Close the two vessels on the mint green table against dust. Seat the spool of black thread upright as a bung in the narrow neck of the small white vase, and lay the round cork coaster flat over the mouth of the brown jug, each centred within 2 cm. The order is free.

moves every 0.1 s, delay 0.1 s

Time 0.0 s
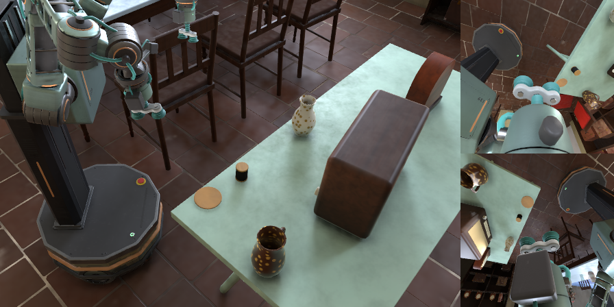C546 R456651429512599511401511509040e399599472 L469669544500598481577488438040e423614611

hold
R501507502
R503518505500502500500e507502516
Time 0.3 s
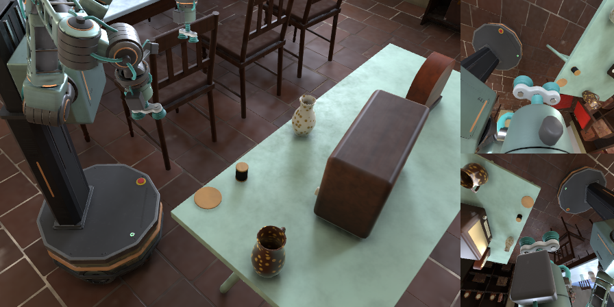C546 R456652429512599511401511509040e400599473 L469669544500598481577488438040e423614611

R507530509499503500500e513505525
R509539513498504500500e522510531
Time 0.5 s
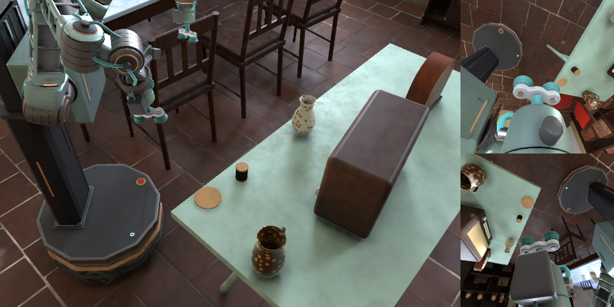C546 R458661431512599510401511512040e403600478 L468669544500598481577488438040e423614611

R511545514498504499500e527514532
R511548515499504499500e528516528
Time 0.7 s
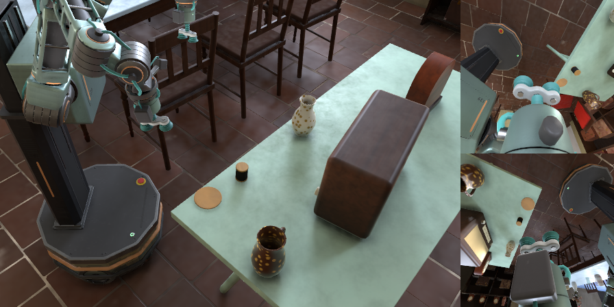C546 R460669434513599508402512515040e409603485 L469669544500598481577488438040e423614611

R510548515499504499500e527518525
R510548514499504499500
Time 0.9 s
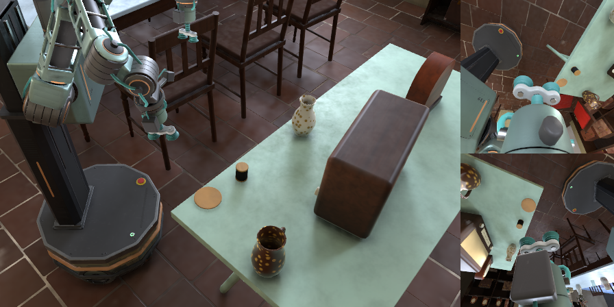C546 R462680437514599508402512517040e415607490 L469669544500598481577488438040e423614611

R511548514498505499500
R512549515498505499500e515511510
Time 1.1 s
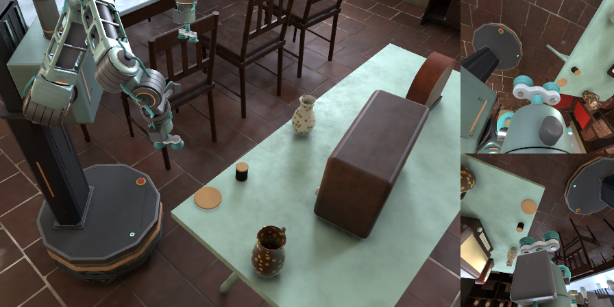C546 R464690440514599506403513521040e420611494 L469669544500598481577488438040e423614611

R511549515499504499500e509506501
R510548515499504499500e509506497
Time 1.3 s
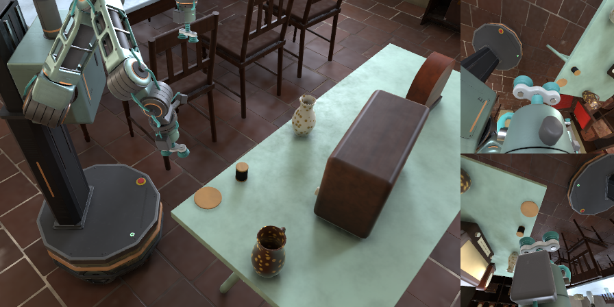C546 R467701443515599505404514524040e422612494 L469669544500598481577488438040e423614611

R510548514499504499500e510505493
R511548515499504499500e514507490
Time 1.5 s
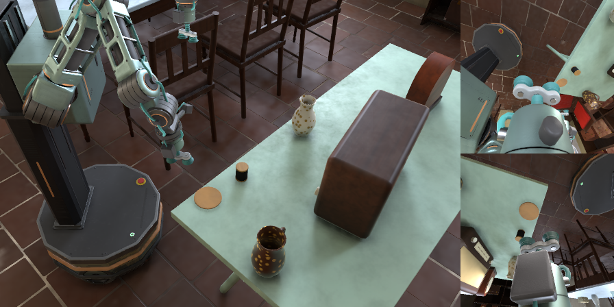C546 R469715447515599503405514527040e425614493 L469669544500598481577488438040e423614611

R511549515499505499500e517511489
R510549514498505499500e521516492
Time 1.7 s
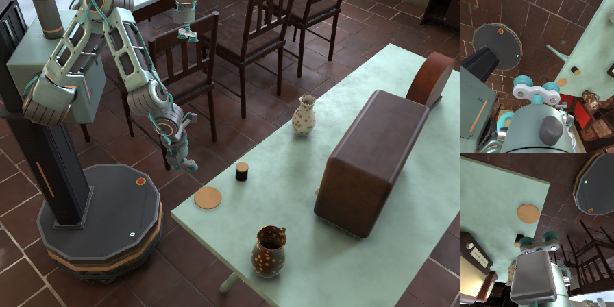C546 R471723449516599502406514529040e429617490 L469669544500598481577488438040e423614611

R510547512498504498500e522517490
R509543511499504498500
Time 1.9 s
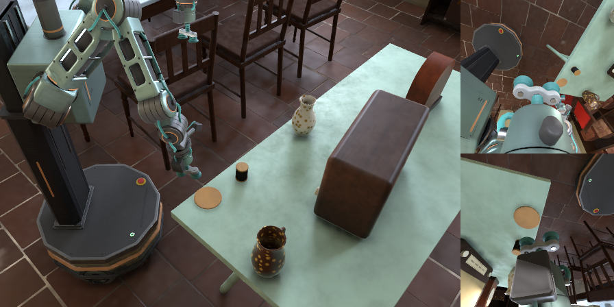C546 R473734452516599500407516532040e434621488 L469669544500598481577488438040e423614611

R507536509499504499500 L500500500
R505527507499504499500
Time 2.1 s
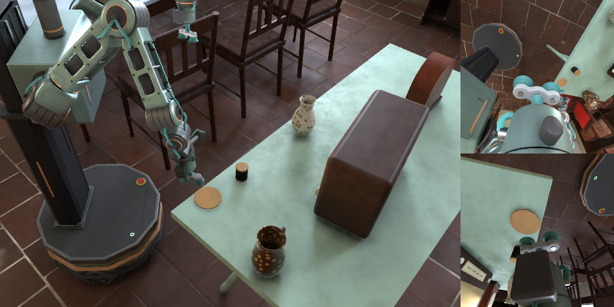C546 R474743454517599499408516535040e439626488 L469669544500598481577488438040e423614611

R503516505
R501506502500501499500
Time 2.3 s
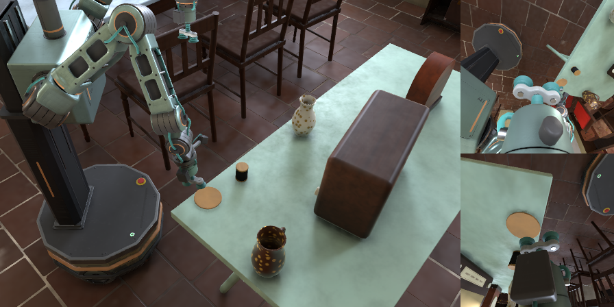C546 R475747455517598498408517536040e441628489 L469669544500598481577488438040e423614611

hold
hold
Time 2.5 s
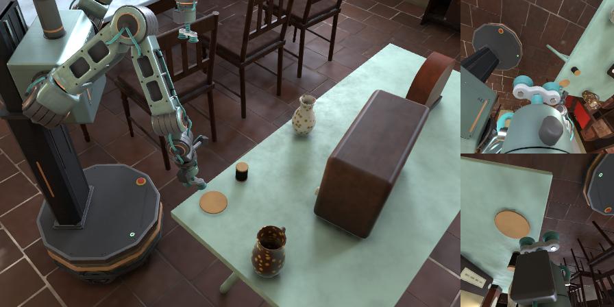C546 R475747455518598498409517537040e441628489 L469669544500598481577488438040e423614611

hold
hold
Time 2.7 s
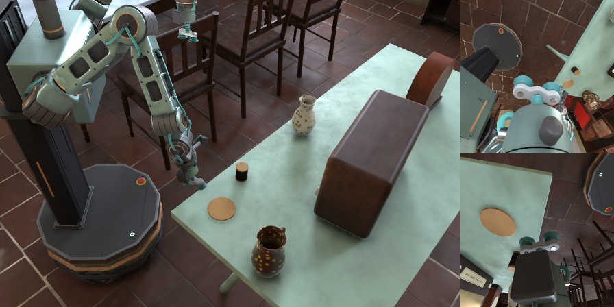C546 R475747455518598498409517537040e441628489 L469669544500598481577488438040e423614611

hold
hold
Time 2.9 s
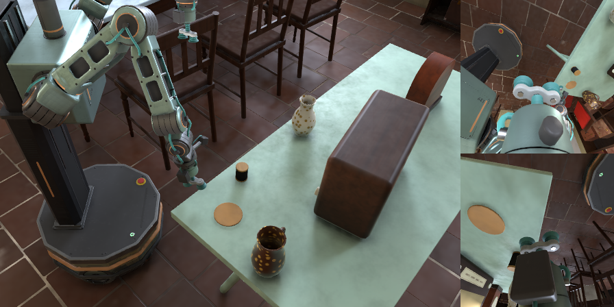C546 R475747455518598498409517537040e441628489 L469669544500598481577488438040e423614611

R509498491500501500500
R519497482500502500500
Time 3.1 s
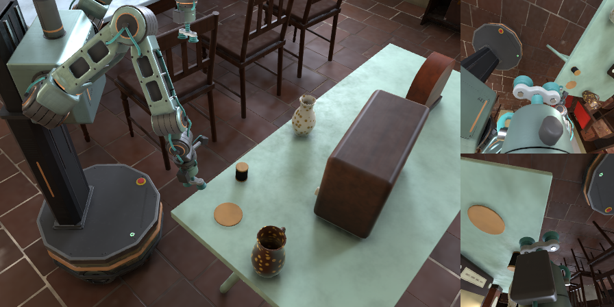C546 R477746453518598498409518537040e442629487 L469669544500598481577488438040e423614611

R526496476500504500500
R528496473500505500500
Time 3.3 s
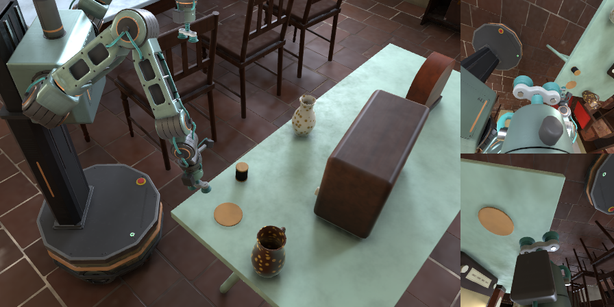C546 R482746448518598497410517540040e443630483 L469669544500598481577488438040e423614611

R524500477500504500500
R517505484500503500500
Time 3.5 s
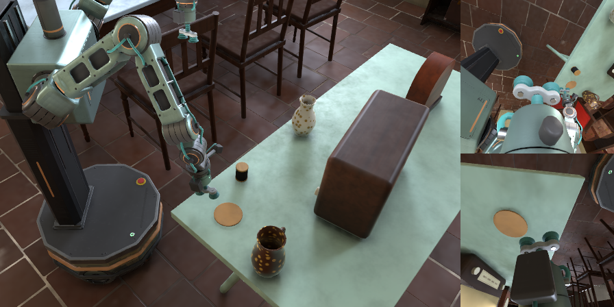C546 R488746443517598497411517543040e445632478 L469669544500598481577488438040e423614611

R509504492500502499500
hold
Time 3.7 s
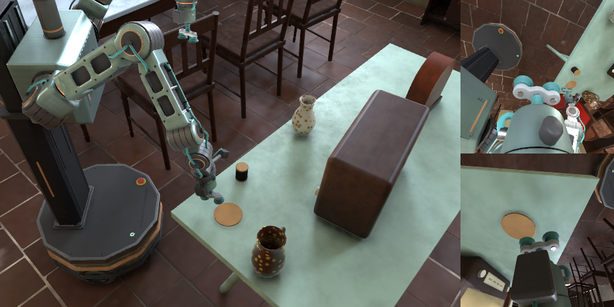C546 R490747441517598497412517544040e446633476 L469669544500598481577488438040e423614611

hold
hold
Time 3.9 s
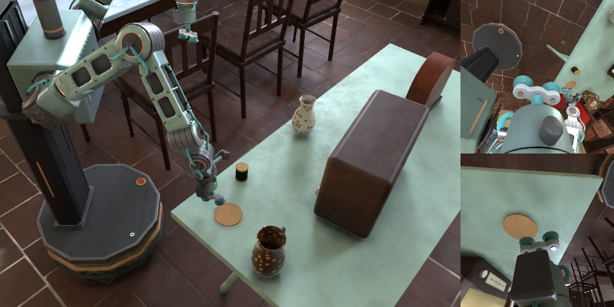C546 R490747441518598497412518544040e446633476 L469669544500598481577488438040e423614611

R500500500
hold
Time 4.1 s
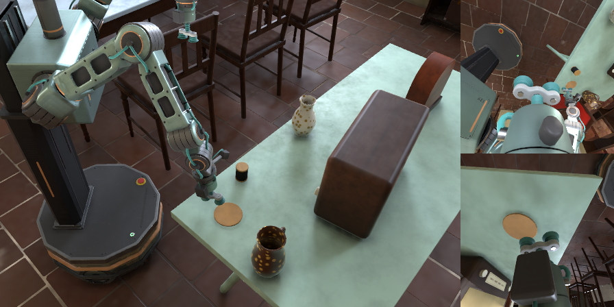C546 R490747441518598497412518544040e446633476 L469669544500598481577488438040e423614611

R501505500501500504460
R502513499502500510500
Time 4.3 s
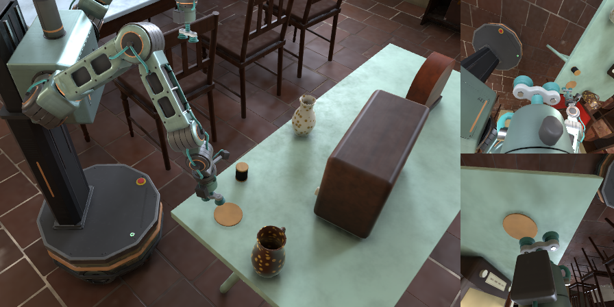C546 R490748441516599497412515544040e447634476 L469669544500598481577488438040e423614611

R502517498504500515500
R502517499504500516500
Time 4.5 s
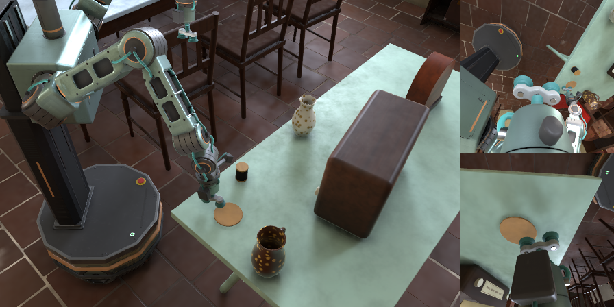C546 R491751441505600500411504545040e449638473 L469669544500598481577488438040e423614611

R501513499503500512500
R499509500
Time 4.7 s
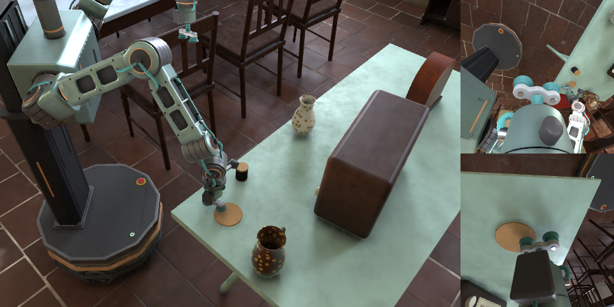C546 R491755440495600502411494545040e452642470 L469669544500598481577488438040e423614611

R499505500500500501500
hold
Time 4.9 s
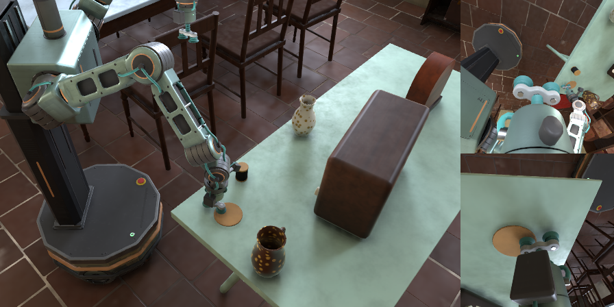C546 R491756440494600503411493545000e452644469 L469669544500598481577488438040e423614611

hold
hold
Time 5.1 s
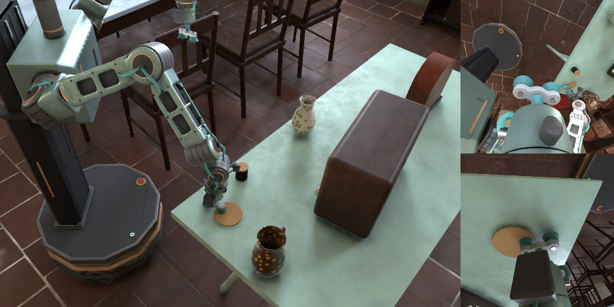C546 R491756440494600502411494545000e452643470 L469669544500598481577488438040e423614611

R501493492500500500500
R502485484500500498500e496493495
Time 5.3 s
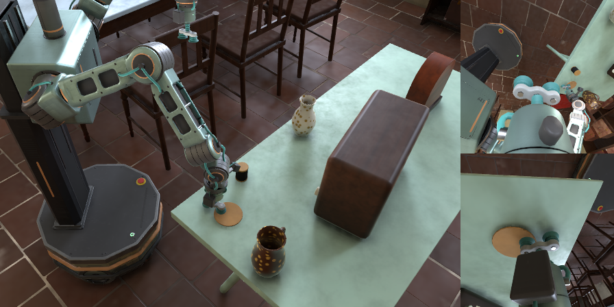C546 R491754438496600502411495545000e452643469 L469669544500598481577488438040e423614611

R504477478498500492500
R505472474495500486500
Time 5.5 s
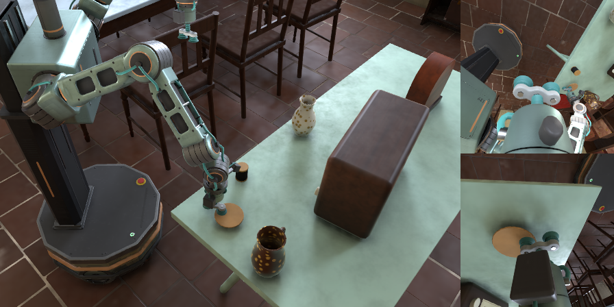C546 R492750434501600500411501545000e450640469 L469669544500598481577488438040e423614611

R507467472493501484500
R509464472493501484500
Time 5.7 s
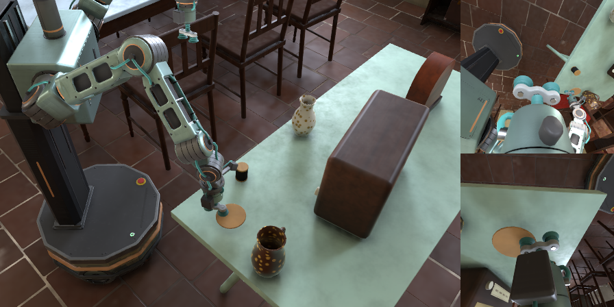C546 R494743428514599495412515545000e447635469 L469669544500598481577488438040e423614611

R512464471493501484500
R513465471492501484500
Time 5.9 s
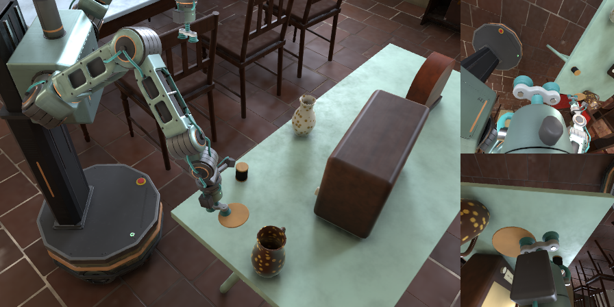C546 R497733420529595488416532544000e444630468 L469669544500598481577488438040e423614611

R515466472492500486500e491489499
R518466472493500490500e493493497
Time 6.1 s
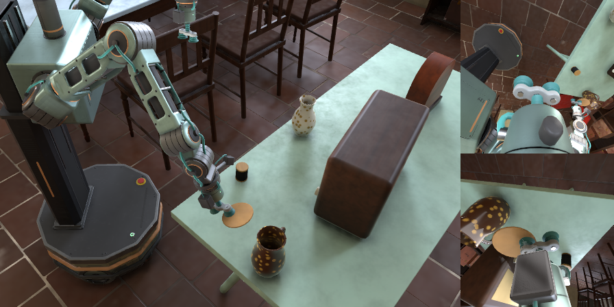C546 R500725414539590482420543541000e441627468 L469669544500598481577488438040e423614611

R522469472496501496500e497498489
R525473472499501502500
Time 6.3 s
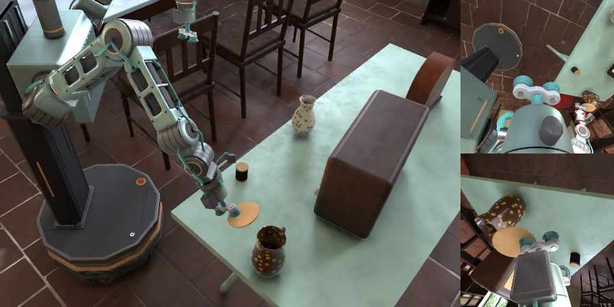C546 R506719408540589480421545541000e440626466 L469669544500598481577488438040e423614611

R528482475502501507500
R528491478504501511500
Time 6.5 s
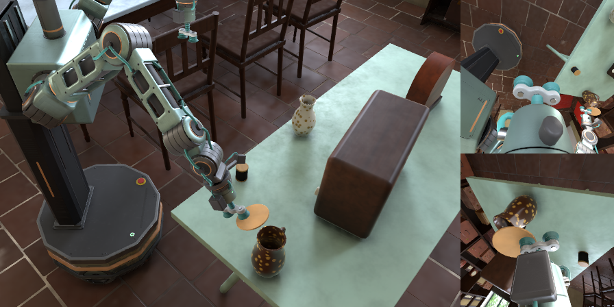C546 R512715403534592481418539543000e441629460 L469669544500598481577488438040e423614611

R523499483506500513500
R516502488507500512500
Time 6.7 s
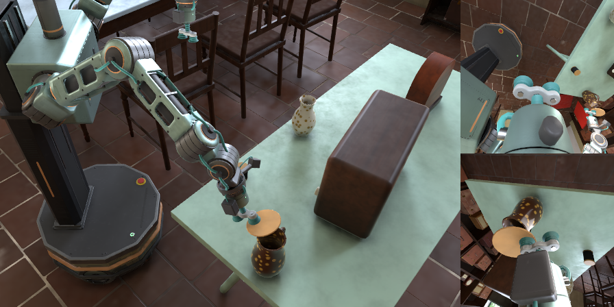C546 R517716399525596486415529544000e444635452 L469669544500598481577488438040e423614611

R508502494505500507500
hold
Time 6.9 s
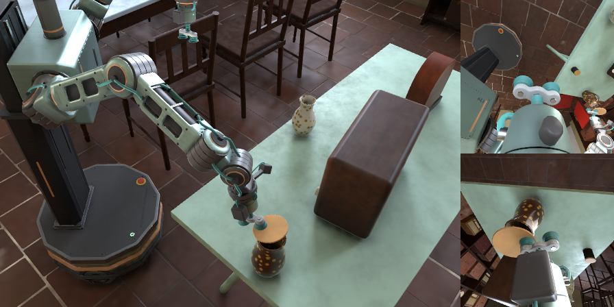C546 R518716398522597488414525545000e444639446 L469669544500598481577488438040e423614611

hold
hold
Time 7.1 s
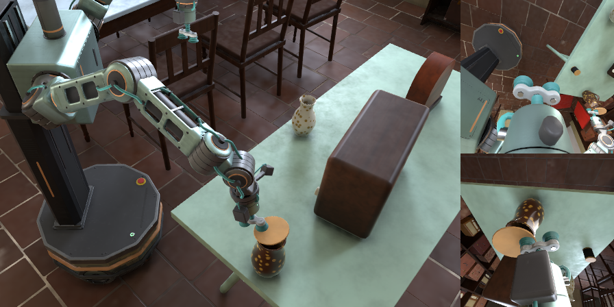C546 R518716398522597488414525545000e444639446 L469669544500598481577488438040e423614611

hold
hold
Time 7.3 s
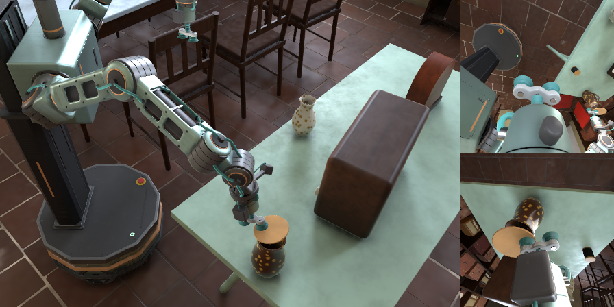C546 R518716398522597488414525545000e444639446 L469669544500598481577488438040e423614611

R502506500504500507500
R503510501507500514500
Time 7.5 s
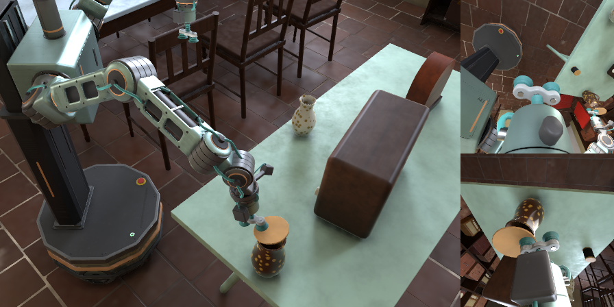C546 R518717399518598490413521545000e445641444 L469669544500598481577488438040e423614611

R502510499508500516500
R500507498508500514500
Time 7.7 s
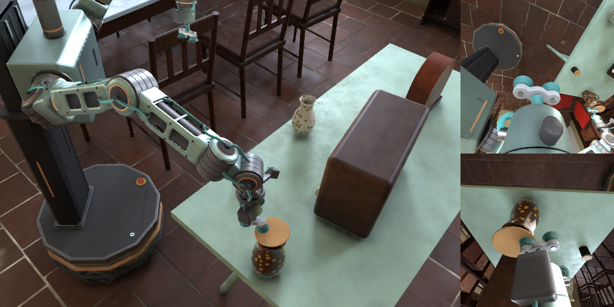C546 R519720398504600497412505546000e446649438 L469669544500598481577488438040e423614611

R498504498505500509500
R498504500
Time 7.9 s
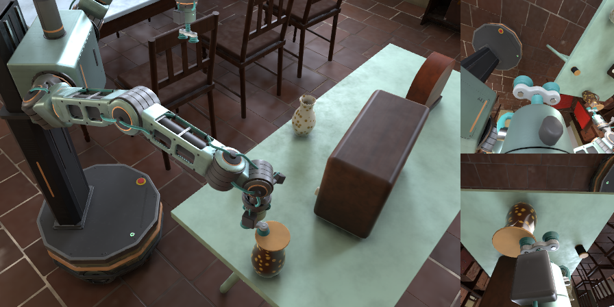C546 R519720398500600500411500547000e447655434 L469669544500598481577488438040e423614611

hold
hold
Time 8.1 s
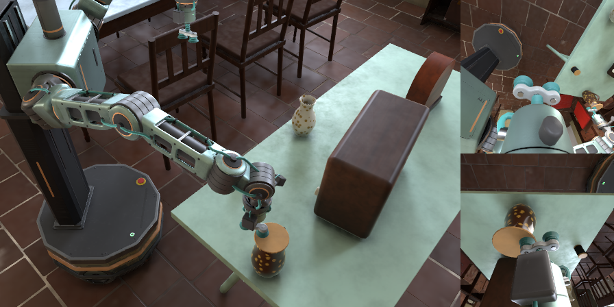C546 R519721398499600500411500546000e447656434 L469669544500598481577488438040e423614611

hold
hold
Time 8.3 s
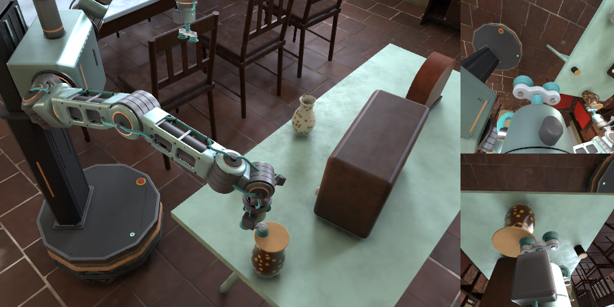C546 R519721398499600500411500546000e447656434 L469669544500598481577488438040e423614611

R499501500
R499502501
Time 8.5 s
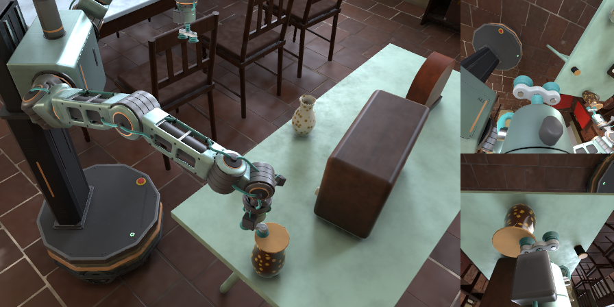C546 R519721398500600500411500546000e447656434 L469669544500598481577488438040e423614611

R500504501
R500500500
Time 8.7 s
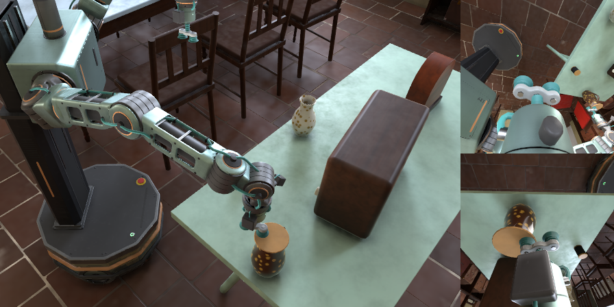C546 R519721398500600499411500546000e447656434 L469669544500598481577488438040e423614611

hold
R500500500
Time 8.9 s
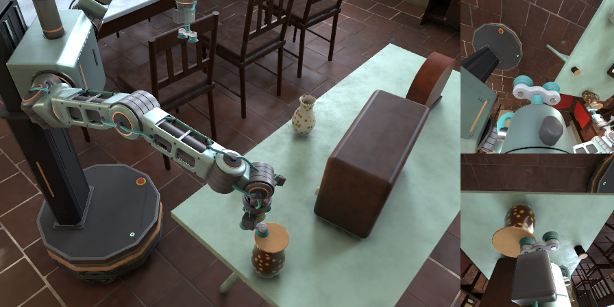C546 R519721398500600500411500546000e447656434 L469669544500598481577488438040e423614611

hold
hold
hold
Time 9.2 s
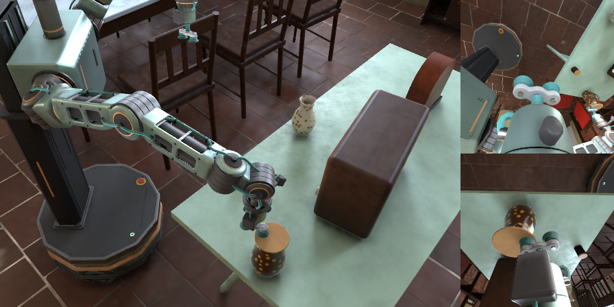C546 R519721398500600500411500546000e447656434 L469669544500598481577488438040e423614611

R499500500500500500530
hold
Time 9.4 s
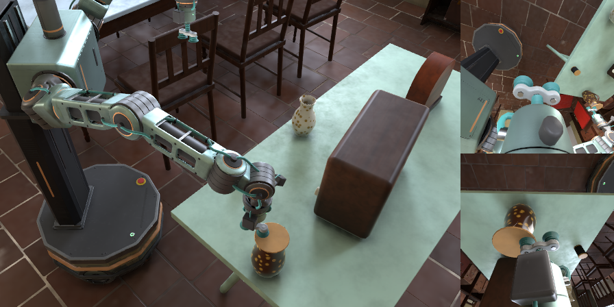C546 R519721398500600500411500546000e447655434 L469669544500598481577488438040e423614611

hold
hold
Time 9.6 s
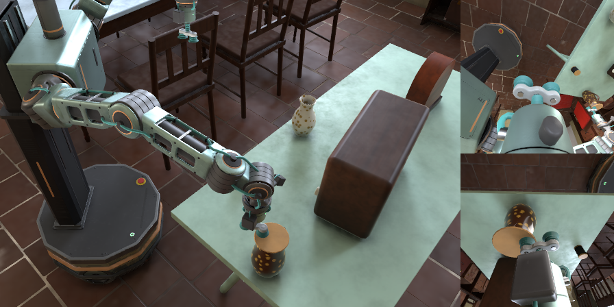C546 R519721398500600499411500546040e447655434 L469669544500598481577488438040e423614611

hold
hold
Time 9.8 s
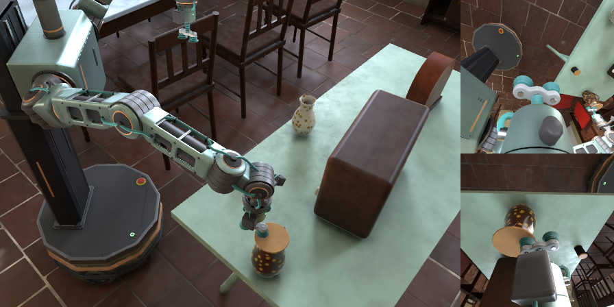C546 R519721398500600500411500546040e447655434 L469669544500598481577488438040e423614611

R500499501
R500497501
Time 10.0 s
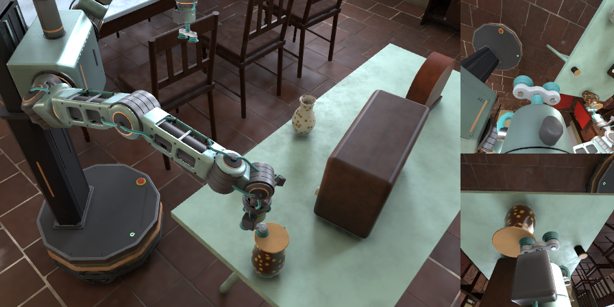C546 R519721398500600500411500546040e447655434 L469669544500598481577488438040e423614611

R499493504
R498488511500500498500
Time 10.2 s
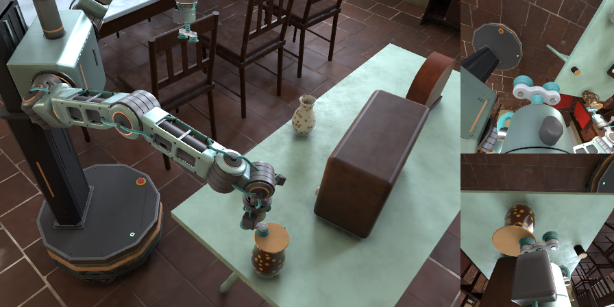C546 R519720399500600500411500546040e447654434 L469669544500598481577488438040e423614611

R497489524498498494500
R496493536495496489500
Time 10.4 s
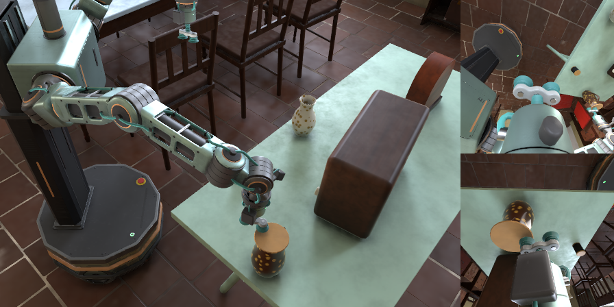C546 R518718403504600499411504545040e446647440 L469669544500598481577488438040e423614611

R494498543493496485500
R493503545493496483500
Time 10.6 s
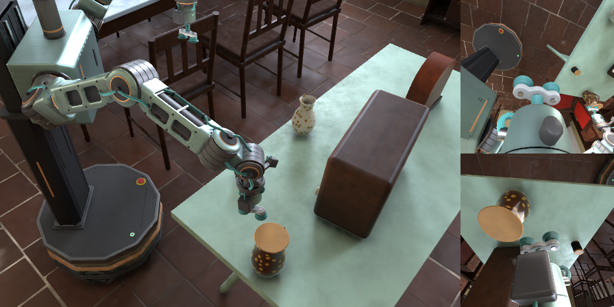C546 R517717415519598493411520541040e445636453 L469669544500598481577488438040e423614611

R492508546493495483500
R492511546494495484500
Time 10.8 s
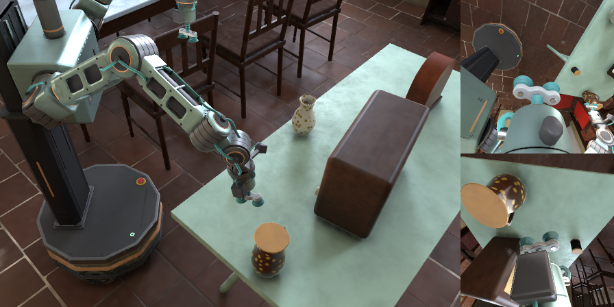C546 R516719423529595489412530537040e443630466 L469669544500598481577488438040e423614611

R493512545495495484500e493490550
R493513546497495484500e494495545
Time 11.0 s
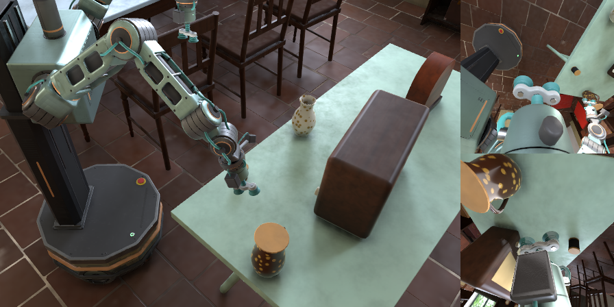C546 R513722435543589487416545531040e442628477 L469669544500598481577488438040e423614611

R493514546499495488500
R494514546502494493500
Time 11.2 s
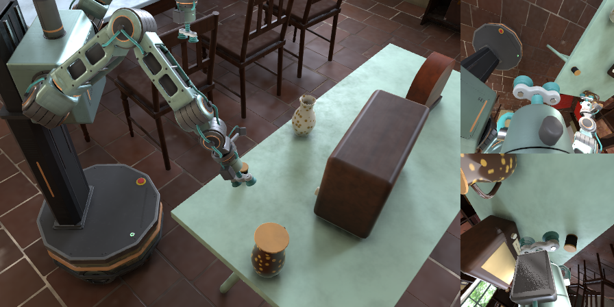C546 R512724443550586488419551528040e441627486 L469669544500598481577488438040e423614611

R494513545504494499500
R493513545504494505500e495497508
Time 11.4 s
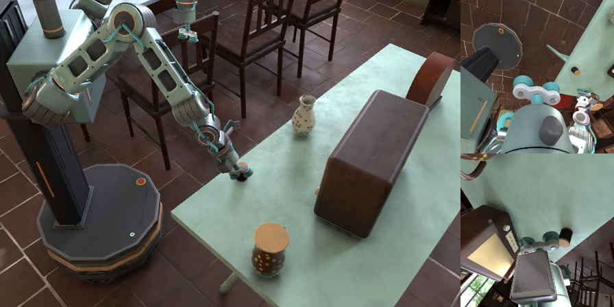C546 R511727453551585492418551526040e440627490 L469669544500598481577488438040e423614611

R493512544504494511500e496496500
R494511540503495515500e499498497
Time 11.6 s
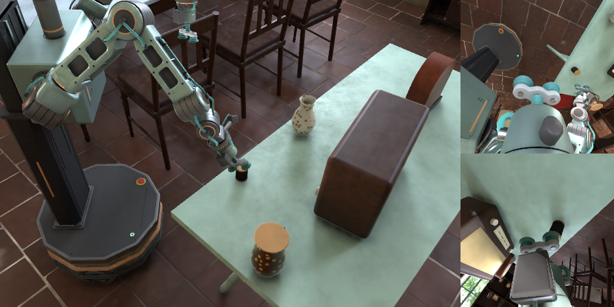C546 R509730463545589497414544524040e439626491 L469669544500598481577488438040e423614611

R496508532501495516500e502502500
R496506524500496515500
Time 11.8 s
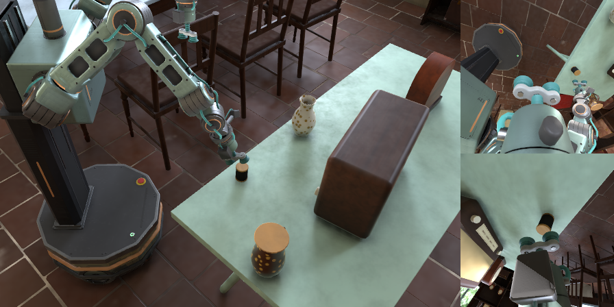C546 R508732470534594499408533521040e439626491 L469669544500598481577488438040e423614611

R497504516500497511500
hold
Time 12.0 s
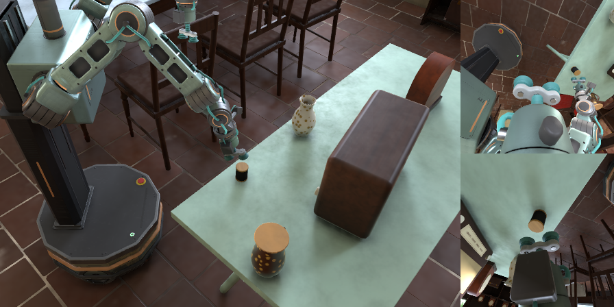C546 R508733474526597499405525519040e440627492 L469669544500598481577488438040e423614611

hold
hold
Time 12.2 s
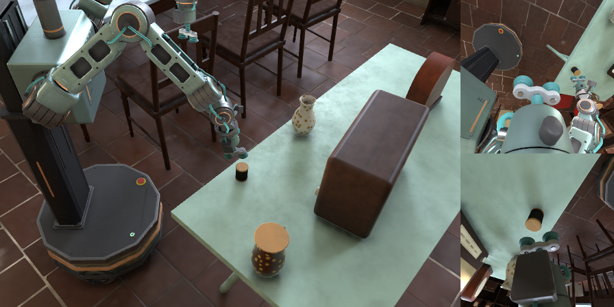C546 R508733474525597500405524518040e440628491 L469669544500598481577488438040e423614611

hold
R499510500500500507460
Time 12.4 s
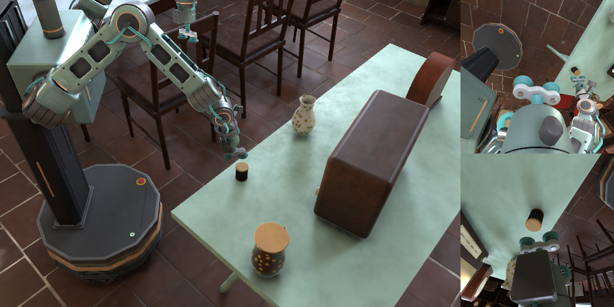C546 R508733474525597500405524518040e440628491 L469669544500598481577488438040e423614611

R498519500500500514500
R500522499500499517500
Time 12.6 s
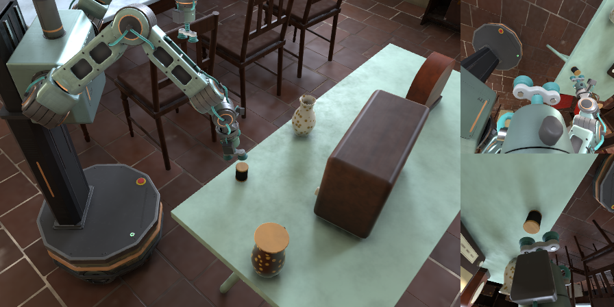C546 R507737474515599500403514518040e443631490 L468669544500598481577488438040e423614611

R500519499501499516500
R499514499500500509500
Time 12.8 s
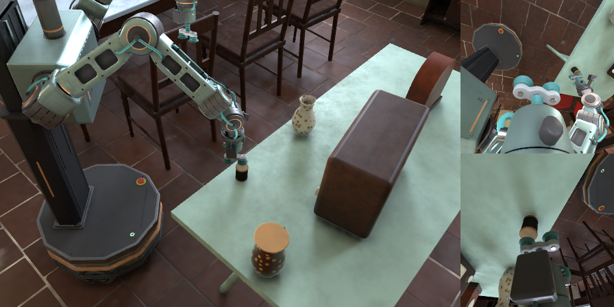C546 R507743474500600501402500518000e447636487 L469669544500598481577488438040e423614611

R499509500
R500504501500500500500
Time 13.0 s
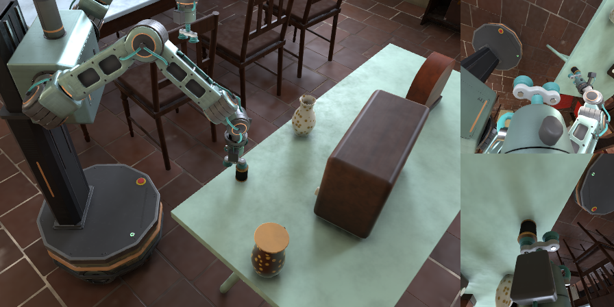C546 R507744474500600500402500518000e448638486 L469669544500598481577488438040e423614611

hold
hold
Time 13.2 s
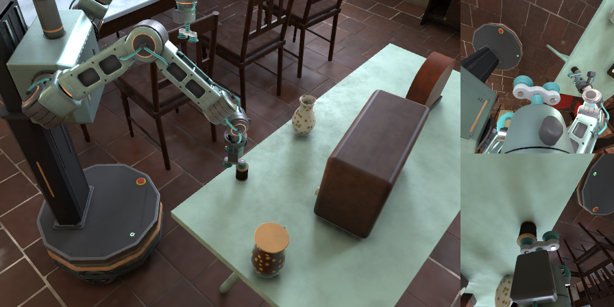C546 R507744474501600500402501518000e448638486 L469669544500598481577488438040e423614611

hold
R506495507501500501500
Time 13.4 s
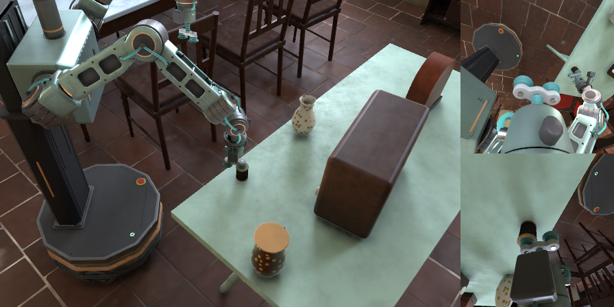C546 R507744474502600500402502518000e448638487 L469669544500598481577488438040e423614611

R514490515501499500500
R521485522500496494500
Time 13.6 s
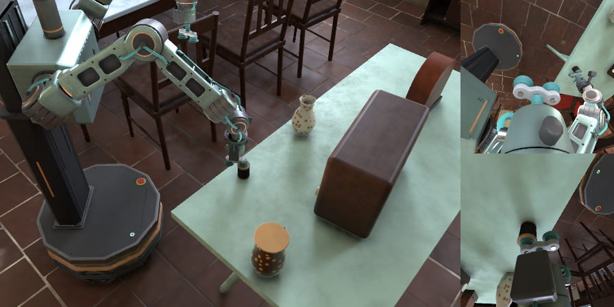C546 R510742477504600500402504517000e448638488 L469669544500598481577488438040e423614611

R526482528501493489500
R528478531501493487500
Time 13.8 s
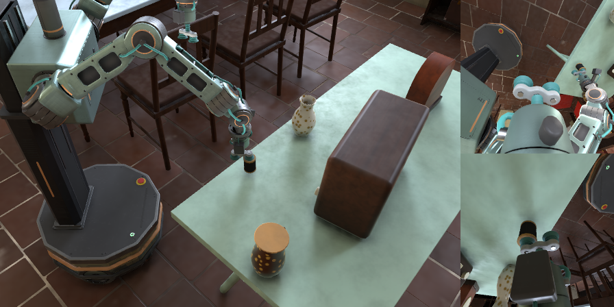C546 R516738483515599501402514512000e447636491 L469669544500598481577488438040e423614611

R529475530501493486500
R529474530501492485500
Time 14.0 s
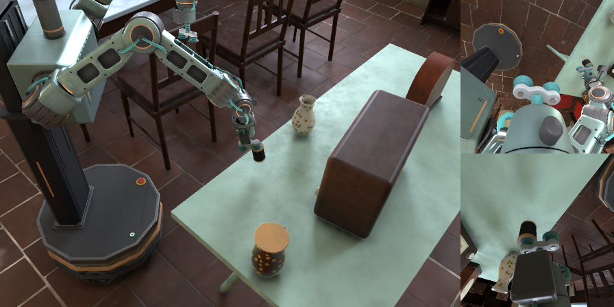C546 R524732491530595503405530506000e445635494 L469669544500598481577488438040e423614611

R529473530501492485500e494493503
R528472529501493486500e495493498
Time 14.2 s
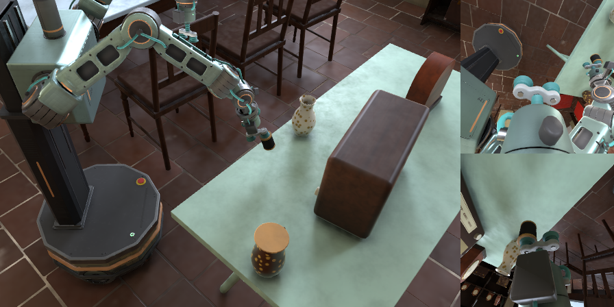C546 R529727496539592505408539501000e443634496 L469669544500598481577488438040e423614611

R528470528501493485500e496494498
R527470529501493485500e498496499
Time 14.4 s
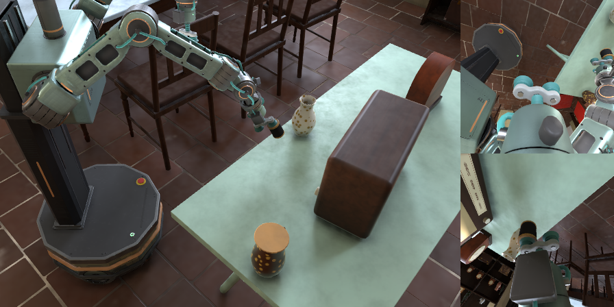C546 R536721502551586507414551497000e442632496 L469669544500598481577488438040e423614611

R527471529502493486500e499499500
R528471529502493487500e502503498
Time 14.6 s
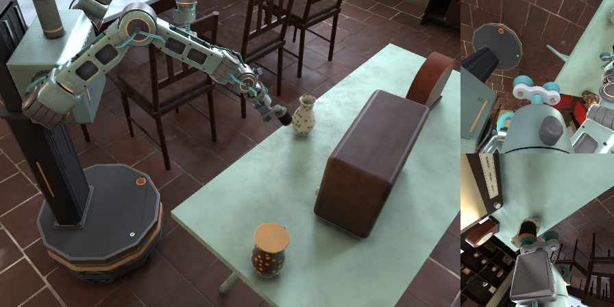C546 R542714509561579511421561494000e442632497 L469669544500598481577488438040e423614611

R528474529501493489500e505507498
R527480527500493493500
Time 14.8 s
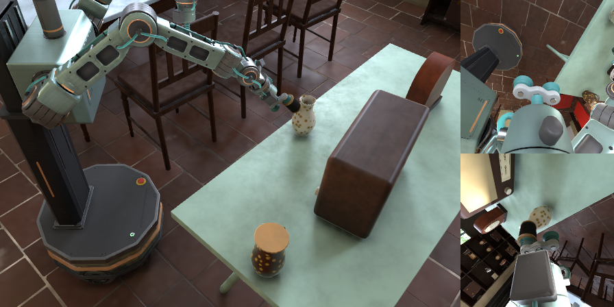C546 R548708516568572516429569490000e443633496 L469669544500598481577488438040e423614611

R525488525498494498500
R521497521496495504500
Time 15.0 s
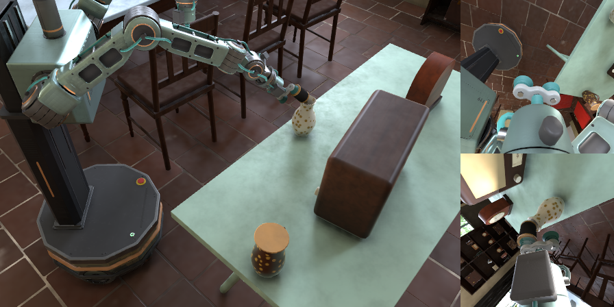C546 R554705521570569518432572486000e445637497 L469669544500598481577488438040e423614611

R515503515496495507500
R507503508497497506500
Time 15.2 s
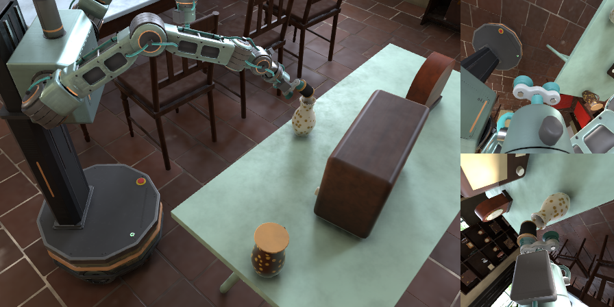C546 R558706525567572519430569482000e449643498 L469669544500598481577488438040e423614611

hold
R499500500499500504500
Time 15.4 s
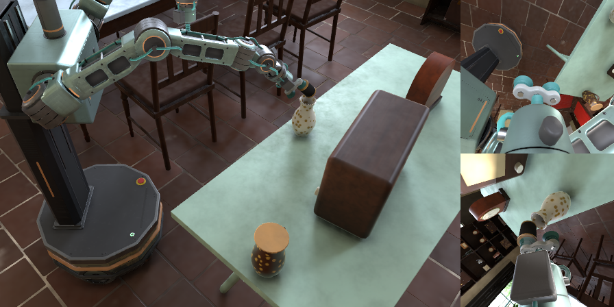C546 R558706526566573519430569481000e449644498 L469669544500598481577488438040e423614611

hold
R499501500
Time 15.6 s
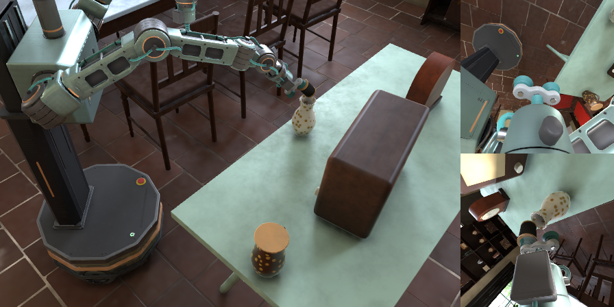C546 R558706526565573519429568481000e449644498 L469669544500598481577488438040e423614611

R499502499498500504500
R498508500497500509500
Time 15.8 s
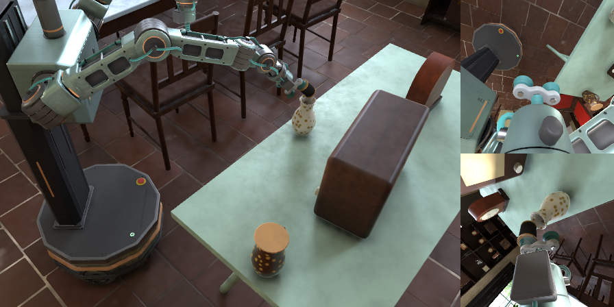C546 R558707525565574518429567480000e449644498 L469669544500598481577488438040e423614611

R498514501496500513500
R500513501496500514500
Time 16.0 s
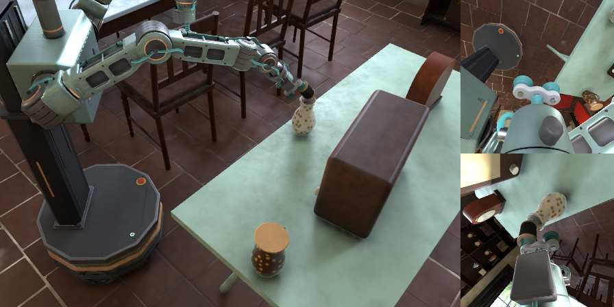C546 R558709526559579517424561479000e451648498 L468669544500598481577488438040e423614611

R502509500496500515500
R502505500495500515500
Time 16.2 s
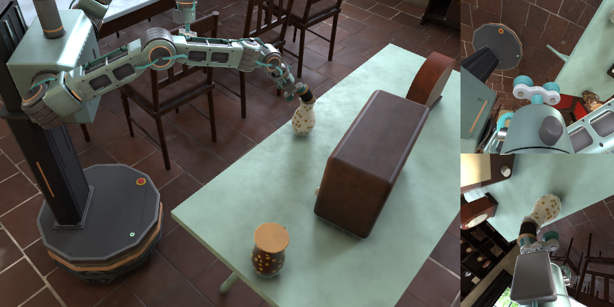C546 R558712526552584515419554477000e454655498 L469669544500598481577488438040e423614611

R501503500496500513500
R499505499497500509500
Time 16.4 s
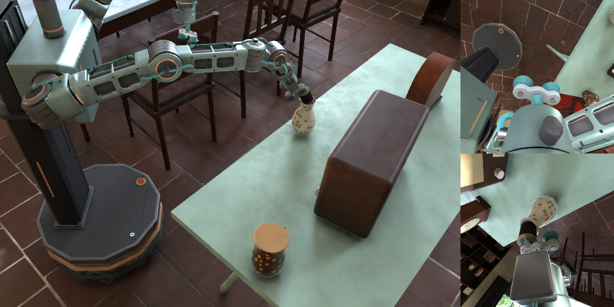C546 R559712527544589512415546476000e458668497 L469669544500598481577488438040e423614611

R497507498
R496505499e497478499
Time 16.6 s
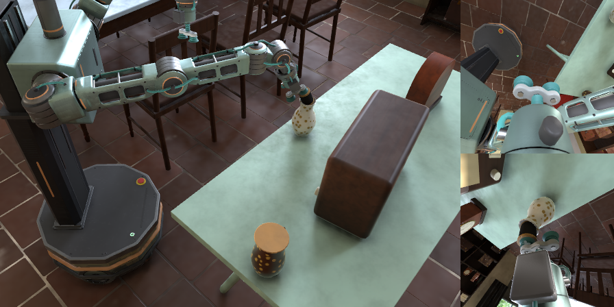C546 R560713526543590512414544476000e459676497 L469669544500598481577488438040e423614611

Re496470498
Re496469498
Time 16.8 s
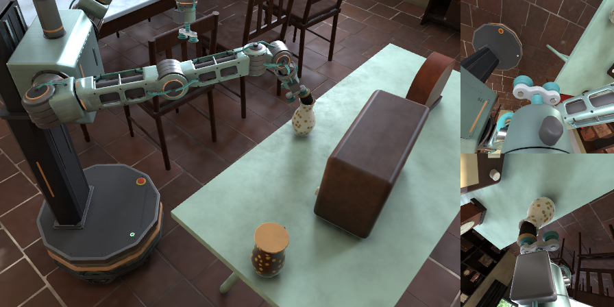C546 R560713527543590512414545476000e459676498 L469669544500598481577488438040e423614611

Re496469498
Re499478494
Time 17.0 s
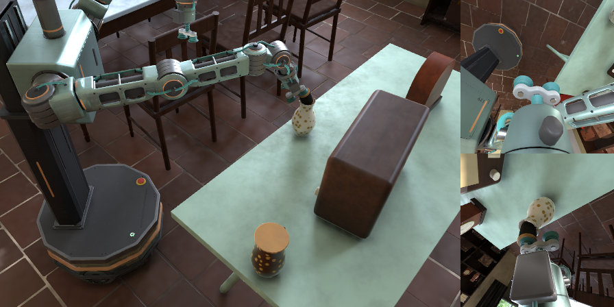C546 R560713527543589512414545476000e459676498 L469669544500598481577488438040e423614611

Re499479494 Le500500500
hold
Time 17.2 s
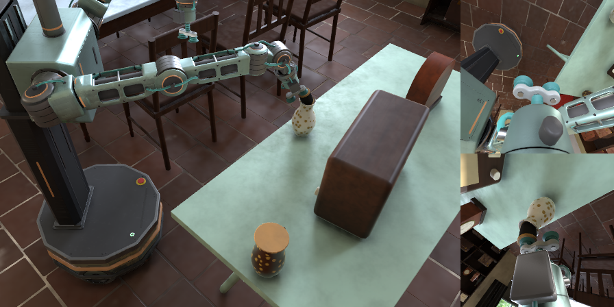C546 R560713527543589512414545475000e459670497 L469669544500598481577488438040e424612612

R496504499
R500500500499500503500e499493500
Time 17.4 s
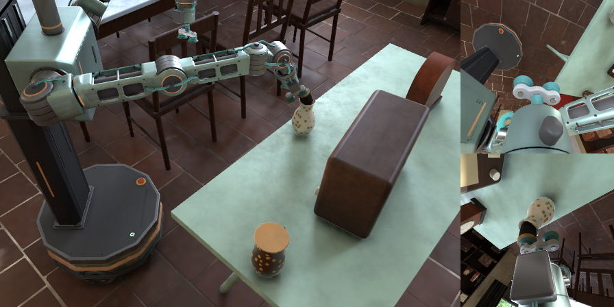C546 R560713527543589512414545475000e459674497 L469669544500598481577488438040e424612612

Re499487499 Le500499500
Re499494498 Le498503498
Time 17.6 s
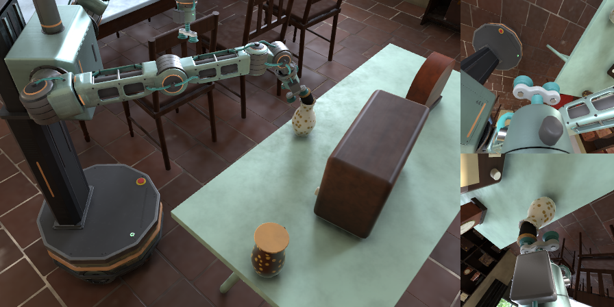C546 R560713527544589512414545475000e459670497 L469669544500598481577488438040e425610613

R497502499e499500498 Le496506497
Re499499498 Le496505497
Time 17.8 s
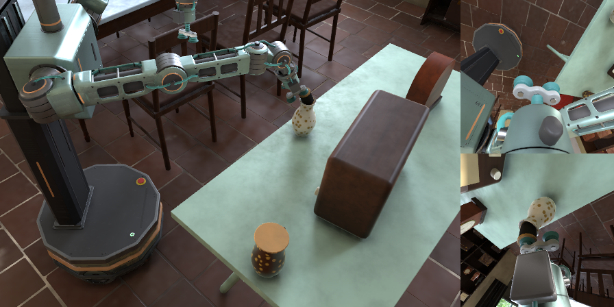C546 R560713527544589512414545475000e459671497 L469669544500598481577488438040e425611613

Re500499498 Le496505497
hold
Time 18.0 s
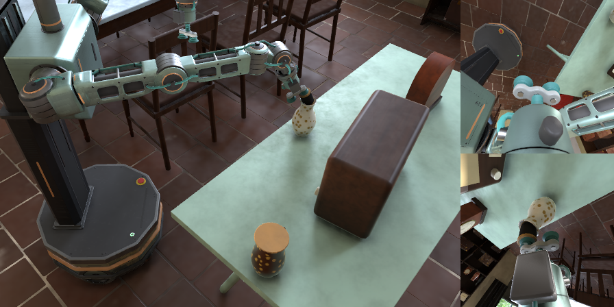C546 R560713527544589512414545475000e459671497 L469669544500598481577488438040e425611613

Re499487499 Le500500500
R500501500500500500530e500491497
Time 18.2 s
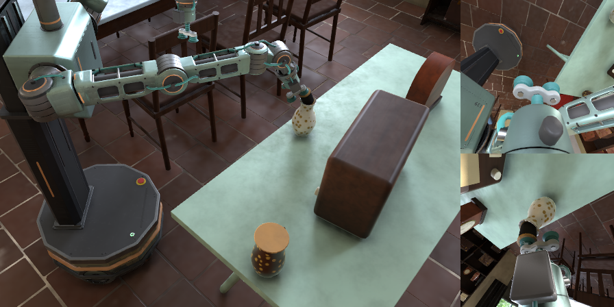C546 R560713527544589512414545476000e459672498 L469669544500598481577488438040e426609613

Re500489497
hold
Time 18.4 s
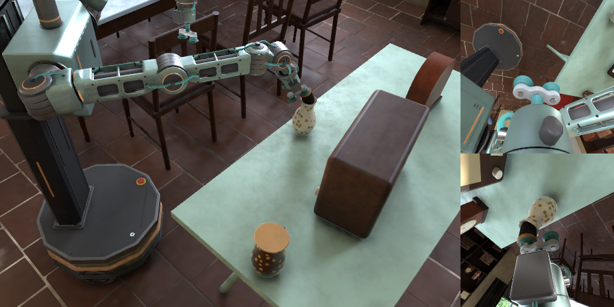C546 R561713527546588512415547476040e459670497 L469669544500598481577488438040e427609614

R496500499
hold
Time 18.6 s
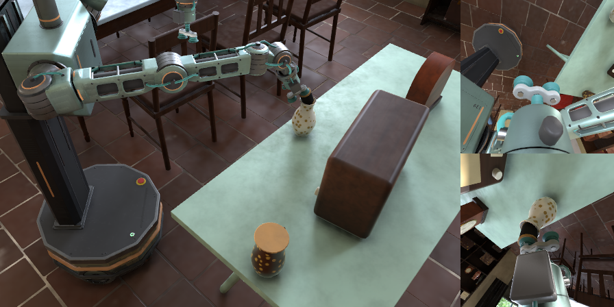C546 R561713527544589512415546476040e459670497 L469669544500598481577488438040e427609614

hold
hold
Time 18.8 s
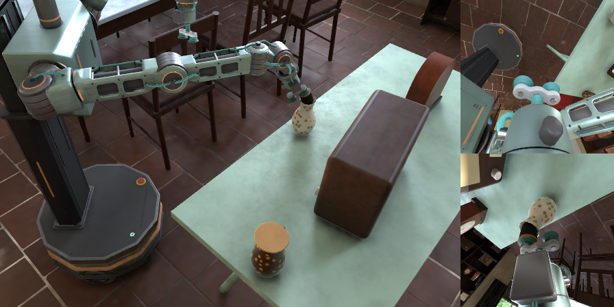C546 R560713527544589512414545475040e459670497 L469669544500598481577488438040e427609614

R498498499
R497497499
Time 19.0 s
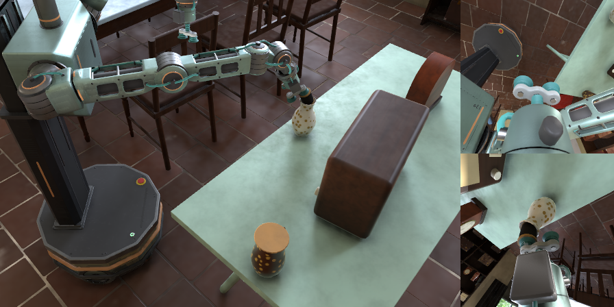C546 R560713527544589512414545475040e459667497 L469669544500598481577488438040e427609614

R490494499
R483494497
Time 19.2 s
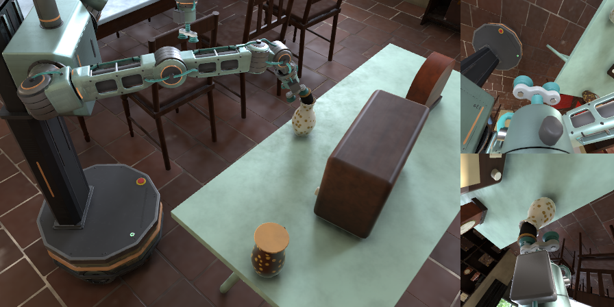C546 R559713526544589512414545475040e458660498 L469669544500598481577488438040e427609614

R479494495
R480498495e486464501
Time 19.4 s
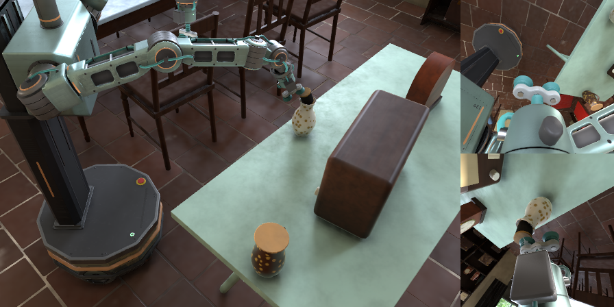C546 R554711525544589512414546476040e454648499 L469669544500598481577488438040e427609614

R485506496500500501500
R491513498
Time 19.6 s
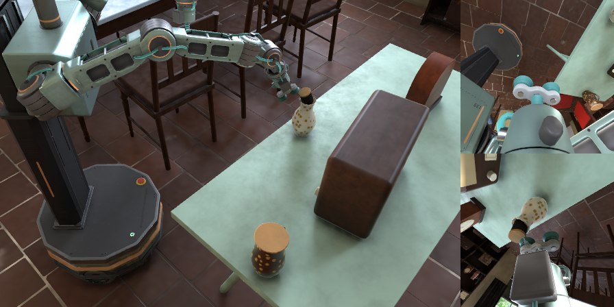C546 R550713524544589512414545476040e452643499 L469669544500598481577488438040e426609613

R498516500
R503515501
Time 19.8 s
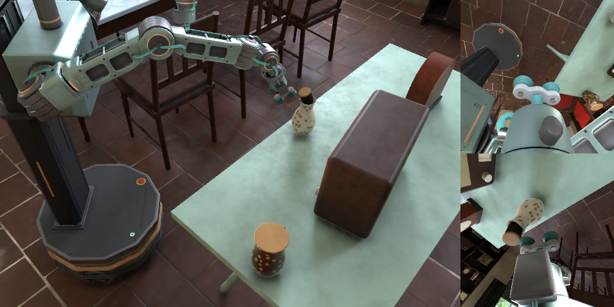C546 R550716524543589512414545476040e452644499 L469669544500598481577488438040e426609613

R506508502
R506502502
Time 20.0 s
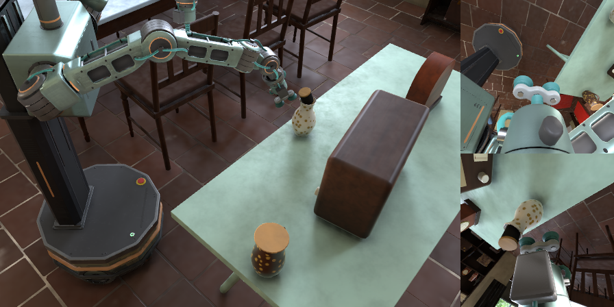C546 R551718524543589512414545475040e454647499 L469669544500598481577488438040e426609613

R506500501
R506500501
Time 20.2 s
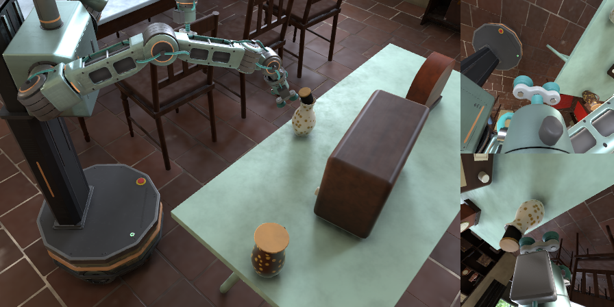C546 R553718525543589512414545476040e454649499 L469669544500598481577488438040e426609613

R506500502
R507500502
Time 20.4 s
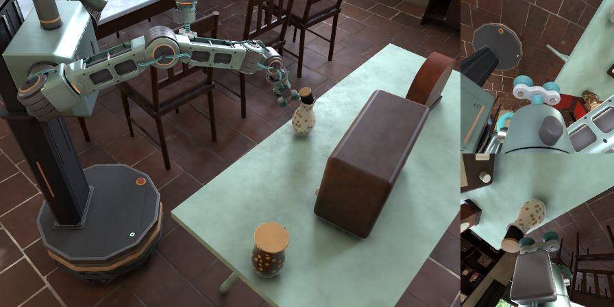C546 R554718525543589512414545475040e455651499 L469669544500598481577488438040e426609613

R507500502
R505500501
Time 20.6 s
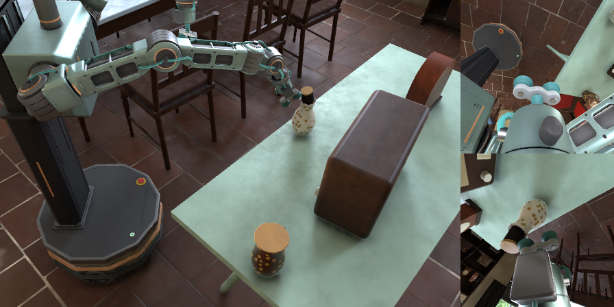C546 R555718526543589512414545475040e456654498 L469669544500598481577488438040e426609613

R503500500
R501500500
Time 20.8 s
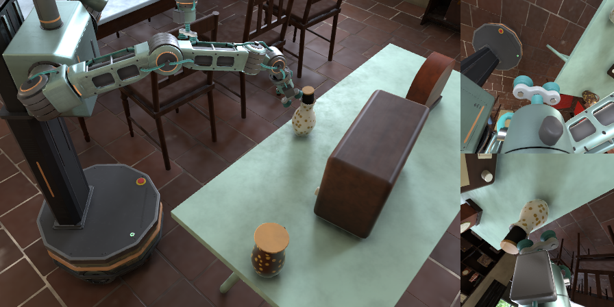C546 R556718526543589512414545475040e457656498 L469669544500598481577488438040e426609613

hold
hold
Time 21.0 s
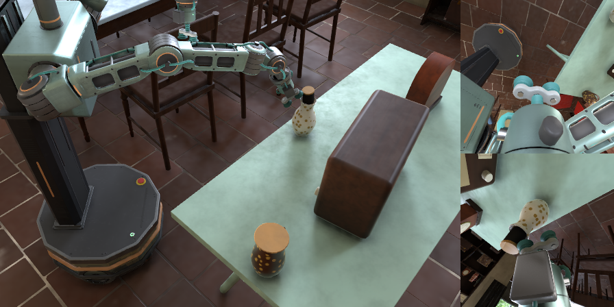C546 R556718526543589512414545475040e457656498 L469669544500598481577488438040e426609613

R501500501
R503500501
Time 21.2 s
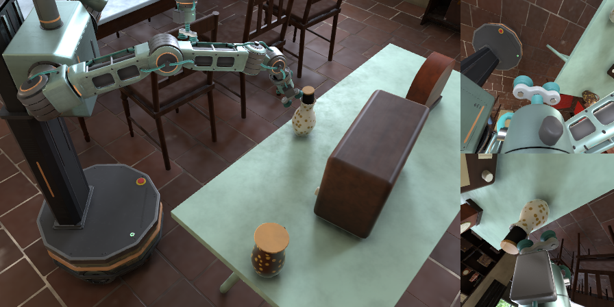C546 R556718526543589512414545475040e457656498 L469669544500598481577488438040e426609613

hold
R502500500
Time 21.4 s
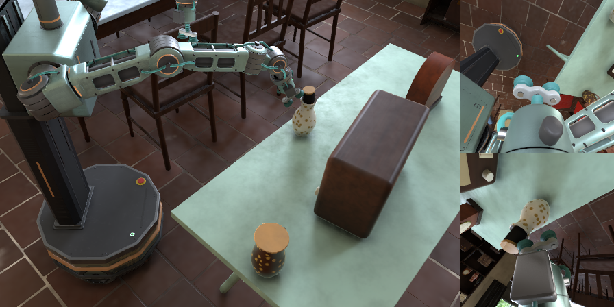C546 R557718526543589512414545475040e457657498 L469669544500598481577488438040e426609613

hold
hold
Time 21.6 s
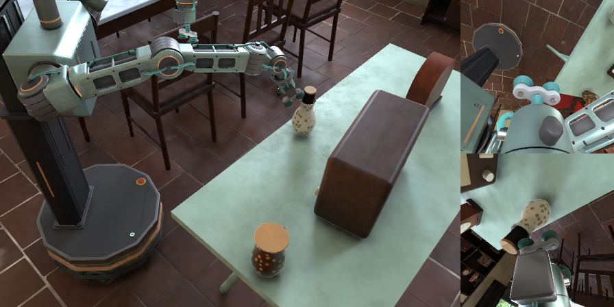C546 R557718526543589512414545475040e457658498 L469669544500598481577488438040e426609613

hold
R496499499
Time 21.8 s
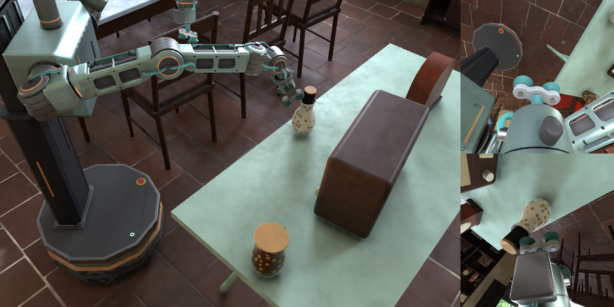C546 R557718526543589512414545475040e457658498 L469669544500598481577488438040e426609613

R490498497
R483493496
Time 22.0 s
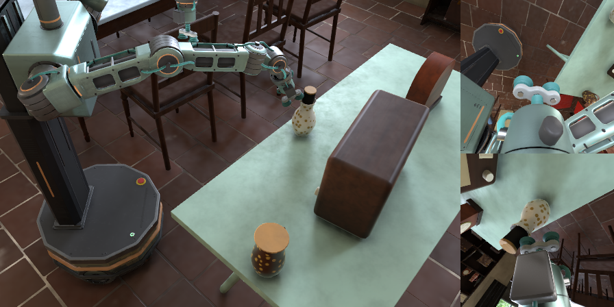C546 R555717525543589512414545476040e456653498 L469669544500598481577488438040e426609613

R478488495
R478487495501500497500
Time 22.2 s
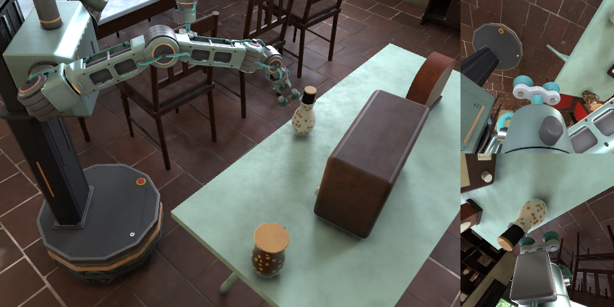C546 R549714524544589512415546476040e453645499 L469669544500598481577488438040e426609613

R479487495502500494500
R476483494503500491500
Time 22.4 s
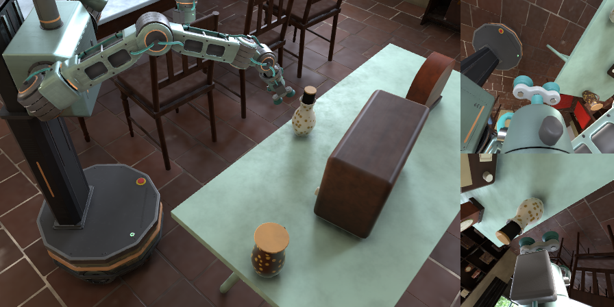C546 R545711523550586514417551477040e448636499 L469669544500598481577488438040e426609613

R472479492503500489500
R469478492503500489500e472458489
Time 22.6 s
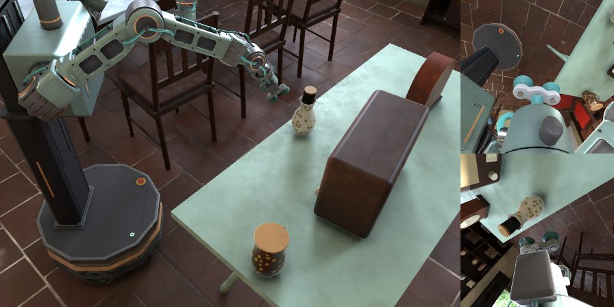C546 R538706521557580515423559478040e442626500 L469669544500598481577488438040e426609613

R471482492503500489500e476465485
R478491494503500490500e482477491
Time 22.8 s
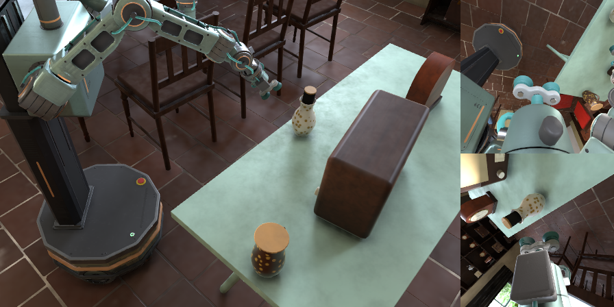C546 R534703519563576517427565479040e436618496 L469669544500598481577488438040e426609613

R485499496503500492500e490487493
R492502498e497494494
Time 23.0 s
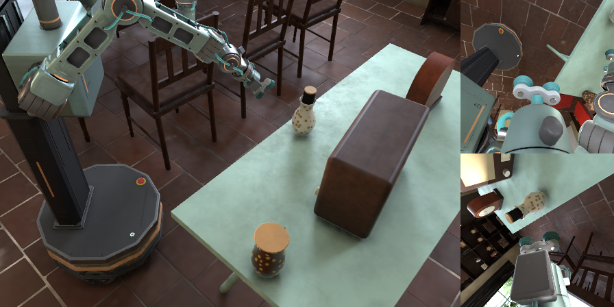C546 R530702518567571519431570481040e434615495 L469669544500598481577488438040e426609613

R498501500500500499500
R500501500
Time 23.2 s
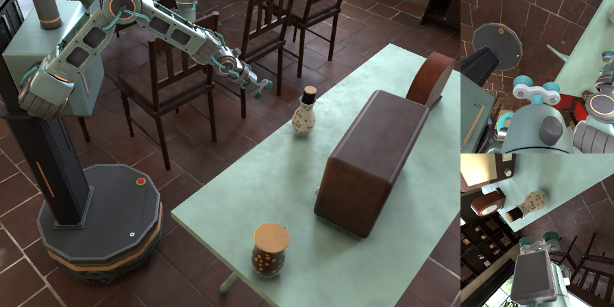C546 R529703518568571519432571481040e434614494 L469669544500598481577488438040e426609614

hold
hold
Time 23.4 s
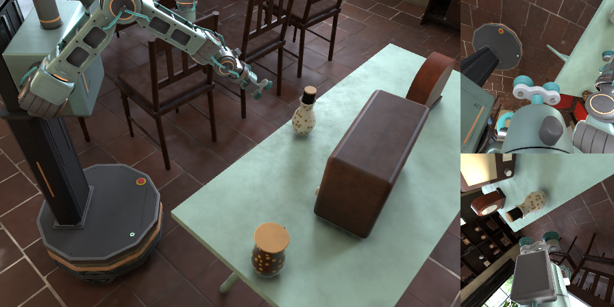C546 R529703518568571519432571481040e434614494 L469669544500598481577488438040e426609614

hold
hold
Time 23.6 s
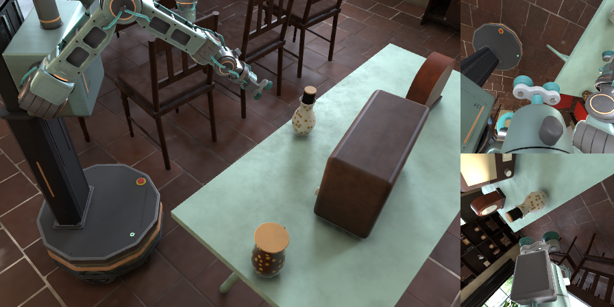C546 R529703518568571519432571481040e434614494 L469669544500598481577488438040e426609614

hold
hold
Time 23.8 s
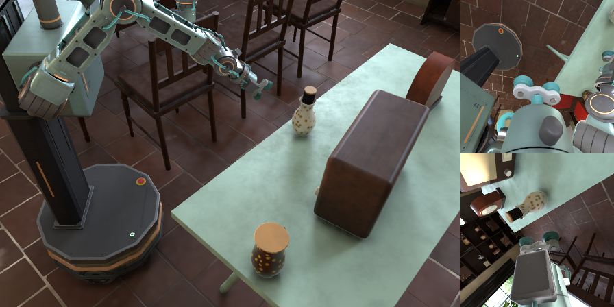C546 R529703518568571519432571481040e434614494 L469669544500598481577488438040e426609614

hold
hold
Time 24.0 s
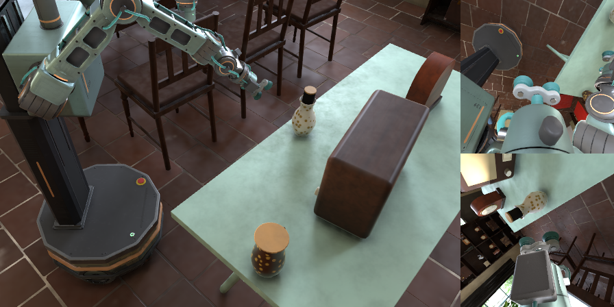C546 R529703518568571519432571481040e434614494 L469669544500598481577488438040e426609614

done
